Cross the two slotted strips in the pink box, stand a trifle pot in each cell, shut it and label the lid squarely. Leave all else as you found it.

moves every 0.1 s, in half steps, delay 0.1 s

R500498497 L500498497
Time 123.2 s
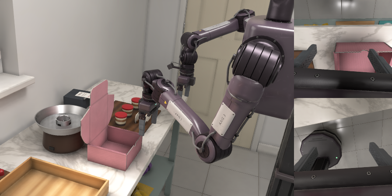C523 R554648588500600500542500591110e618550609 L511654521500600500458500409110e560626449

R500492497 L500494497
R501480496e497482500 L501480499e497480503
R503466497e497466500 L503466497e499464501
R501462499e494460500 L501462496e499460501
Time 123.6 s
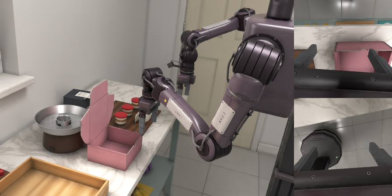C523 R554644588500600500542500591110e618546609 L511650521500600500458500409110e560622449

R503472497e494472500 L501474496e500470503
hold
hold
hold
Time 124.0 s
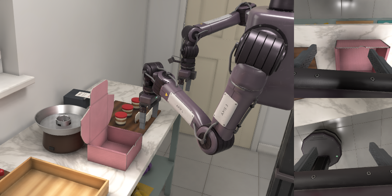C523 R554641588500600500542500591110e618542609 L511647520500600500458500409110e560619449

hold
hold
hold
B501496500
B503491501
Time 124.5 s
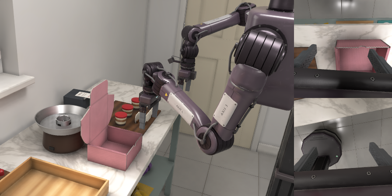C523 R554640588500600500542500591110e618542609 L511647521500600500458500409110e561619450

B505484501
B508478501
B510472502
B511466502
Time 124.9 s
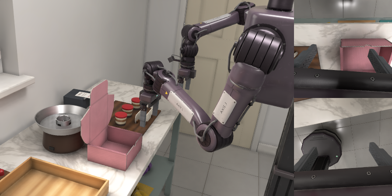C523 R554640596500600500542500591110e619542619 L512647528500600500458500409110e562619459

B512461502
B514457503
B516454503
B517450503
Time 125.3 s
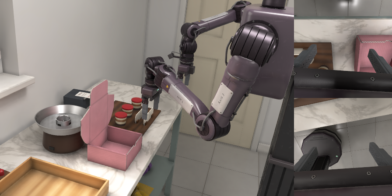C523 R556640614500600500541500591110e620542638 L514647546500600500459500409110e564619478

B518447503
B518444504
B519443503
B519441503
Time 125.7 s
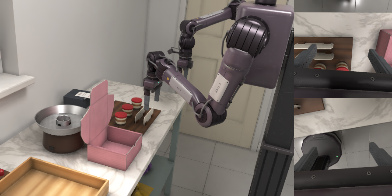C523 R557641639500600500540500592110e621542664 L515647570500600500460500408110e567619503

B519441504
B519441504
B519443504
B519445503
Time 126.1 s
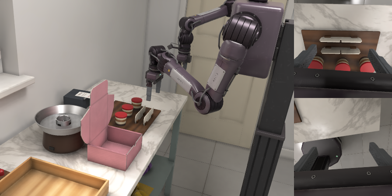C523 R558641665500600500539500592110e622542691 L518647597500600500461500408110e570619530

B518447503
B517450503
B516453503
B514457503
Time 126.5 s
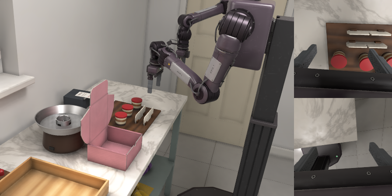C523 R559641689500600500538500592110e622542715 L519647620500600500462500408110e572619553

B512461502
L501498496 B511467502
B510473502
B507478502
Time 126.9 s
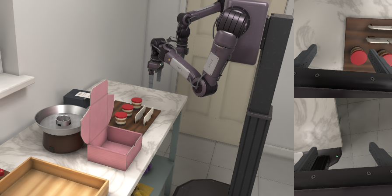C523 R560641706500600500538500593110e623542731 L520647636500600500462500407110e573619568

B505484501
B503490500
hold
hold
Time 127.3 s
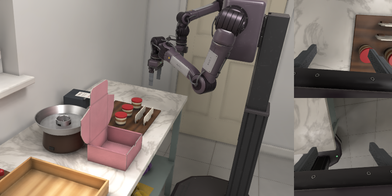C523 R560641712500600500537500593110e623542736 L520647643500600500463500407110e574619573

hold
hold
hold
hold
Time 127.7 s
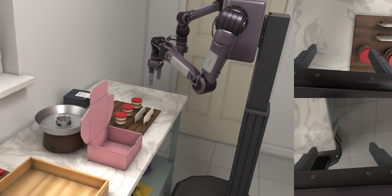C523 R560640712500600500537500593110e623542736 L520647642500600500463500407110e574619573

hold
hold
hold
R480506460496480504460 L513494490520492511460
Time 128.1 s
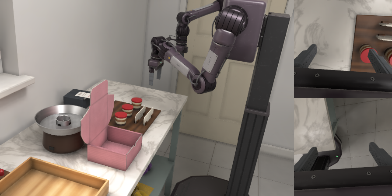C523 R560641712500600500538500593110e623542736 L520647642500600500463500407110e574619573

R458514424490462507460 L524490482540484520460
R448516408489456508460 L534492475545482523460
R442516408489456508500e426506486 L537496472545484523460
R439518411487458510500e422504479 L538496476542486520460
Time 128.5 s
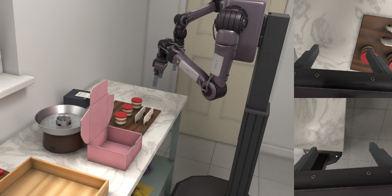C523 R550644697496600492511508599109e609544733 L526645639485595526471521406086e592622555

R438520415487460510460 L537496477541486518460
R435520415487460510460 L533494482540488517460
R438520412487462510460 L525490483537490517500e620452473
R438518409486464511500 L520484483537490517500e608446486
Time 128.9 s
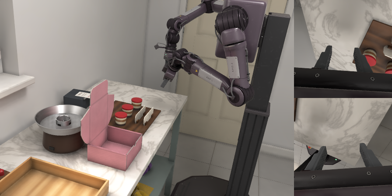C523 R536649677494598481479517596066e593547727 L533644634469580551476545414032e618613543

R438516407486464511500 L516480484540492517500
R439514405486464511500e432520452 L509470489542492517500
R442512402484466513500e439518450 L500460492544492518500
R446510401486468514500e441520446 L493448493545492520500
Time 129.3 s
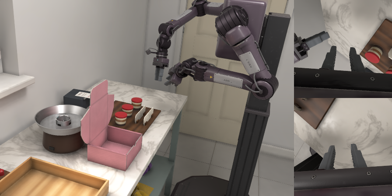C523 R523652657493595469452525584033e578551717 L536639632456557569474566429028e633603539

R451508397487468513500e448522442 L490438493548494523500
R456506394489468514500e451524439 L494436489548496523500
R462506391490470516500e452522435 L501442484544498521500
R468504391493472518500e456516433 L503464489527500516500
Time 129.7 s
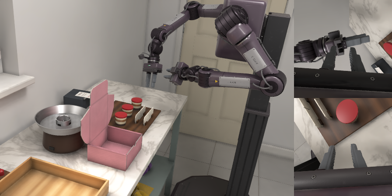C523 R512655634493590458431526567033e567556703 L534626629446523581464581454028e636598534

R472504390494472520500e462512431
R476506391499470521500
R480512395503470523500 L501498501
R483528409511470525500
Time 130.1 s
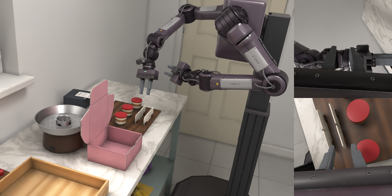C523 R506656609490588454414516548033e559559686 L534623628445514583460583460028e636598533

R485536428516470527500
R493522459510480516500
R499506490503494506500
hold
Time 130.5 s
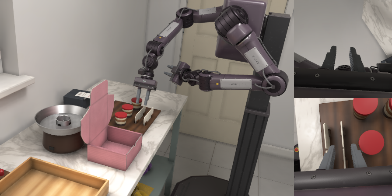C523 R503662596486590459406500533033e556561674 L534623628445514583460583460028e636598533

hold
hold
hold
R504498499 L504498499
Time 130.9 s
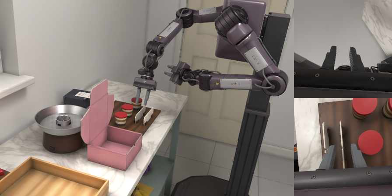C523 R503662597485590458406500533033e556561675 L534623629445514583460583460028e636598533

L506498497
R504498501 L506498500
hold
hold
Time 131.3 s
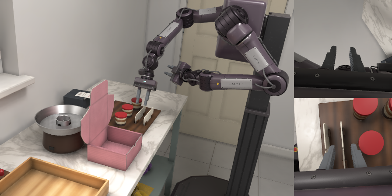C523 R503662597485590458406500533033e556561675 L535623628445514583460583460028e636598533

hold
R503528503
R504556504e501532476
R506562503
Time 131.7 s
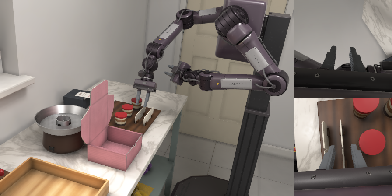C523 R503668597486590458406500533033e557565672 L535623628445514583460583460028e636598533

R501550501
R504530501
hold
hold
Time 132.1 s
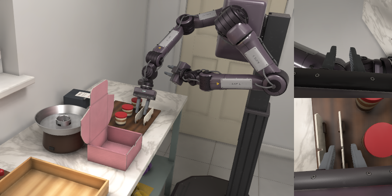C523 R504676597485590458406500533033e558569670 L534623628445514583460583460028e636597533

R501496501500500500495
hold
R501498499
R503498500500500500495
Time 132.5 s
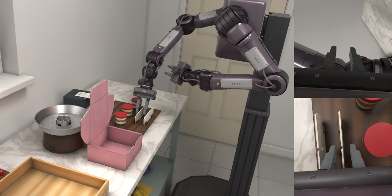C523 R503676597485590458406500533028e558569670 L534623628445514583460583460028e636597533

hold
R501498501501500501495
hold
R503498500500500500495
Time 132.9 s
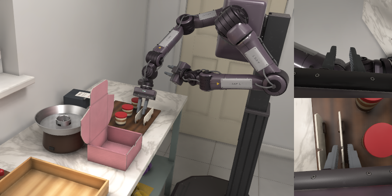C523 R503676597485590459406500533019e557569669 L535623628445514583460583460028e636597533

hold
R501498501499500501496
hold
R504500501500500500497
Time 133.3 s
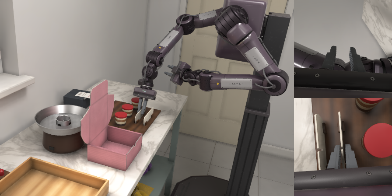C523 R503675597485590458406499533010e558569670 L534623628445514583460583460028e636597533

hold
R503498500500500500497
hold
hold
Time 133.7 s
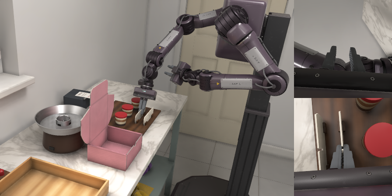C523 R503676597485590459406500533002e558569670 L534623628445514583460583460028e636597533

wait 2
R501462501500500500505
R503426503499500499500
R508422514490500493500
R513436524479500484500
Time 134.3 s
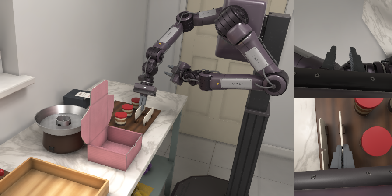C523 R504666597486589457406501533002e557563676 L534623628445514583460583460028e636597533

R513456527468502476500e513498552
R514476525460504469500e514518540 L496494501
R516486530458506466500 L465468496
R517488534458506466500 L438446491503498500500
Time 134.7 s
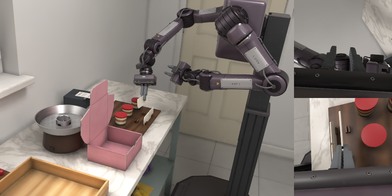C523 R506658603501577437409528532002e560565687 L533622628446514583460583460028e634600533

R518490541458504466500 L455460494
R523490548459504467500 L486486497500500500500
R528480557462504467500
R537468562460504469500 L506498500
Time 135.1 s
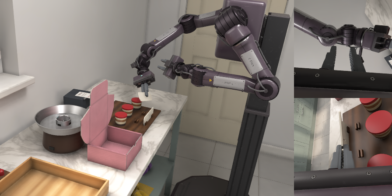C523 R510655613515552416422558522003e565574691 L525615627445513583461583461028e630604533

R541452561459508470500
R545440557458512472500
R542430545456514473500
R538428538455516474500
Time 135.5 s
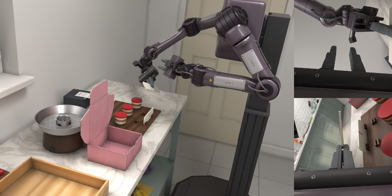C523 R518644626516520403438578506003e576579704 L525615627445513583461583461028e630604533

R532432530453518479500
R527438527453518479500
R520444525452518477500
R517452525451520479500
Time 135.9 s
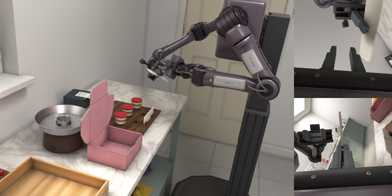C523 R524630634503484401452586484003e592589711 L525615627445513583460583461028e630604533

R514458525452520480500
R511464525456518482500
R507480516472510489500
R503494506
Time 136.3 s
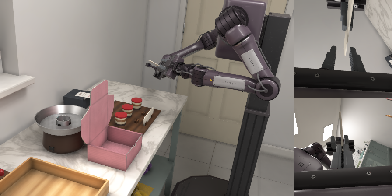C523 R527622640486453413461584462003e605601708 L525615627445513583460583461028e630604533

hold
hold
hold
hold
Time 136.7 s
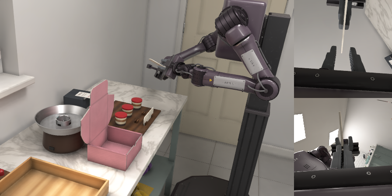C523 R526622640485452414461583460003e605601708 L525616627445513583461583461028e630604533

R504498496
hold
R503498497
hold
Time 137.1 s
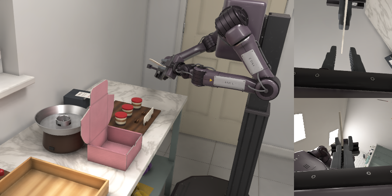C523 R527622640485452414461583460003e605601708 L525615627445513583461583461028e630604533

hold
L489502520
L477504540
R500500500500502500500 L470504547
L473506544499498499500
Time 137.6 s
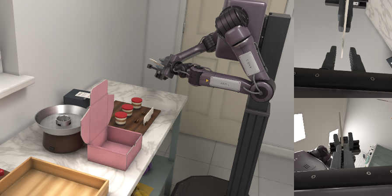C523 R527622640485452414461583460003e606601708 L521616634445513583461583461028e624609539

L486502525
hold
L503498497
L503500497501500501495
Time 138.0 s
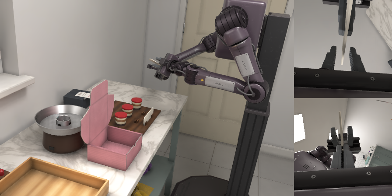C523 R527622640485452414461583460003e606601708 L519617638444514582461583460028e622611542

R500498497
hold
R501498499
hold
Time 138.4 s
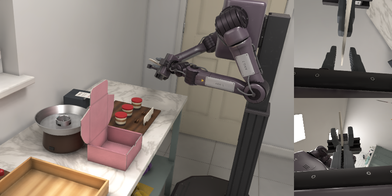C523 R527622640485452414461583460003e606601708 L518617638444513582461583460023e622611542

L501496499500500500495
hold
L501498499500500500495
hold
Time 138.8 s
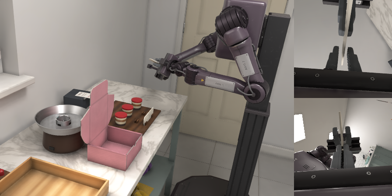C523 R527622640485452414461583461003e606601708 L518617638444513582461583460013e622611542

L503500497500500500496
hold
L500498497500500500497
hold
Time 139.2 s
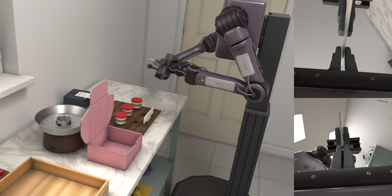C523 R527622640485452414461583460003e606601708 L519617638444513582461583460003e622611542

hold
hold
L501498499500500500497
hold
hold
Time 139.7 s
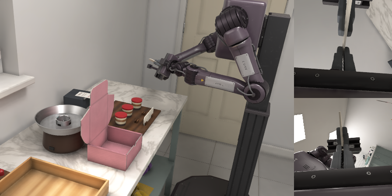C523 R527622640485451414461583460003e606601708 L518617638445514582461583460002e622611542

R503500497501500501520 L501500499500500500505
hold
hold
L501498499
hold
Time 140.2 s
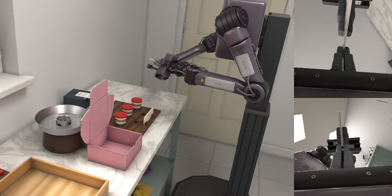C523 R527622640485452414460583461012e606601708 L518617638445514582461583460002e622611542

R501498499
hold
hold
R504510518
R511530554
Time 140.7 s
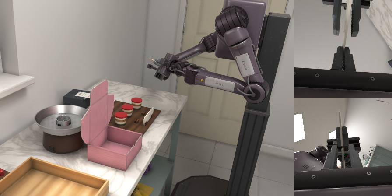C523 R527622640485452414460583461023e605600708 L518617638445514582461583460002e622611542

R513536558510504501500
R510526530530510501500
R507516501545514500500 L496512487490498499500
R509512492549514499500e558472541 L486534466469496497500
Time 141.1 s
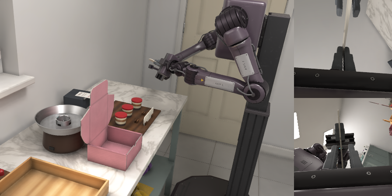C523 R529629649480465408458588476023e611596715 L518617638445515582461583459002e622611541

R510512487548512500500e552468538 L476550450455494494500
R509510483548510500500 L466556443451492493500
R510508479551508503500 L462558442451492493500
R513506473552504504500 L461556438451494493500
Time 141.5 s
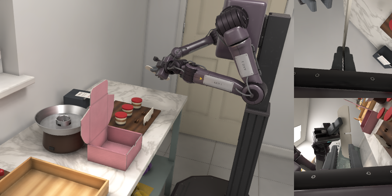C523 R530631646472500404457590513023e621589723 L512628627442543570467566432002e617613539

R513506465551498506500 L466556435449496491500
R510506456551492509500 L472554432449496489500
R506510455552486510500 L480552432452500486500
R499512456552482510500 L490548436453504482500
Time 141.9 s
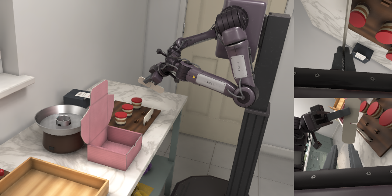C523 R533633639474535410451575544023e619583726 L505641613445569546473538411002e607616537

R496512459552478510500 L497546441453508479500
R494512463552478510500 L500546446453510476500
R496512467552480507500 L504552453459512479500
R499510473554482506500 L506564463468510482500
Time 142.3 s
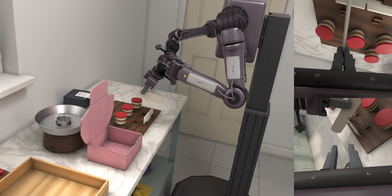C523 R531636630483566427438550560023e602581722 L504651601460589522471510405002e599620542

R500506480541486504500 L504556470479506487500
R501502490520494503500 L503526486
L503504497
L504498501500500500500
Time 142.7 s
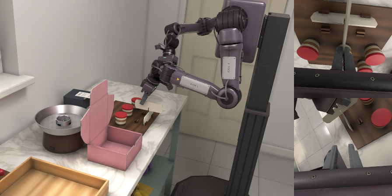C523 R531637627486582444432533565023e593579719 L504661596468594512467500406002e595620540

hold
hold
hold
R500500497
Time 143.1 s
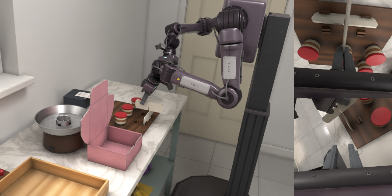C523 R531637627486581444432533565023e593579719 L504661596468594511467500406002e595620541

R500500497 L501498501
L501498501
hold
hold
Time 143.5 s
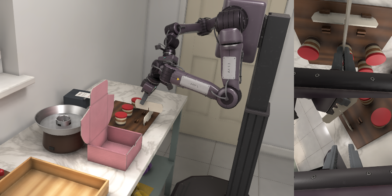C523 R531638627486581444432533565023e593579719 L504661596468594511467500406002e595620541

L504504499
L508510497500502503500
L507518496
L503528497
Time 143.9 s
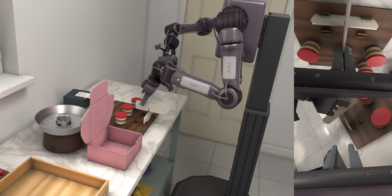C523 R531637627486581444432533565023e593579719 L505663596467594512466500406002e594619537

L501536499
R500500500 L501540501
L500540500
L501538499
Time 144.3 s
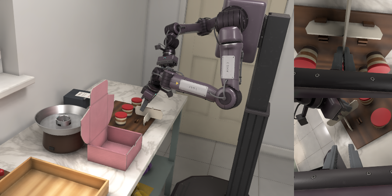C523 R531638627486581444432533565023e593579719 L505672596467594512466500406002e591617531

R503498500 L501522499
L503506500
hold
hold
L503500500500500500529
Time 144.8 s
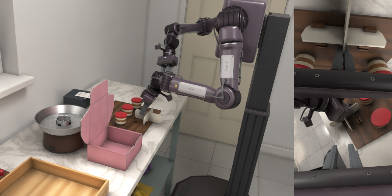C523 R531638627486581444432533565023e593579719 L505675596467594512466500406002e590617530

hold
hold
hold
hold
hold
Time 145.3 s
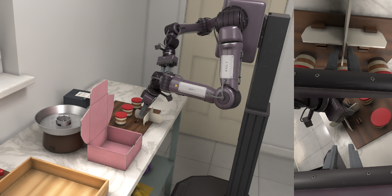C523 R531638627486581444432533565023e593579719 L505675596467594512466500406030e590617530

L501498499
hold
L500480500
L500448500500498500500
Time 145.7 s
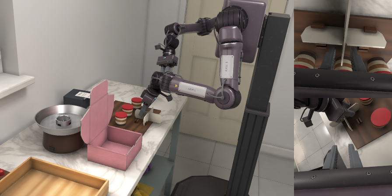C523 R531638627486581444432533565023e593579719 L505673596467594512466500406031e591617531

L503444497501486499500
L507472493504462493500
L507496490506446489500
L507502493506442489500
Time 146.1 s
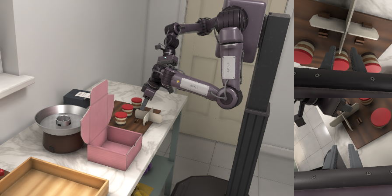C523 R531638627486581444432533565023e593579719 L506666595469595506491504401031e593619536

L506502494507442487500
L507502493507444487500
L509502492507442487500
L510502490507442487500
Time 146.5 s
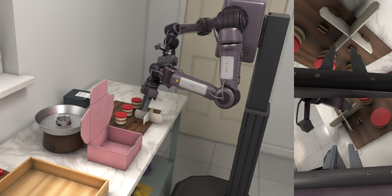C523 R531638627486581444432533565023e593579719 L507667593478597500535508407031e592620540

L510500487507444487500
L511500483506444486500
L511500483506442486500
L511500483507442487500
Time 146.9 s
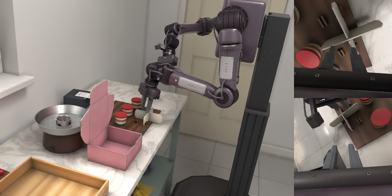C523 R531638627486581444432533565023e593579719 L509667590489599497572506431031e593621545

L511498483507444487500
L513498484506444486500
L510498490504456490500
L506500494503480494500
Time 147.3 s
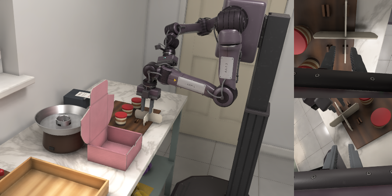C523 R531638627486581444432533565023e593579719 L511667587499600500594501465031e593621550

L503500497
hold
hold
L503516497499500501500
L504532496
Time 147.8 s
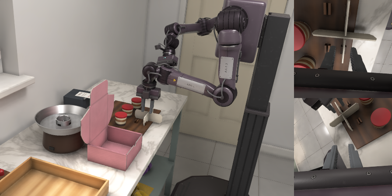C523 R531638627486581444432533565023e593579719 L511668587500600500594500467031e593621550

L506538497
L504534499
L501520499
hold
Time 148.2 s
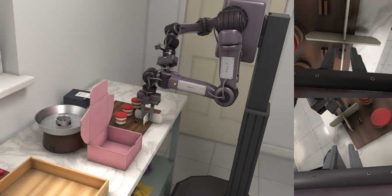C523 R531638627486581444432533565023e593579719 L512676586500600499594500467031e595621551

L500500500501502501500
L501498501501502501495
L503498500
hold
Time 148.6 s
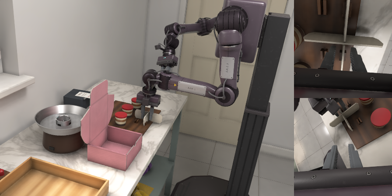C523 R531638627486581444432533565023e593579719 L512676587499600500594501466031e595621551

L501500499500500500495
hold
L501498499500500500495
hold
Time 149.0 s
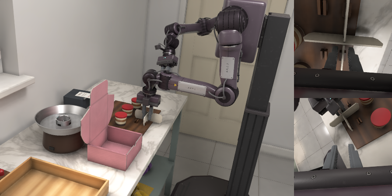C523 R531638627486581444432533565023e593579719 L512676587500600500594500466016e595621551

L503498500500500500495
hold
L501500499499500501497
hold
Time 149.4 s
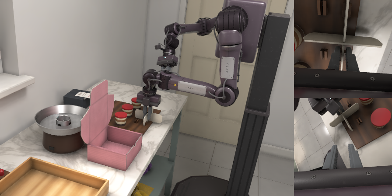C523 R531638627486581444432533565023e593579719 L512676587500600500594500466006e595621551

L501498499500500500497
hold
hold
hold
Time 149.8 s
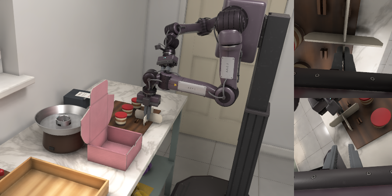C523 R531638627486581444432533565023e593579719 L512676586499600499594500466002e595621551

hold
R517492545499492504511 L501470501
R531484591496486510500e573466554 L501442501
R538482612493482513500e590458557 L503430500
R538484609494480514500e583460544 L501428496e489500500
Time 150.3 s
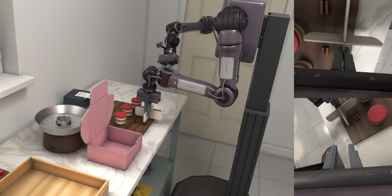C523 R535636640486579441426531560023e606573727 L511668587499600500594501466002e594621549

R537484605497480514500 L487424470500498500500
R537480605499482513500 L473426439
R538476603500484514500 L459452414500498500500
R542472602501486516500 L454482400
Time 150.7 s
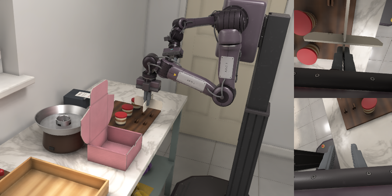C523 R543632664486576437415524548034e624564734 L508652578499600500594501467002e590621550

R546470600501488518500 L452498392500498500500
R545470599504488521500 L454502391
R544472600506490523500 L455502390
R537474593504492524500 L455502387499500501500
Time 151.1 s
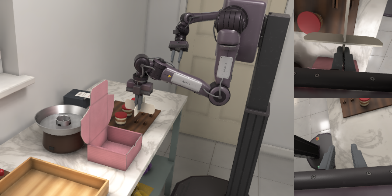C523 R552625687480575437409509540034e641554734 L497652555499600500595501469002e583622553

R523486557503496514500 L455498387
R507496516501498504500 L456496385
L456496385500502500500
L458500387
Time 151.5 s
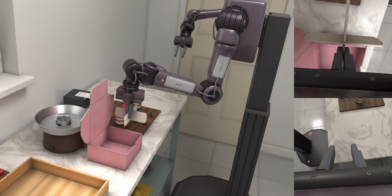C523 R556623697475574437407500537034e646551734 L487651530499600500595501468002e571620550

L462516394497502500500
L470532408497502500500
L483524443
R503498500 L494508480
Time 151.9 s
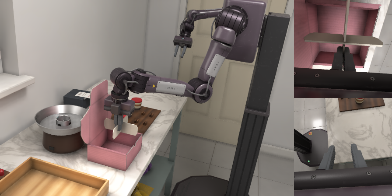C523 R556623697476574438407501537034e646551734 L480655509500600500594500467002e561616544

hold
hold
hold
hold
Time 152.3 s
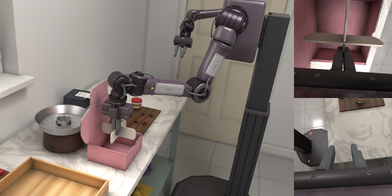C523 R556623697476574438407501537034e646551734 L479656509499600499594500467002e562616544

L494526500
L489552500503500500500
L492572500
L497580500
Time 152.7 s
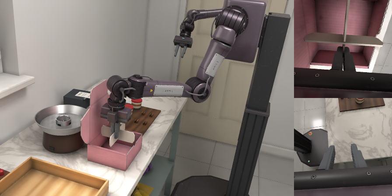C523 R556623697476574438407501537034e646551734 L477663509499600501594501467002e560616545

L503570500
L503550500500500500518
L501526499
hold
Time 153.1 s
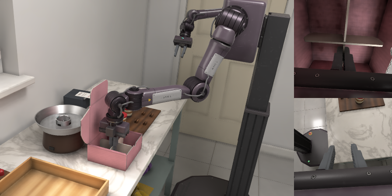C523 R556623697476574438407501537034e646551734 L477677509500600501594500467002e560616546

hold
hold
hold
hold
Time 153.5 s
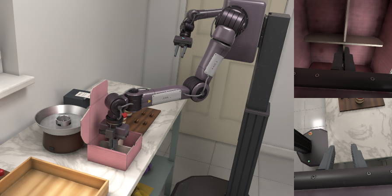C523 R556623697476574438407501537034e646551734 L477678509500600501594500467012e560616546

hold
hold
hold
L503452500
L504408504
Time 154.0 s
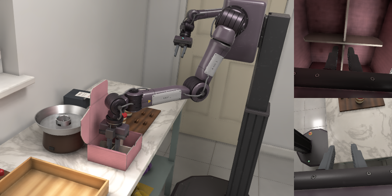C523 R556623697476574438407501537034e646551734 L477674509500600501594500467020e560616546

L513402524499504501500
L527420547500510503500
L530442555500520506500
L525462551497528508500
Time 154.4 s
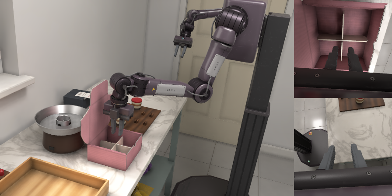C523 R556623697476574438407501537034e646551734 L481656517497600500591503459020e566618548

L514482531499520507500
L506494508
L501500499501502499540
L507494513500510503540e513502499
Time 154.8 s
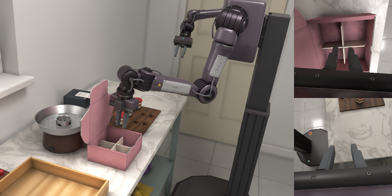C523 R556623697476574438407501537034e646551734 L483654521494600500587505451020e569620551

L517484537499524510540
L523480551497532514540
L521480555496534516540
L517484554494534517532
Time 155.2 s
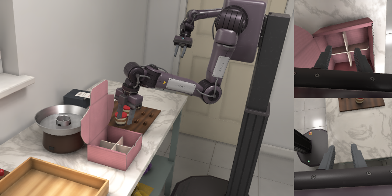C523 R556623697476574438407501537034e646551734 L487650531485599500574511434062e579621556

L513486552494534517500
L508490551494532517500
L504492550493532518500
L501494547491532517500
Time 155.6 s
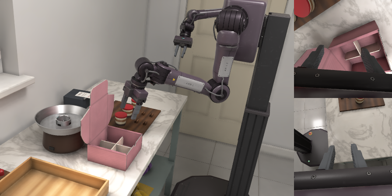C523 R556623697476574437407501537034e646551734 L489648543471596500553516417079e589621561

L500494545491534514500
L499496544490534513500
L494498542490534513500
L493502538490534510500
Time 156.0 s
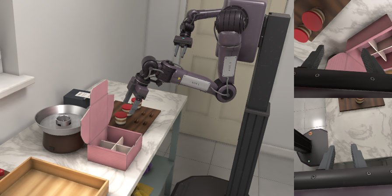C523 R556623697476574437407501537034e646551734 L488647553462592501528513405079e595621562

L491504537490534504500
L490504535490536501500
L489504534490536501500
L489506531490536499500
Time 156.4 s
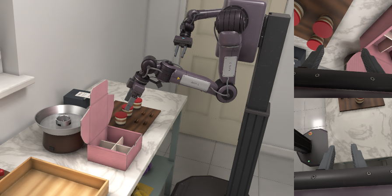C523 R556623697476574438407501537034e646551734 L485648562460592504501505400079e595621561

L489508528490536496500
L490508527492536494500
L490510524492534491500
L493510521492534489500
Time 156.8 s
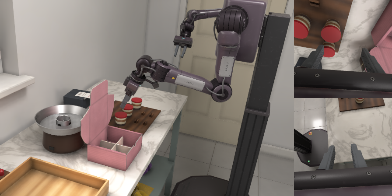C523 R556623697476574437407501537034e646551734 L483650568466594508474499403079e588621563

L494510520493534487500
L493512518496534487500
L494514517496534487500
L493524521496534487500
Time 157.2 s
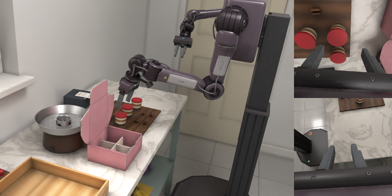C523 R556623697476574438407501537034e646551734 L481653573478597511449498414079e580621568

L491540525496532487500
L493534518497520492500
L499514507500508497500
hold
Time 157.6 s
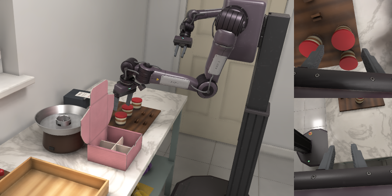C523 R556623697476574438407501537034e646551734 L479659577487598511436500423079e575620568

hold
hold
hold
L497524497500498500500
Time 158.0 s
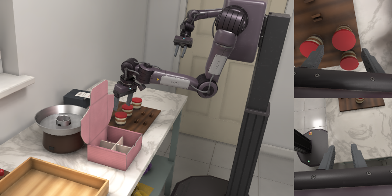C523 R556623697476574437407501537034e646551734 L480659577486598512436500423079e575620568

L497548497
L500550497
L500538497500500500500
L500520497
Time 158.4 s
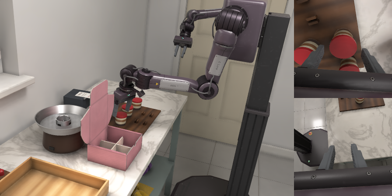C523 R556623697476574438407501537034e646551734 L479669577487598511437500423079e576620564

hold
L501500499
L501500499500500500479
hold
hold
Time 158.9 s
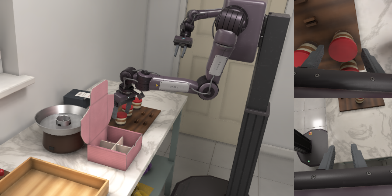C523 R556623697476574437407501537034e646551734 L479670577487598511436500423079e576620564

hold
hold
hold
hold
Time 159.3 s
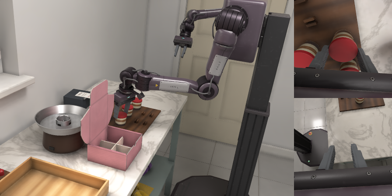C523 R556623697476574437407501537034e646551734 L479670577487598511437500423060e576620564

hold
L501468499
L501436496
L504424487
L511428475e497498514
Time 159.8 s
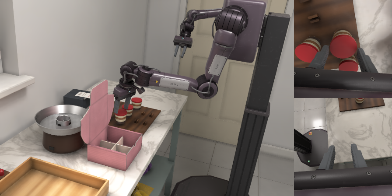C523 R556623697476574437407501537034e646551734 L479659576486598511437500423060e575620568

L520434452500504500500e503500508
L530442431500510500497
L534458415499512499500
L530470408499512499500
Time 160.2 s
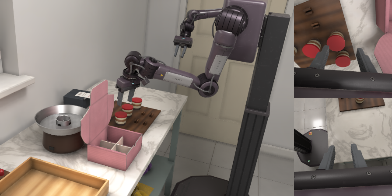C523 R556623697476574437407501537034e646551734 L485646563487598512432500427055e576620571

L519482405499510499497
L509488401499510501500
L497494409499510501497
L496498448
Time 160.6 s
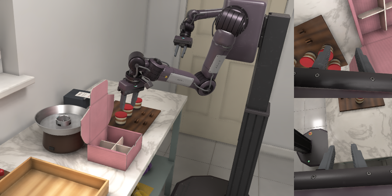C523 R556623697476574437407501537034e646551734 L487643543488598512426499432049e571618572

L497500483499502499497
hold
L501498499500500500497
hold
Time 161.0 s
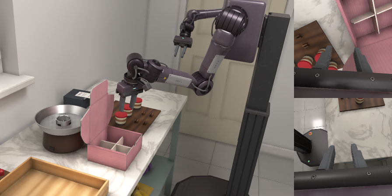C523 R556623697476574437407501537034e646551734 L487643541489599512426500433043e569618571

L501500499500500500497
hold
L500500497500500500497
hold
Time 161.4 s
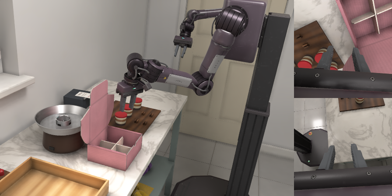C523 R556623697476574438407501537034e646551734 L487644541489599512426500433037e569618571

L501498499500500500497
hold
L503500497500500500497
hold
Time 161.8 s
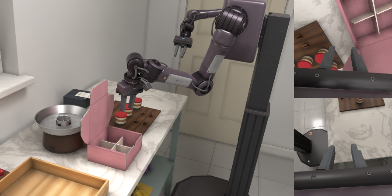C523 R556623697476574438407501537034e646551734 L487644541489599512426500433031e569618571

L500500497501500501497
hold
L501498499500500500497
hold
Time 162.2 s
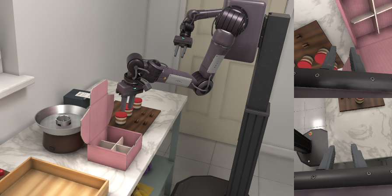C523 R556623697476574438407501537034e646551734 L487643541488599512426500433025e569618571

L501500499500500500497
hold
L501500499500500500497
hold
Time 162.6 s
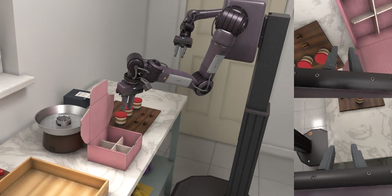C523 R556623697476574438407501537034e646551734 L487644541489599512426499433019e569618571

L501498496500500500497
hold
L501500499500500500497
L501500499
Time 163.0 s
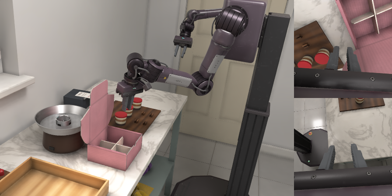C523 R556623697476574438407501537034e646551734 L487643541489599512426499433013e569618571

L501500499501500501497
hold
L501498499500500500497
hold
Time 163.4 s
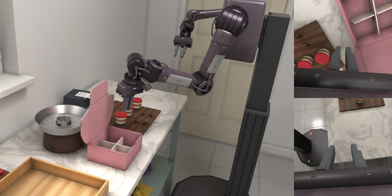C523 R556623697476574437407501537034e646551734 L487643541488599512426499433004e569618571

L501502504500500500540
L499512535499496499540
L496520572496492499540
L496520589493492501540
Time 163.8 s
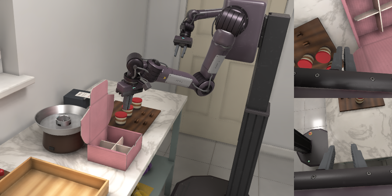C523 R556623697476574438407501537034e646551734 L486646549489599510428499431015e573619570

L494518590490492507540
L484522592496494513540
L474530590506498514536
L473546572511496500500
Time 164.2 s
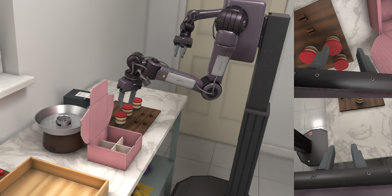C523 R556623697476574437407501537034e646551734 L483651570481598506431491428073e580621565

L477560551513492487500
L486540525510494490500
L497512506
L503498497
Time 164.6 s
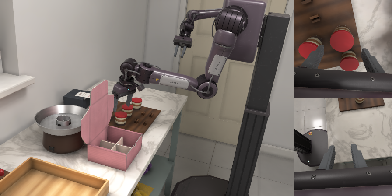C523 R556623697476574437407501537034e646551734 L479660577487598512434500425080e575620567

hold
hold
hold
hold
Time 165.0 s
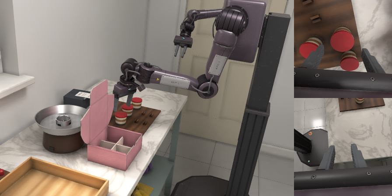C523 R556623697476574437407501537034e646551734 L479659577487598512434500425080e576620567

L499500496
hold
hold
hold
L503524503
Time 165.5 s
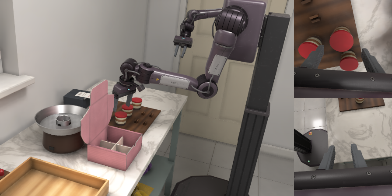C523 R556623697476574437407501537034e646551734 L479659577487598512434500425080e575620567

L503546506
L501548504
L500538500
L501522499
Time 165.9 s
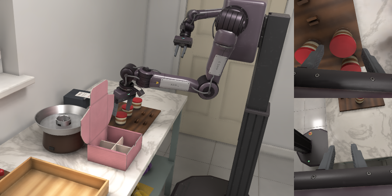C523 R556623697476574438407501537034e646551734 L479668578487598512434500425080e576621565

hold
hold
L501498499500500500478
hold
hold
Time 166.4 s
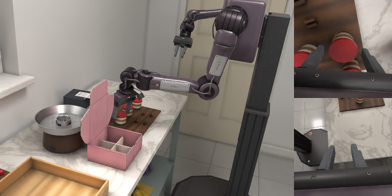C523 R556623697476574437407501537034e646551734 L479670578487598512434500425079e576621565

hold
hold
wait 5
L503498497
hold
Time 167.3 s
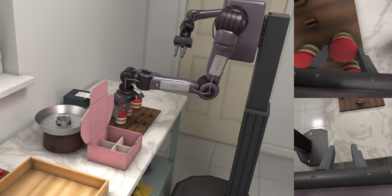C523 R556623697476574437407501537034e646551734 L479670578487598512434500425060e577621565

hold
hold
L501468499500500500497
L501436496
L506420483500502500500
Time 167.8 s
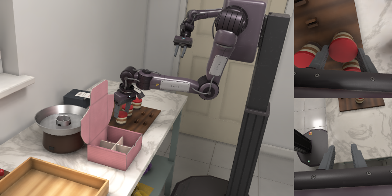C523 R556623697476574437407501537034e646551734 L479665578487598512434500425060e576620566

L511420466
L518430445501506499500
L526446429503508500500
L528462418503510500500
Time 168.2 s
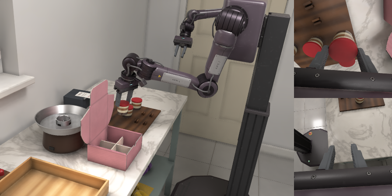C523 R556623697476574437407501537034e646551734 L483649569487598513431500428060e576619572

L527472411500510500500e492498506
L520482404500510500500e482498493
L507488400500510500500
L495494401500510500500
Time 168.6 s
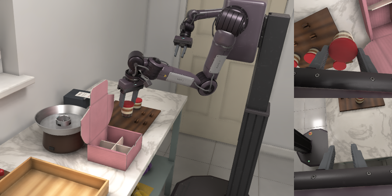C523 R556623697476574437407501537034e646551734 L487644549488598515426501433060e572618573

L483498401499510499500
L470500405499510499500
L462502408499508501500
L452506412499508501500
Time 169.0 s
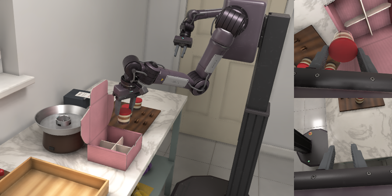C523 R556623697476574438407501537034e646551734 L482644529490598515421501439060e559616564

L446514421499510501500
L446528426499508501500
L452536438497504500500
L473526462
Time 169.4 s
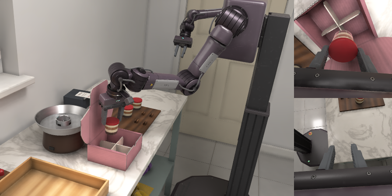C523 R556623697476574438407501537034e647551734 L471649512491598516417501444060e548611551

hold
L501498501
hold
L501502501
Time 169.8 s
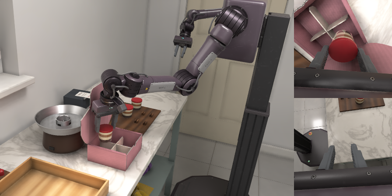C523 R556623697476574438407501537034e647551734 L469651509491598515417501444060e548611549

L501528501500500503500
L501556501
L501572501
L501572501
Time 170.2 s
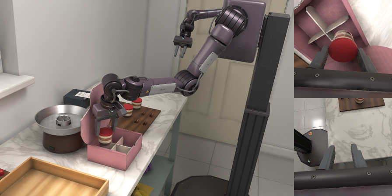C523 R556623697476574438407501537034e646551734 L468660509490598515417500444060e550612548

L503558500
L501540499499500501508
L501520499
hold
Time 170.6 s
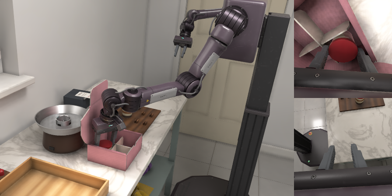C523 R556623697476574438407501537034e646551734 L468672509490598514417499444060e552612546

hold
hold
L503498500
hold
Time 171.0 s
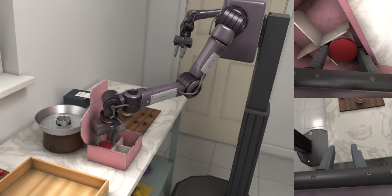C523 R556623697476574438407501537034e646551734 L468672509489598514417499444068e552612546

hold
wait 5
L501498501
hold
hold
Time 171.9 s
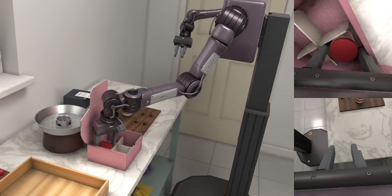C523 R556623697476574438407501537034e646551734 L468671509489598514417499444068e552613547

hold
L504464499
L507432504500498500512
L527428527500498497500
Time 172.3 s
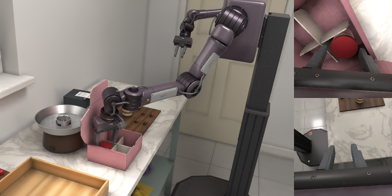C523 R556623697476574438407501537034e646551734 L469664510489598514417499444068e552613549

L552444555499498496500
L568464571496496493500
L573480579494494489500
L571492582494492489500
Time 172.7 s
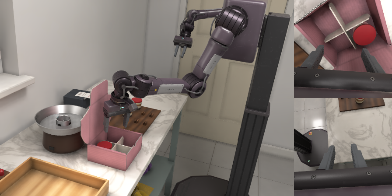C523 R556623697476574438407501537034e646551734 L482655524494599511419501441080e563618560

L562496585496494493500
L552498586497496497500
L542500591499496501500
L532498595500496503500
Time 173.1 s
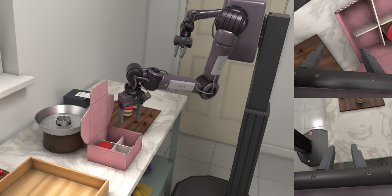C523 R556623697476574437407501537034e646551734 L493655543495600507422501438080e579621567

L520496596500498506500
L507498600501498507500
L498498603504496507500
L489498602504496507500
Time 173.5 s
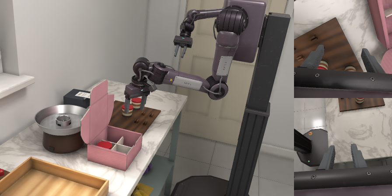C523 R556623697476574437407501537034e646551734 L495654566490599507424497436080e588621567

L480498602504498507500
L476502600506496503500
L472508599507496501500
L472522596506496500500
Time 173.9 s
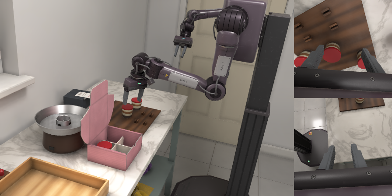C523 R556623697476574437407501537034e646551734 L490655589487599510426497433080e583621566

L476534586504496499500
L486524551504498499500
hold
hold
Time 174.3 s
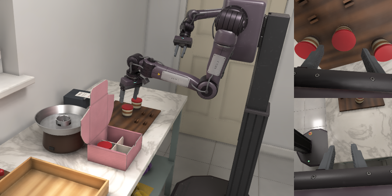C523 R556623697476574437407501537034e646551734 L486660601488599512427499432080e578621567

hold
L500500497
hold
L500514497
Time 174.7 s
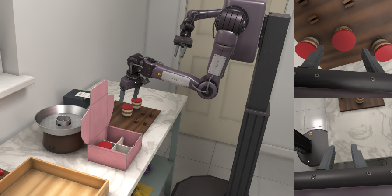C523 R556623697476574438407501537034e646551734 L486660601488599512427499432080e578620567

L499536496
L499548496
L499544496
L500528497
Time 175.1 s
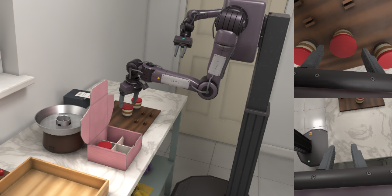C523 R556623697476574437407501537034e646551734 L486669601488599512427499432080e578621565

L501512499
hold
hold
L500498497503500500478
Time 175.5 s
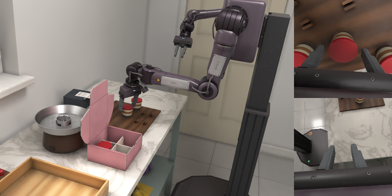C523 R556623697476574437407501537034e646551734 L486670601488599512427499432080e578621565

hold
L500498497500500500500
hold
hold
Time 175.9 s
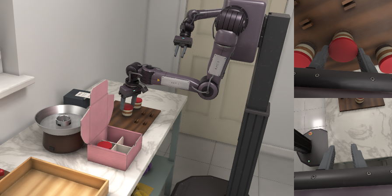C523 R556623697476574437407501537034e646551734 L485670601488598513427500432059e578621565

hold
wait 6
L501468496500500500497
L503436492
L504418473
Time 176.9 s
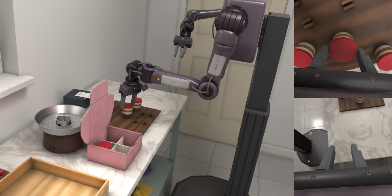C523 R556623697476574437407501537034e646551734 L486664600488598513427500432059e578621566

L511418449
L517434426501504501500e516500507
L521452411501506501500
L521468402501506499500
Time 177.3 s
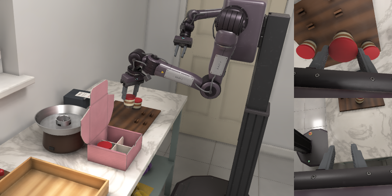C523 R556623697476574437407501537034e646551734 L489649586488598514425500434059e582621569

L520476398500506500500e510500504
L517484398500504500500e504502493
L511488395500504500500e494502492
L504492394500506500500e480500497
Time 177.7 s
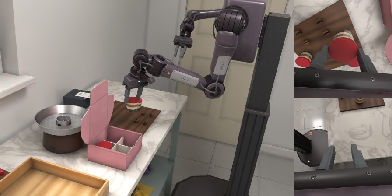C523 R556623697476574437407501537034e646551734 L492645564488598515423500437059e583621570

L499496394500506500500
L487498397500506500500
L472500401497506500500
L455504407497506500500
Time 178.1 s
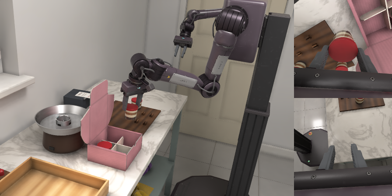C523 R556623697476574437407501537034e646551734 L490645542489598515420500440059e574620568

L442510416497506500500
L434526431497506500500
L435540443
L459530467500502500500
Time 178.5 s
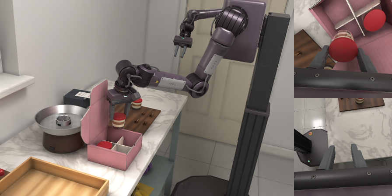C523 R556623697476574438407501537034e646551734 L476650526490598515417500444059e559617559

hold
L503498500499500501500
hold
L501504501
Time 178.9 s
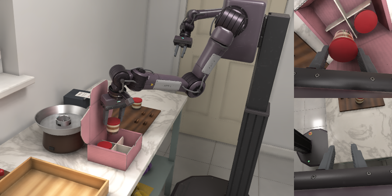C523 R556623697476574438407501537034e647551734 L474651525490598515417500444059e558616558

L500528500499500501500
L501556501
L501570501
L503572500
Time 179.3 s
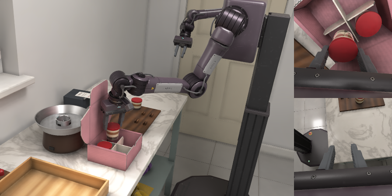C523 R556623697476574438407501537034e646551734 L474662525490599514417499444059e560617558

L503558500
L501540499500500500508
L501518499
hold
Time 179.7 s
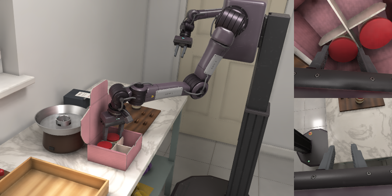C523 R556623697476574438407501537034e646551734 L474671525490599514417499444059e561617557

hold
hold
hold
hold
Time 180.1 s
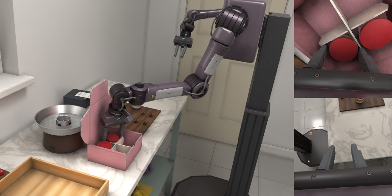C523 R556623697476574437407501537034e646551734 L474671526489599514417499444067e561617557

hold
L501468499
L504434504500500500512
L521426530
L544442561499496499500
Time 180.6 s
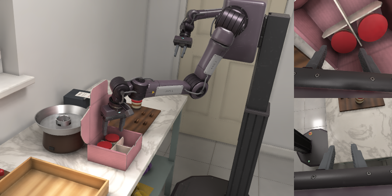C523 R556623697476574438407501537034e646551734 L476661528489599513417498444068e563618560

L558462581497492500500
L561480589494490500500
L554492593494492500500
L537498596494496500500
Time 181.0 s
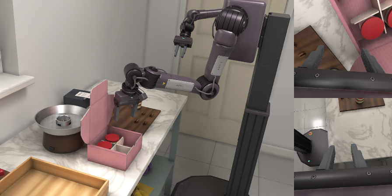C523 R556623697476574437407501537034e646551734 L488655548488599508421496439079e580621564

L510498600492502500500
L483496599492504500500
L450496589
L425496578501500499500
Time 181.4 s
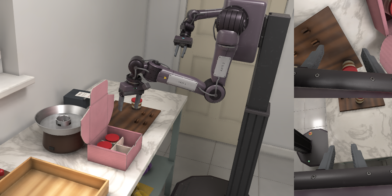C523 R556623697476574438407501537034e646551734 L484654569488599503420492440079e578621559

L411498566507494499500
L407502556511490500500
L414520547511488500500
L428534538511486500500
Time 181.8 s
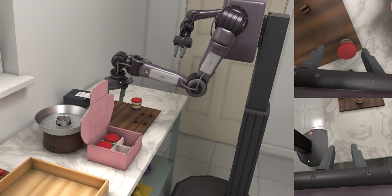C523 R556623697476574438407501537034e646551734 L465656583489599508424497435079e559616565

L458526520
L486508506504498501500
L500500497
hold
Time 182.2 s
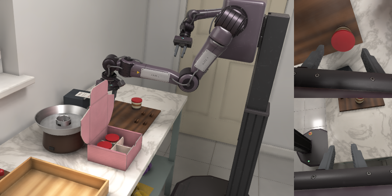C523 R556623697476574438407501537034e647551734 L459659586489599511427499432079e555614568

L501504496
L500524497
L499546499503500500500
L499548499
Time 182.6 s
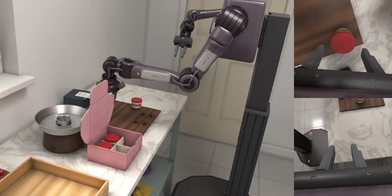C523 R556623697476574437407501537034e647551734 L459665586489599512427500432079e555614568

L501536499
L501518499
L503506497
hold
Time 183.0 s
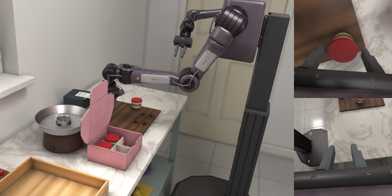C523 R556623697476574437407501537034e647551734 L459670586489599512427500432079e555614568

L500498497500500500479
hold
hold
hold
hold
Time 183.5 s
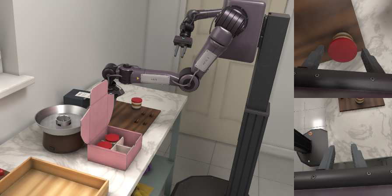C523 R556623697476574437407501537034e647551734 L459670586489599512427500432075e555614568

hold
hold
hold
L503468497500500500497
L504436496
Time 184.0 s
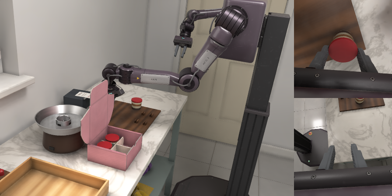C523 R556623697476574437407501537034e647551734 L459669586489599512427500432060e555614568

L517414483
L537408466
L558422448497502500500
L574444435
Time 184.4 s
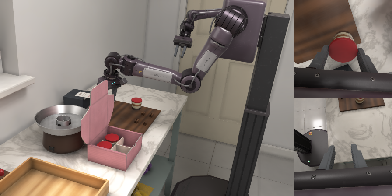C523 R556623697476574437407501537034e647551734 L464651581488599512426499432060e560616566

L578466420497504500500e557520477
L572480408497506500500
L561490397499506499500
L550496391499506499500
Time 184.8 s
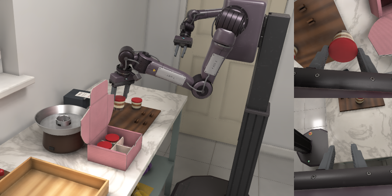C523 R556623697476574437407501537034e646551734 L480644563488599510424498435060e573620563

L534500384499506499500
L521502383501508499500
L512504381501508499500
L504506380501508499500
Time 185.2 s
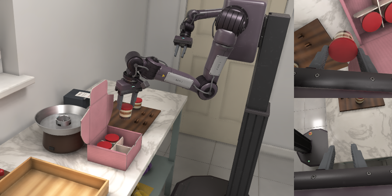C523 R556623697476574437407501537034e646551734 L486644539489599511421499439060e571620563

L497510378501510499500
L495514381501510501500
L493528388501508501500
L493538400500504500500
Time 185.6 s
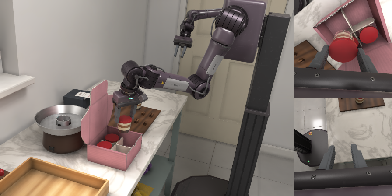C523 R556623697476574438407501537034e646551734 L486647513490599514417500445060e560617556

L497526438
hold
hold
L501498501
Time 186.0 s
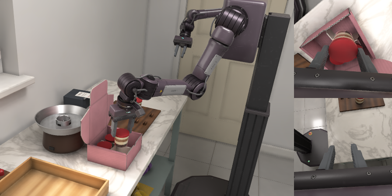C523 R556623697476574438407501537034e646551734 L485652503491599514416500446060e558616552

L501504501
L503528503
L504552507500498500500
L503568506
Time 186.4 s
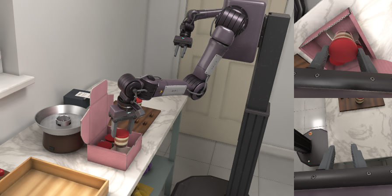C523 R556623697476574438407501537034e646551734 L485656503491599513416500445060e560617552

L503574503
L503560500
L501540499500500500508
L501520499
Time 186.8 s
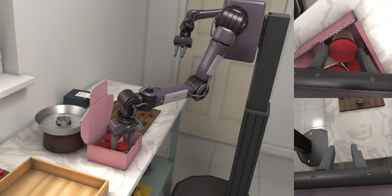C523 R556623697476574438407501537034e646551734 L485670504491599513417500445060e562617552

hold
hold
hold
hold
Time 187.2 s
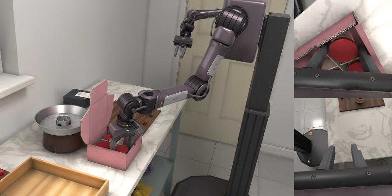C523 R556623697476574438407501537034e646551734 L485672504491599513417500445068e562617552

L501466499
L503432506
L504428538499500501500
L506444574499500501512
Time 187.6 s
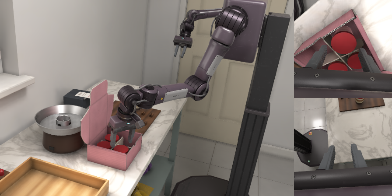C523 R556623697476574438407501537034e646551734 L485661507491599513417499445068e562618555

L505464593497500503500
L505478599494498506500
L507488600496498507500
L507492600497498508500
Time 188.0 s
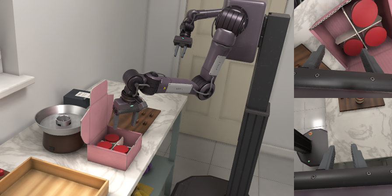C523 R556623697476574437407501537034e646551734 L486655529487599509417494444080e573620563

L505496599499500507500
L507496598501500507500
L507496598503500508500
L507498600503502508500
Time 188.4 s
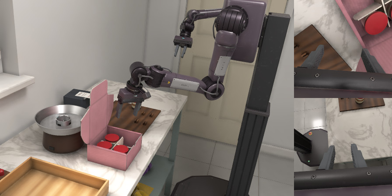C523 R556623697476574437407501537034e646551734 L488654552481598508418489444080e584621566

L508498599501502507500
L510498600503502506500
L510496600504502504500
L510496600504502504500
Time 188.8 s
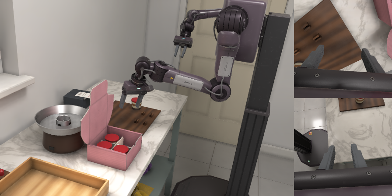C523 R556623697476574437407501537034e646551734 L489653574476597510418486445080e590621562

L513498600504502501500
L515498600504502499500
L515498600504502496500
L517500599503502492500
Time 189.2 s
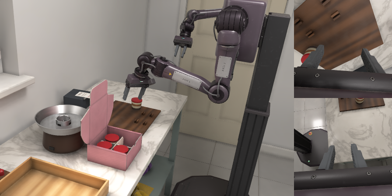C523 R556623697476574438407501537034e646551734 L492653597477597512417487445080e587622559

L518504598500502486500
L521512598500500483500
L520526593499500484500
L517534582499500484500
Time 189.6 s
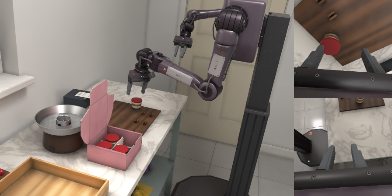C523 R556623697476574437407501537034e646551734 L496657619488599511416496446080e577621565

L511522548
L506506514
hold
hold
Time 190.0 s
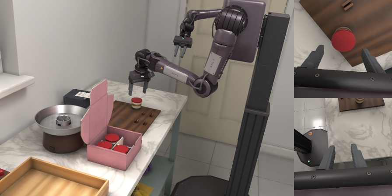C523 R556623697476574437407501537034e646551734 L497660626492599511416499445080e575620568

hold
hold
L499524499
L499546499
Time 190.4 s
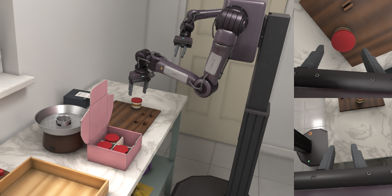C523 R556623697476574437407501537034e646551734 L497662626492599511416499446080e575620568

L501548496
L501536496501500499500
L501520499
hold
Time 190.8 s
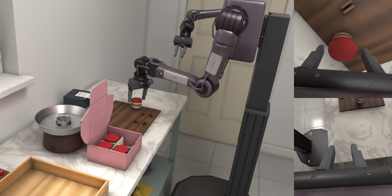C523 R556623697476574438407501537034e646551734 L497670626493599511416500446080e576620569

hold
L501498496500500500478
L501498496
hold
hold
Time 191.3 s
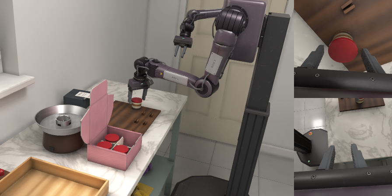C523 R556623697476574437407501537034e646551734 L497670626493599511416500446068e576620569

hold
hold
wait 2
L501468499500500500497
L500436494
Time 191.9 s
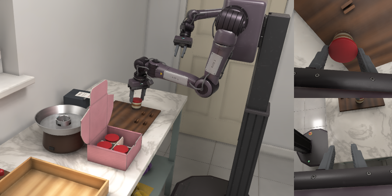C523 R556623697476574437407501537034e646551734 L497668626493599511416501446060e576620569

L494422469501500501500
L490424439501502501500
L483438418503506503500e504504487
L479456408504510504500
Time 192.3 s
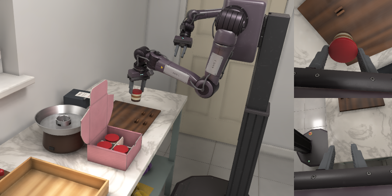C523 R556623697476574437407501537034e646551734 L495652615492599513415500447060e577620567

L479470402504510504500
L479476402503510503500
L480482401503508503500
L479486400503508503500
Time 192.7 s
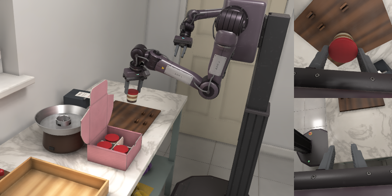C523 R556623697476574437407501537034e646551734 L490647593491598517411499454060e580621568

L482490397500506503500
L482492397500504503500
L483492395501504501500
L485494397501504501500
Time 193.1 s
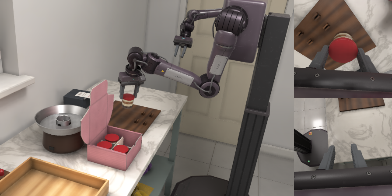C523 R556623697476574437407501537034e646551734 L486645571490598518409499457060e577620570

L487496397
L490496394
L497496393499496499500
L503500393497494497500
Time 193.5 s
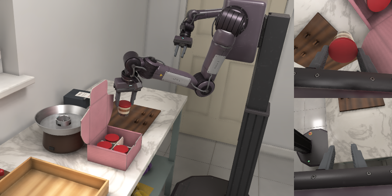C523 R556623697476574437407501537034e647551734 L484644548490598519409499458060e570619569

L510502394494490497500
L521508397493486496500
L531526407493484496500
L534542421494484494500
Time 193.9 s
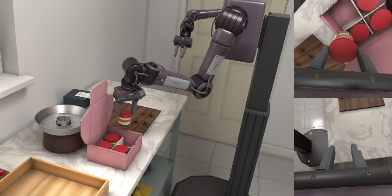C523 R556623697476574438407501537034e647551734 L488647526491599514414500449060e568619562

L523530455496488496500
L510508484
hold
hold
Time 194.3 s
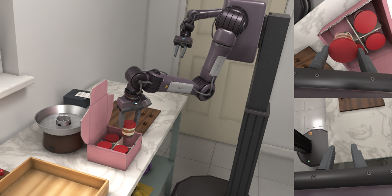C523 R556623697476574438407501537034e646551734 L491651520493599511417500445060e570620560

L500498500
hold
L500514500
L500542500500502500500
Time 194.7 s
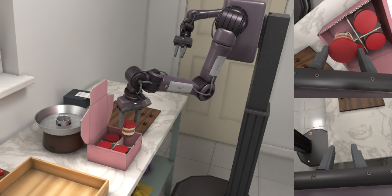C523 R556623697476574438407501537034e646551734 L491653520493599511417500445060e570620560

L501564501
L500574500
L501568499
L501550499
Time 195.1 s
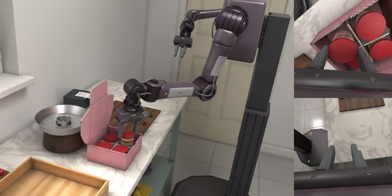C523 R556623697476574438407501537034e646551734 L490668521493599511416500446060e572620560

L501530499499500501508
hold
L503502500
hold
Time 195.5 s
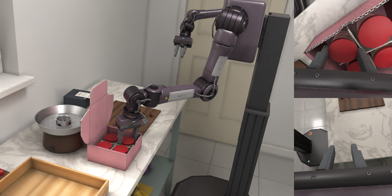C523 R556623697476574438407501537034e646551734 L490671521492599510416499446068e573620560

hold
hold
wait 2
L503462500503500500500
L506424497503500503500
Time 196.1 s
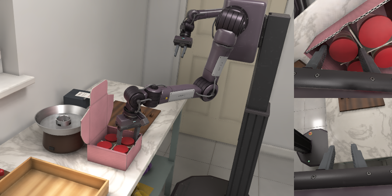C523 R556623697476574438407501537034e646551734 L491671521493599511416500446068e573620561

L514406492506500511500
L525408492507500518500
L530410490508500523500e490490549
L531418489508500523500e482486544
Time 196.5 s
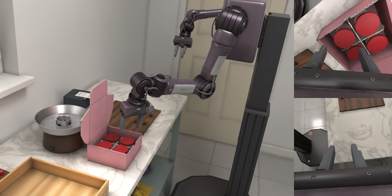C523 R556623697476574438407501537034e646551734 L494651519482597515417493445068e571619569

L520450492506500514500
L507484496
hold
hold
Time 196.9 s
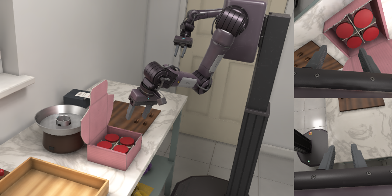C523 R556623697476574437407501537034e646551734 L497642518473595518418487445068e569618573

hold
hold
B499502500
B497508501
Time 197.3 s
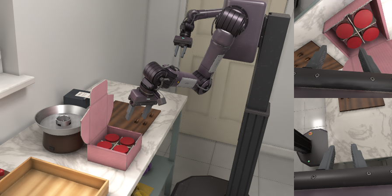C523 R556623697476574437407501537034e646551733 L497642518474595518417487445068e569618573

B494517503
B491527504
B489535505
B486543507
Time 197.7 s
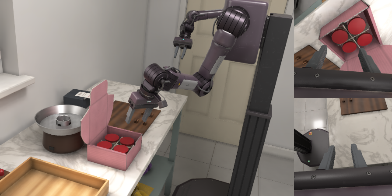C523 R554623685476574437407501536034e644551722 L498642506473595517418487444068e568618561

B483549508
B482554508
B481558509
B479562510
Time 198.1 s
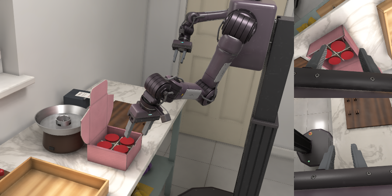C523 R551623658478574437406501534034e640551698 L499642477473595516420487442068e568618534

B478564510
B478564509
B479563509
B479561510
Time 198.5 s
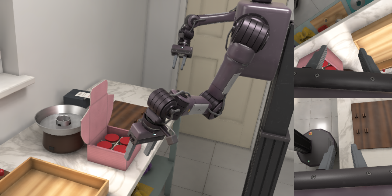C523 R548623626480574436405501531034e635551669 L501642444473595516421487440068e569618503

B480557509
B482553508
B485548507
B487541507
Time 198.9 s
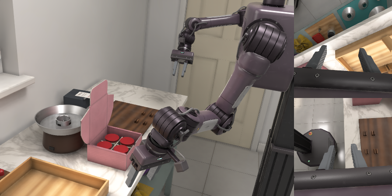C523 R546623599481574436404501528034e632551644 L504642415472595515423487438068e570618476

L500498503 B489533505
B491525504
B494516502
B498507501
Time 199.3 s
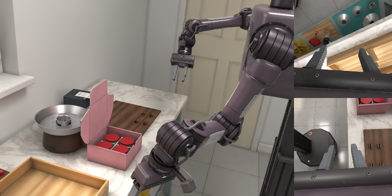C523 R545623585482574436404501527034e631551632 L505642401472595515424488437068e571618463

hold
hold
hold
hold
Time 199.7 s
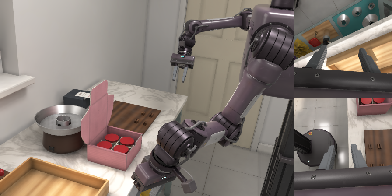C523 R545623586482574435404501527034e631551632 L505642402472595515424487437068e571618463

hold
hold
hold
hold
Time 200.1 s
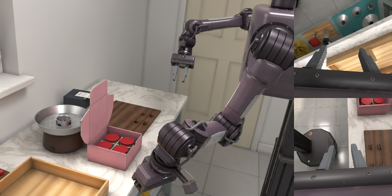C523 R545623585482574435404501527034e631551631 L505642401472595515424487437068e571618463

hold
R456506482503496497500 L479494530490506493466
R410512466506492494500 L453488561480514486500
R387516460504492493500 L439492578480518483500
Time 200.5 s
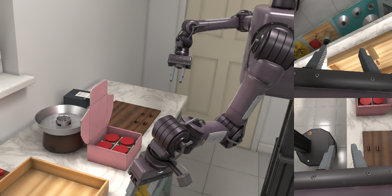C523 R536624582486576436403502524034e619557631 L501640408478597509420487441065e575620459

R384516460504496496500 L432496582484518484500
R386512459501500499500 L431496583486518489500
R387506460500504503500 L431492586490520490500
R387500463501510504500 L428488589494524492500
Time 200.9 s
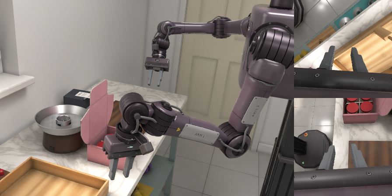C523 R509627574488576436403504523034e592564624 L485640427489599500411490455034e572619449

R384492466501512504500e404494449 L425486592497526494500
R384484466504512504500 L426482593501526499500
R390484466511510503500 L428476595506528500500
R405504462518506499500 L433468597508532503500
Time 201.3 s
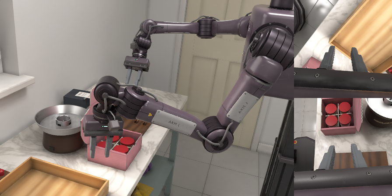C523 R484625566482578441405501531034e571562611 L468636447492600502404493474034e557614452

R427522460523504494500 L439462597511534503500
R460518474517502497500 L446454596514536503500
L453450597514536503500
R506500503 L464448600516538499500
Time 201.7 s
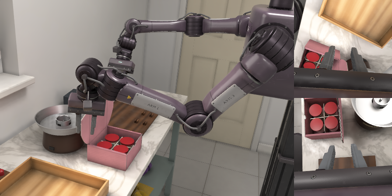C523 R473629560483585450405500532034e559558598 L455627468493599513400493500034e544605462

L473454600517540494500
L479480589516540490500
L484504572514538486500
L494506540510524490500
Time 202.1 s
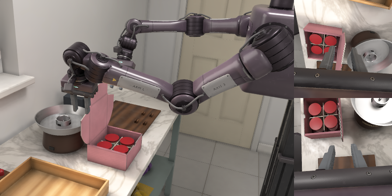C523 R473629561482585450405500533034e560559599 L449623488507597525404499529034e534592470

hold
hold
hold
L503500500500500500500
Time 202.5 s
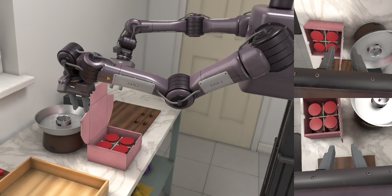C523 R473629561482585450405500533034e560559599 L449623490509596526405500532034e533591471

hold
R506498500
hold
R507498499
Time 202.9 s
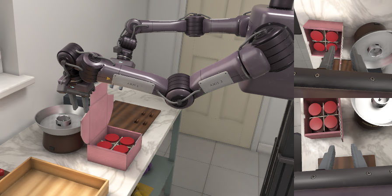C523 R473629561482585450405500533034e560559599 L449623490509596526405500533034e533590470

hold
hold
hold
R500514486 L507526504
R497528475 L511554511
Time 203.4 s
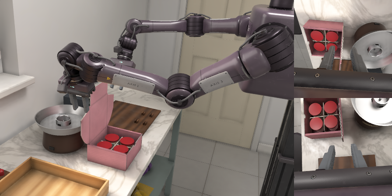C523 R473629561482585450405500533034e559559598 L449623490509596526405500532034e533591470

R494536469 L511570514
R494538472500498500500 L508564514500498500496
R497542472 L507540510
R497538475 L506510503501500501496
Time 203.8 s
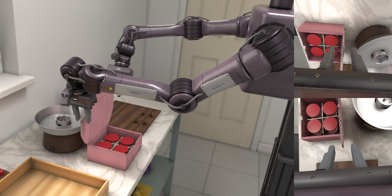C523 R471638555483585450405500532034e556563592 L451638493509596526405500532034e536594470

R500522483
L503496500500500500496
hold
R507498501500502500496 L503498500500500500496
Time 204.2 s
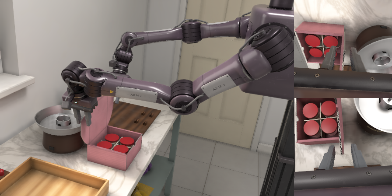C523 R470642552483585450405500532034e555564589 L451638493509596526405500532030e536594470

L504498499500500500496
R507498499500500500496
R506498497500500500496 L503498500500500500496
hold
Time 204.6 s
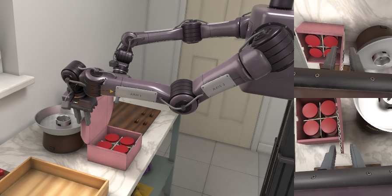C523 R470642552483585450405500532030e555564589 L451638493509596526405500532026e536595470

L503498500500500500496
R507498499500500500496 L503496500500500500496
L504496499500500500496
R507498499500500500496 L504498499500500503496
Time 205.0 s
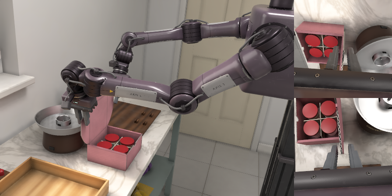C523 R470642552483585450405500532022e555564589 L451638493509596526405500532015e536594470

L504500499501500501496
R506498500500500500496 L503498500500500500496
L503496500500500500497
R506498497501500501496 L503498500500500500497
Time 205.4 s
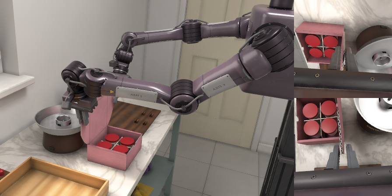C523 R470642552483585450405500532014e555564589 L451638493509596526405500532006e536595470

hold
R507498499500500500497 L503498500500500500497
hold
R506498500500500500497
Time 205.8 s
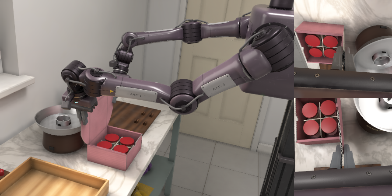C523 R470642552483585450405500532003e556564590 L451638493509596526405500532002e536594470

R506498500 L504498499500500500505
hold
R506498500500500500505
hold
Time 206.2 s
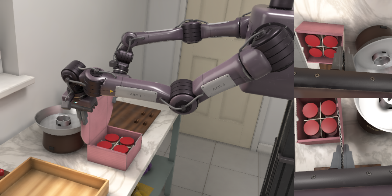C523 R470642552483585450405500532002e555564589 L451638493509596526405500532002e536595470

hold
hold
hold
hold
R513500496500516500500 L510498499500484500500
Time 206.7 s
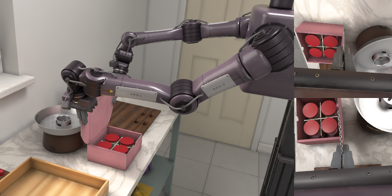C523 R470642552483585450405500532002e555564589 L451638493509596526405500532002e536595470

R518500493500532500500 L514498497500468500500
R523500492500538500500 L518498499500462500500
R521498490499540499500 L517498500500462500500
R518498487497540500500 L516498501500462500500
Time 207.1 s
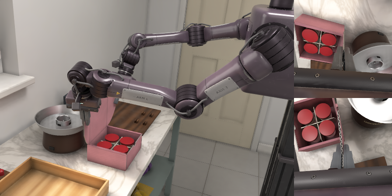C523 R474642551470585457417500556003e565572601 L454638493501596528400499506003e543601471

R517498486499538501500 L514498500499460499500
R516498484499538501500 L516498501499460499500
R513498484499538499500e513514504 L516498501499460499500
R511498483499538499500e508512500 L516498501499460499500
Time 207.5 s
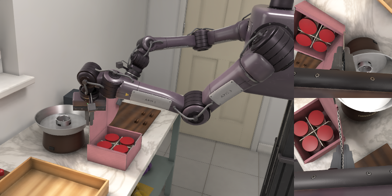C523 R477642548459585468438500578003e572576605 L456638493493596527403500476003e549606471

R511498483500536500500e506514494 L514498503500462500500
R511498483500536500500e501516490 L516498504500462500500
R510498482500538500500e497516486 L514498506500462500500
R507500482500538500500e492516480 L514500506500462500500
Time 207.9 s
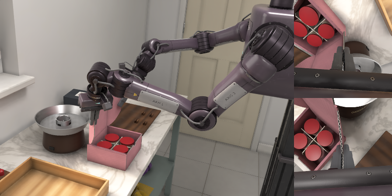C523 R478642545451585481463500593003e573580604 L459638495485596524414500449003e554609469

R507500482500538503500e489516477 L514500506500462500500
R506500480500538503500 L514500506500462500500
R506500480500536503500 L514500506501462501500
R506502480500536506500 L516500507501462504500
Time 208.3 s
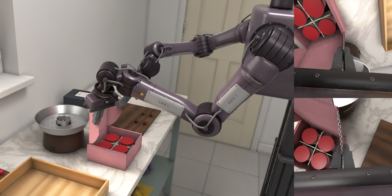C523 R480642541446584496491499600003e571584599 L462638496478596519433499426003e558613466

R509504480503536508500 L518502507504462507500
R510506479503536511500 L520504506507464510500
R511508480501534516500 L521506504507466513500
R514510480501530518500 L523508503510470516500
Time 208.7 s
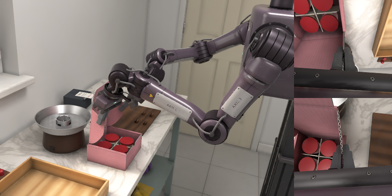C523 R481644537440579513519499598003e570589593 L466639498465592516456499410003e565617460

R516512482503528523500e490496487 L527510501511472520500
R518516482506522528500e477476494 L528516500514478525500e571516497
R521520484507516533500e466460494 L530520496516484530500
R524524487508508534500 L530522493514492531500
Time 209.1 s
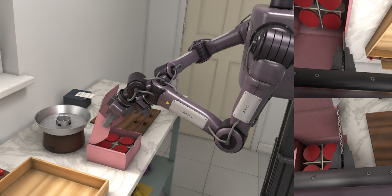C523 R485647533427563527536502593003e566584591 L471643498445582518472502404003e582621459

R523526492511502534500 L530526490511498534500e607500509
R523530494513500533500 L527528490511498534500e593496480
R520528494513500533500 L524528490513500533500e572494465
R516528496513500530500 L520526492510500530500
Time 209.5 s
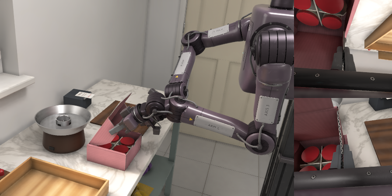C523 R489653531414540532536503593003e555575581 L477649496426563524472503404003e604620456

R513522499510500524500 L517522494507500524500
R510512501506502514500 L510514499504500513500
R504504501501502504500 L506504500
L503500500500500500500
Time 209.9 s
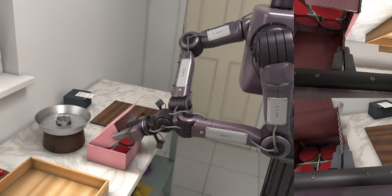C523 R490657531410528533535503593003e553575573 L479652495419552526472504404003e610619454

hold
hold
L503500500499500499515
hold
hold
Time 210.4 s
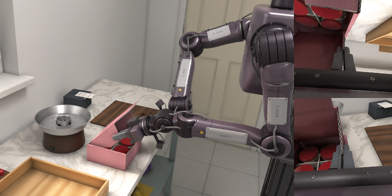C523 R490657531410528533535503594003e553575573 L479652495419553526471503404008e610619453

hold
L506494500
L534476492
L559456480
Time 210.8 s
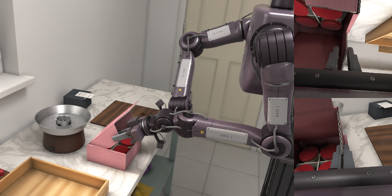C523 R490657531410528533535503594003e553575573 L482650494419553526471503404018e613618453

L547440476492506500500
L520432480482516499500
L507438493470524496500
R501500501 L507448507462530496500
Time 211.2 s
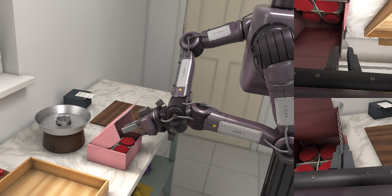C523 R490657531410528533535503593003e553575573 L488637490423558527461491408018e616617446

L510450518460532494500
L513446524462532493540
L513442530463532494540
L513442533465532493540
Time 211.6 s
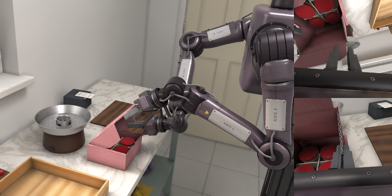C523 R490657531410528533535503593003e553575573 L490625495432569526440469426024e598620435

L508440537467534490540
L503440540470534487540
L496450541475538486537
L484464538477540486500
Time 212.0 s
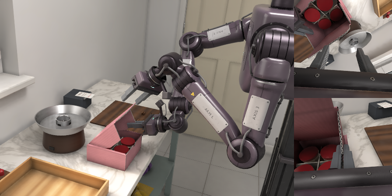C523 R490657531410528533536503593002e553575573 L490613503446580525420461454067e579621444

L474484531479542484500
L469502523477542483500
L467516515476542482500
L469524511473542482500
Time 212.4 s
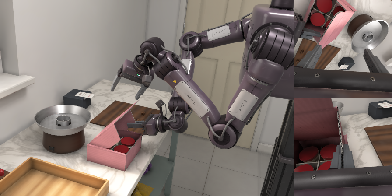C523 R490657531410528533535503594003e553575573 L483613508466591525406468488090e569617464

L475528508469540483500
L482528507466538483500
L490532513469536483500
L499534518475530486500
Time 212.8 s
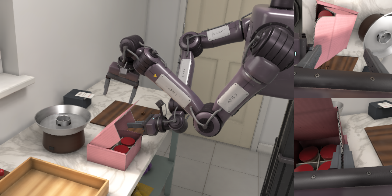C523 R490657531410528533535503594003e553575573 L479620510485598510404483523090e557611469

L516530510484518493500
L530526496
L533530490500500500500
L527534490
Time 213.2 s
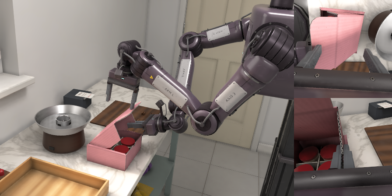C523 R490657531410527533535503594003e553575572 L483627511488599504406488532090e559613468

L521540493
L517544494
L511548497
L504550499
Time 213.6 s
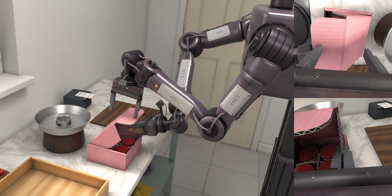C523 R490657531410527533535503594003e553575572 L486636510489599504406488532090e564615465

L494550503
L489546506500500500463
L492530503
hold
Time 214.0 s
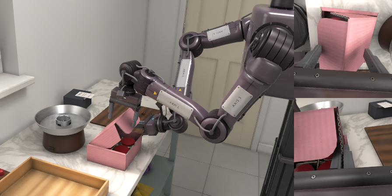C523 R490657531410528533535503594003e553575573 L484645511489599504406489532090e565616464

hold
hold
hold
hold
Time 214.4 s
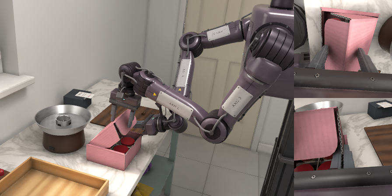C523 R490657531410528533535503593003e553575573 L484645511489599504406488532054e565616464

hold
hold
L503500500
hold
hold
R501498501500500500513
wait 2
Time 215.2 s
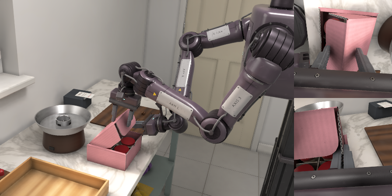C523 R490657531410528533535503594002e553575573 L484645511489599504406488532054e565616464

hold
hold
hold
R517494494
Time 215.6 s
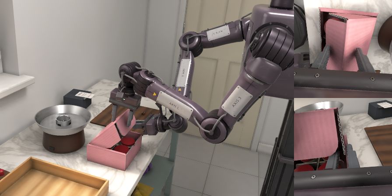C523 R490657531410528533535503593016e553575573 L484645511489599504406488532054e565616464

R544486485
R561480476
R564480476
R555482487509498492513 L507506499503498506500
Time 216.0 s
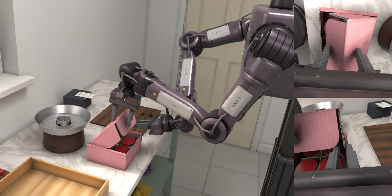C523 R500654527410528533535503594016e553575574 L484645510489599504406488532054e565616464

R540486509523490475500 L514518497507498518500
R527486521533484465500 L520530494508498528500
R521482524534482460500 L520532494510500530500
R520478523531480460500 L517532494510500530500
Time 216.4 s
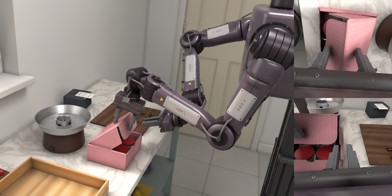C523 R508650529414540532525480595017e558575586 L486649510474596509409472530054e574620452

R518474521530478462500 L513530496508500528500
R517470520530478465500 L511528497508500525500e519498434
R516468518527476468500 L510526499507500521500e511496443
R514466520526474472500 L508522497507500518500e500492449
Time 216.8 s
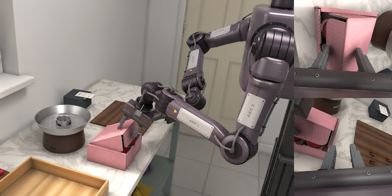C523 R511644534423557529500455589029e571582601 L489656509455588515416453528054e579620437

R511464520524472473500 L507518499506500517500e496490456
R508464520524470476500 L507512499500500503503e499498490
R508464523523466480500 L508504497493500482500
R504464527523462483500 L508498497489500469508
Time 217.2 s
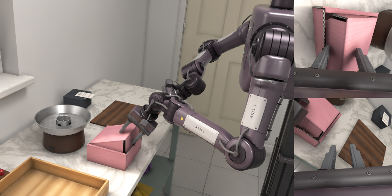C523 R514637538429567524471442576029e587592606 L490659508450585517419448527054e579620435

R501470533524458484500 L511500497489500466500
R499476535524454487500e537498517 L514504497490500470504
R497480537524452490500e513460541 L517514494492500475500
R494486540525452492500e506432557 L514520494493500479500
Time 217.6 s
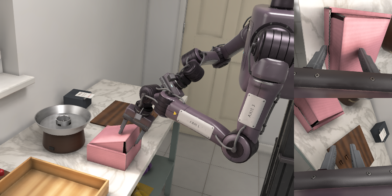C523 R514631546431571512442436550029e596592612 L492660508471595510410470530066e579621449

R494492542525452492500 L511526494494500483500
R499490544524452490500 L507526496497500489500
R504482544527452490500 L506524497497500492500
R504482533521462493500 L504518499
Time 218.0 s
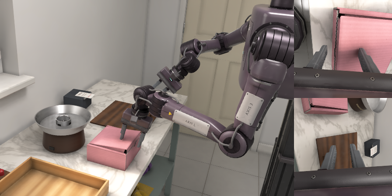C523 R513629556434575502426434512029e600577622 L494665507482598506407481531066e578621453

R503490514510482496500 L503512497
L493490504497500492500
L476452516493500479500
L467418524493500476460
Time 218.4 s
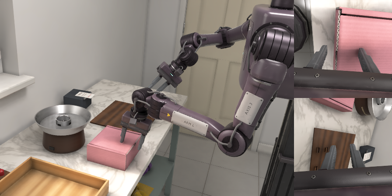C523 R513628559436577499423436498029e602575624 L493665508488599504406488532066e573619458

L473404521493500482460
L482400513496500490460
L487398504
L493420499500500500460
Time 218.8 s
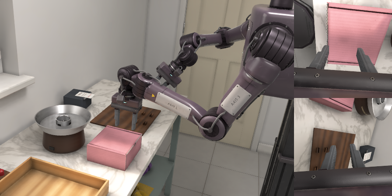C523 R513628559436577499423436498029e602575624 L487644513500600500405500532045e562613468

L497462497500500500463
hold
hold
hold
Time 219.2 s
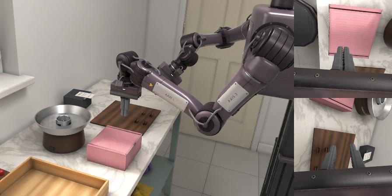C523 R513628559436577499423436498029e601575624 L486637513500600500405500532000e560612470

hold
L503498497
hold
hold
hold
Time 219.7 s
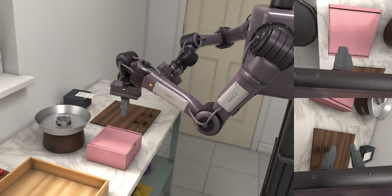C523 R513628559436577499423436498029e602575624 L486637513500600500405500532000e560612470

hold
R500498497
R499496496
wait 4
Le490498490
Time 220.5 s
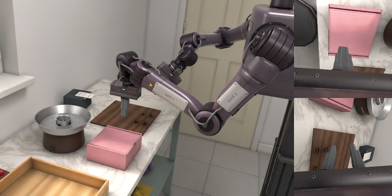C523 R513627559436577499423436498029e601575624 L486637513500600500405500532000e560612470

hold
Le489498491
hold
hold
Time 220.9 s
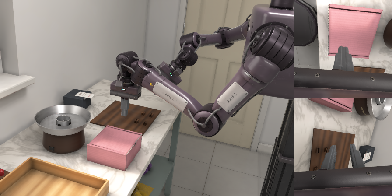C523 R513627559436577499423436498029e601575624 L486637513500600500405500532000e559612467

hold
B505496505
B515488516
B526480527
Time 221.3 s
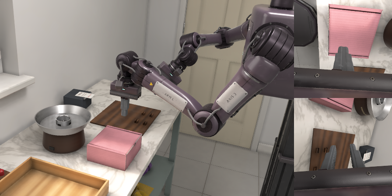C523 R512627558436576498424436497029e596575626 L486636512500600500405500531000e557612469

B533475533
B532476532
B523482524
B510492511
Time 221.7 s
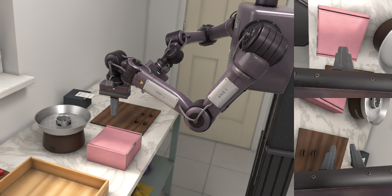C523 R494628563437577492424436490029e575575636 L473637514501600499402501522000e550612476

R517490486
hold
hold
hold
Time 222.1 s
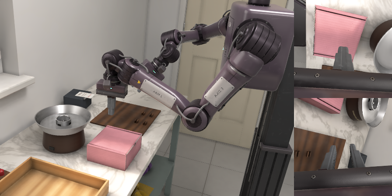C523 R496627560436576491425435489029e574575636 L475636511500600500402500521000e551613475

hold
hold
hold
hold
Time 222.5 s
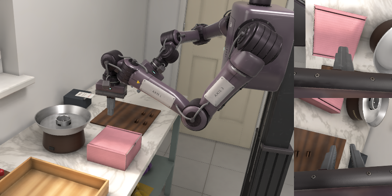C523 R494628562437577491424436489029e574575636 L473637513500600500402500521000e550612476

hold
R466518534501508499500
R429538573503518497500
R416546589501520496500
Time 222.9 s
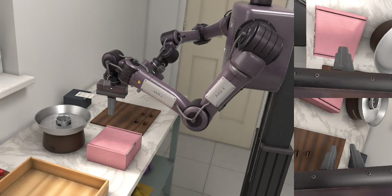C523 R489630567437577495423436492029e574576636 L474637512500600500402500521000e551612476

R419544583501518496500
R421542582501518499500
R421540582501518499500
R423536585500516500500
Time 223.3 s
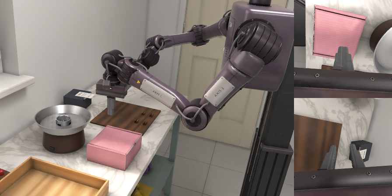C523 R471641586439579504421439503029e571577633 L473637513500600500402500521000e551613476

R425532589500516503500
R428532592500514503500e466502480
R429532590499514504500e462502476
R429534585499514507500
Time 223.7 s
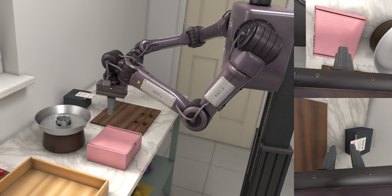C523 R454649606439579511422438512029e564578629 L473637513500600500402500521000e551613476

R435536571500512508500
R462522541
R489506511
R501496499
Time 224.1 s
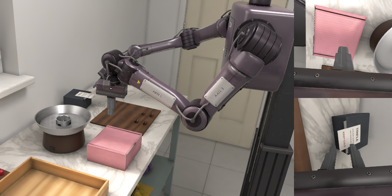C523 R442655618437576514426436517029e559580624 L473637513500600500402500521000e551613476

hold
hold
hold
R487516501501502501500
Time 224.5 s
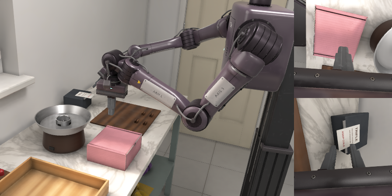C523 R443655618437576515426435517029e559580624 L473637513500600500402500521000e551613476

R476532504
R475534503
R479528504
R482524504
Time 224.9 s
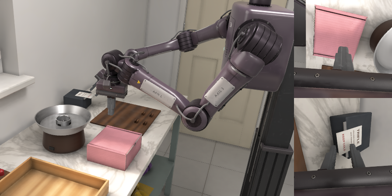C523 R438662619437576515426435518029e553582617 L473637513500600500402500521000e551613476

R483520503
R490504501
R497490500
R499482501
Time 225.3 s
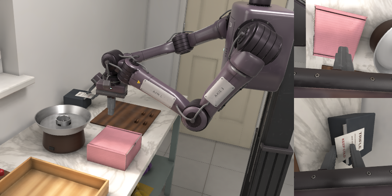C523 R434665620437576515426435517029e550583612 L473637513500600500402500521000e551613476

R499484499
R499488499
hold
hold
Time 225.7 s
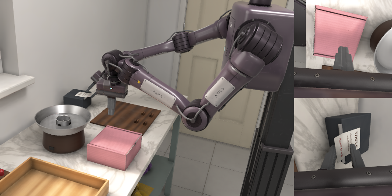C523 R433663620437576516426435518029e549582612 L473637513500600500402500521000e551613476

R501498499500500500492
hold
hold
hold
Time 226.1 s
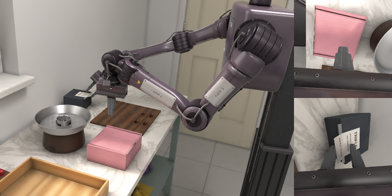C523 R433663620437576515426435518029e549582612 L473637513500600500402500521000e551613476

hold
R500498500501500501492
R501500499500500500500
R501502499500500500495
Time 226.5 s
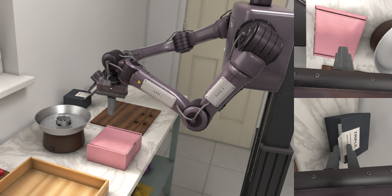C523 R434662620437576516426435518013e549582612 L474637513500600500402500521000e551613476

hold
R504496496500500500497
R506496497
hold
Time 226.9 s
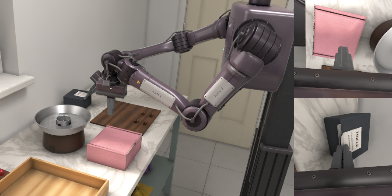C523 R433662621437576516426435518000e549582612 L473637513500600500402500521000e551613476

hold
hold
hold
R504486499 L507536513500514500500
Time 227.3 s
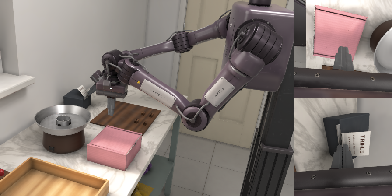C523 R433662620436576516427434518000e549582612 L473637513500600500402500521000e551613476

R501470499 L513568527500524500500
R497448500 L511552520500516500500
R499436499 L504514507501506501500
R499428499
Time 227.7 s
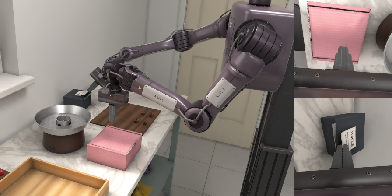C523 R432655621437576516426435518000e550579616 L475647517500600499405500532000e553614476

R501432493
R517446477508508503500
R537462460517518506500
R552474442517520509500e521508516 L503498497
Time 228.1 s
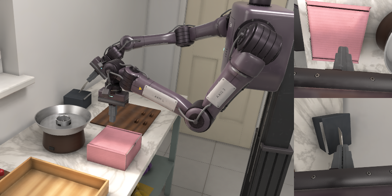C523 R434642618437574522428433518000e554577622 L475646517500600500405500532000e554614476

R561476431516518510500e521508513
R568482424514514511500
R569482420514510514500
R571486415513508516500
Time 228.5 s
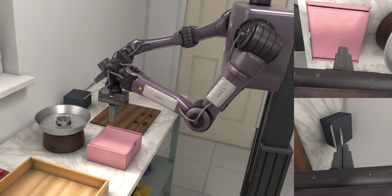C523 R448637603434565538436425518000e559579625 L475646517500600500405500532000e554614476

R569488414513506516500
R567490411511504517500
R562492410510504518500
R560496410510504518500
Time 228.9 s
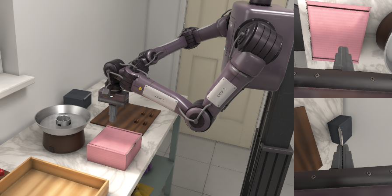C523 R463635584428553545447416514000e557577624 L475646517500600500405500532000e554614476

R557496407508502520500
R554500404507498521500
R554506401508498523500
R548512398508498523500
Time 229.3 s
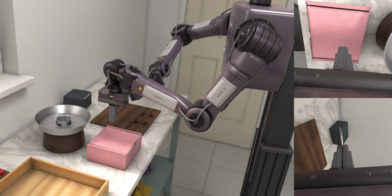C523 R475635564421538548461408509000e543573611 L475646517500600500405500532000e554614476

R543516393507496521500
R536520391504492518500
R530528391501490518500
R521538391500490514500
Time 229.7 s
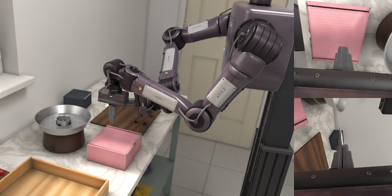C523 R484639540414523546476403504000e535577587 L475646516500600500405500532000e554614476

R513546391497488508500
R504558397492484500500
R499564408489480494500
R499542448492486494500
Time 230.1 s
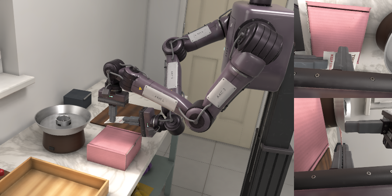C523 R485651517409520537480402506000e537585567 L475646516500600500405500532000e554614476

R501514484
hold
hold
hold
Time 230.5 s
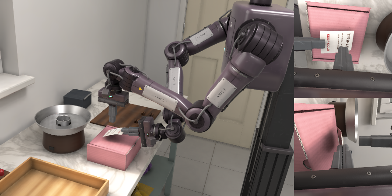C523 R485654513408523532478403507000e538585565 L475646516500600500405500532000e554614476

hold
R501498504
L503498503
R501500504
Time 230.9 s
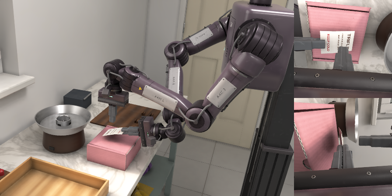C523 R485654513408523532478403507000e538585566 L475646516500600500405500532000e554613477

hold
hold
hold
R508500497 L494532503
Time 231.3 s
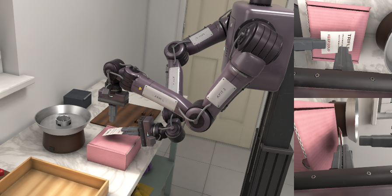C523 R485654513408523532478403507000e538585566 L475646517500600500405500532000e553613477

R511504494499500499500 L486562506
R508512497 L487570504
R503520500 L492562503
R503524500 L497546503
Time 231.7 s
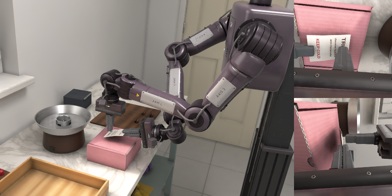C523 R486657513408524532478403508000e539587565 L472661518500600500405500532000e553613477

R504522499 L501530501
R503512500 L503520500
L503516500
L503512500
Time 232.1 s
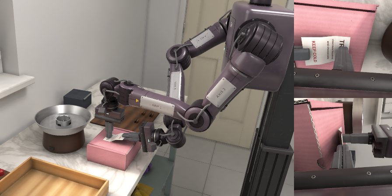C523 R486660512408524532478403508000e540588563 L472665518500600500405500532000e553613477

hold
hold
R504498501500500500513
hold
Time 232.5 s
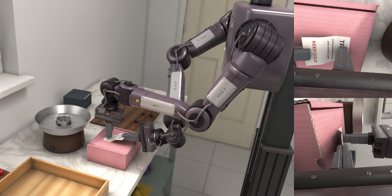C523 R486661512408524532477403508000e540588563 L472665518500600500405500532000e553613477

hold
hold
hold
L503510500
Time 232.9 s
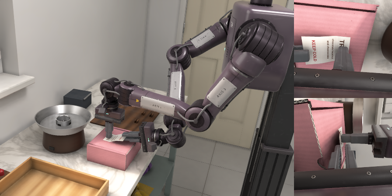C523 R487660512408524532477403508013e540588563 L472666518500600500405499532000e553613477

R510498499
R523496494
R540494486
R557490480
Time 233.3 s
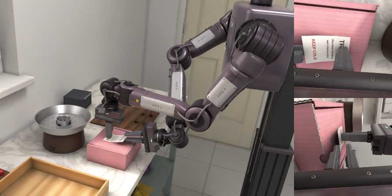C523 R491660511408524532478403508013e541589562 L472665518500600500405499532000e553613477

R564484479 L507502499
R559478480 L514488497
R558472482 L528484492
R559468480 L541490487
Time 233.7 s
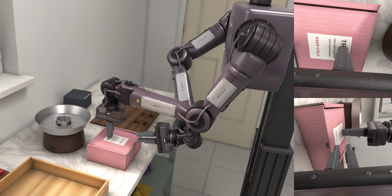C523 R504655506408524532477403508013e541590561 L474664517500600500405500532000e555615476

R547476485501500501540 L538506487
R523490494501500501540 L518518493
R504498501500502500540 L503520500
R497500503499502501540
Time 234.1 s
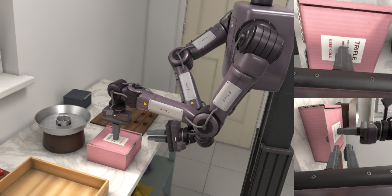C523 R511652504408524532478403507019e542590560 L479666515499600500405499532000e559616474

R497500503499500501536 L506504500
R499500501 L511490497
L527484493
L541488487
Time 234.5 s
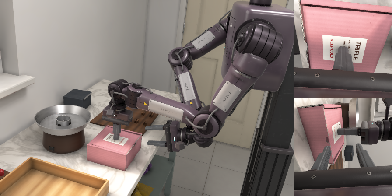C523 R510653505408523532478403508055e542590560 L481664514500600500405500532000e562617473

L540504489
L520518494
L503520500
hold
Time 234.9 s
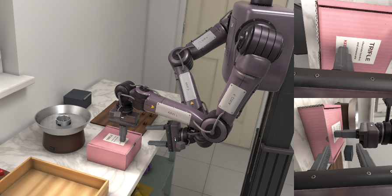C523 R510652504408523532478403508055e542590560 L486666513500600500405500532000e566619471

L497494503500500500540
L493462504500500500540
L486428506500500500540
L484412507500500500540
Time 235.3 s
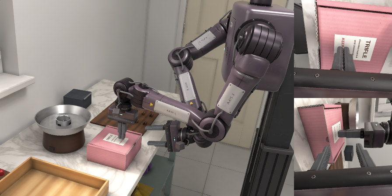C523 R510653504408523532478403508055e542590560 L484658513500600500405500532016e564618472

R506498500500500500500 L483406508500500500539
L482406510
R501498501 L484428507e460484511
L494466503
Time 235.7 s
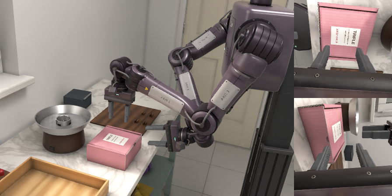C523 R510653504408523532478403508055e542590560 L480640515500600501405500532055e556615476

hold
L503500500
hold
hold
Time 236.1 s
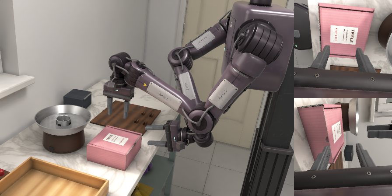C523 R510652504408523532478403508055e542590560 L480639515500600500405500532055e556615475

hold
L501500501
hold
L503500503
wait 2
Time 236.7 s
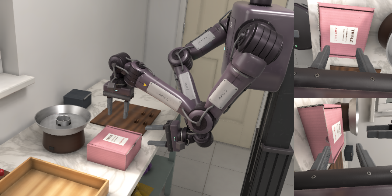C523 R510652504408523532478403508055e542590560 L480639515500600500405500532055e556615476

hold
hold
hold
hold
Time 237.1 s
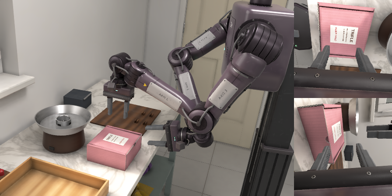C523 R510652504408523532478403508055e542590560 L480639515500600500405500532055e556615476

hold
hold
hold
hold
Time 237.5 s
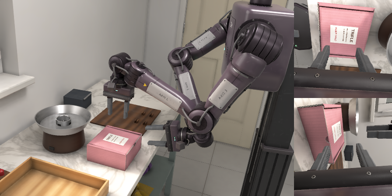C523 R510652504408523532478403508055e542590560 L480639515500600500405500532055e556615476

done
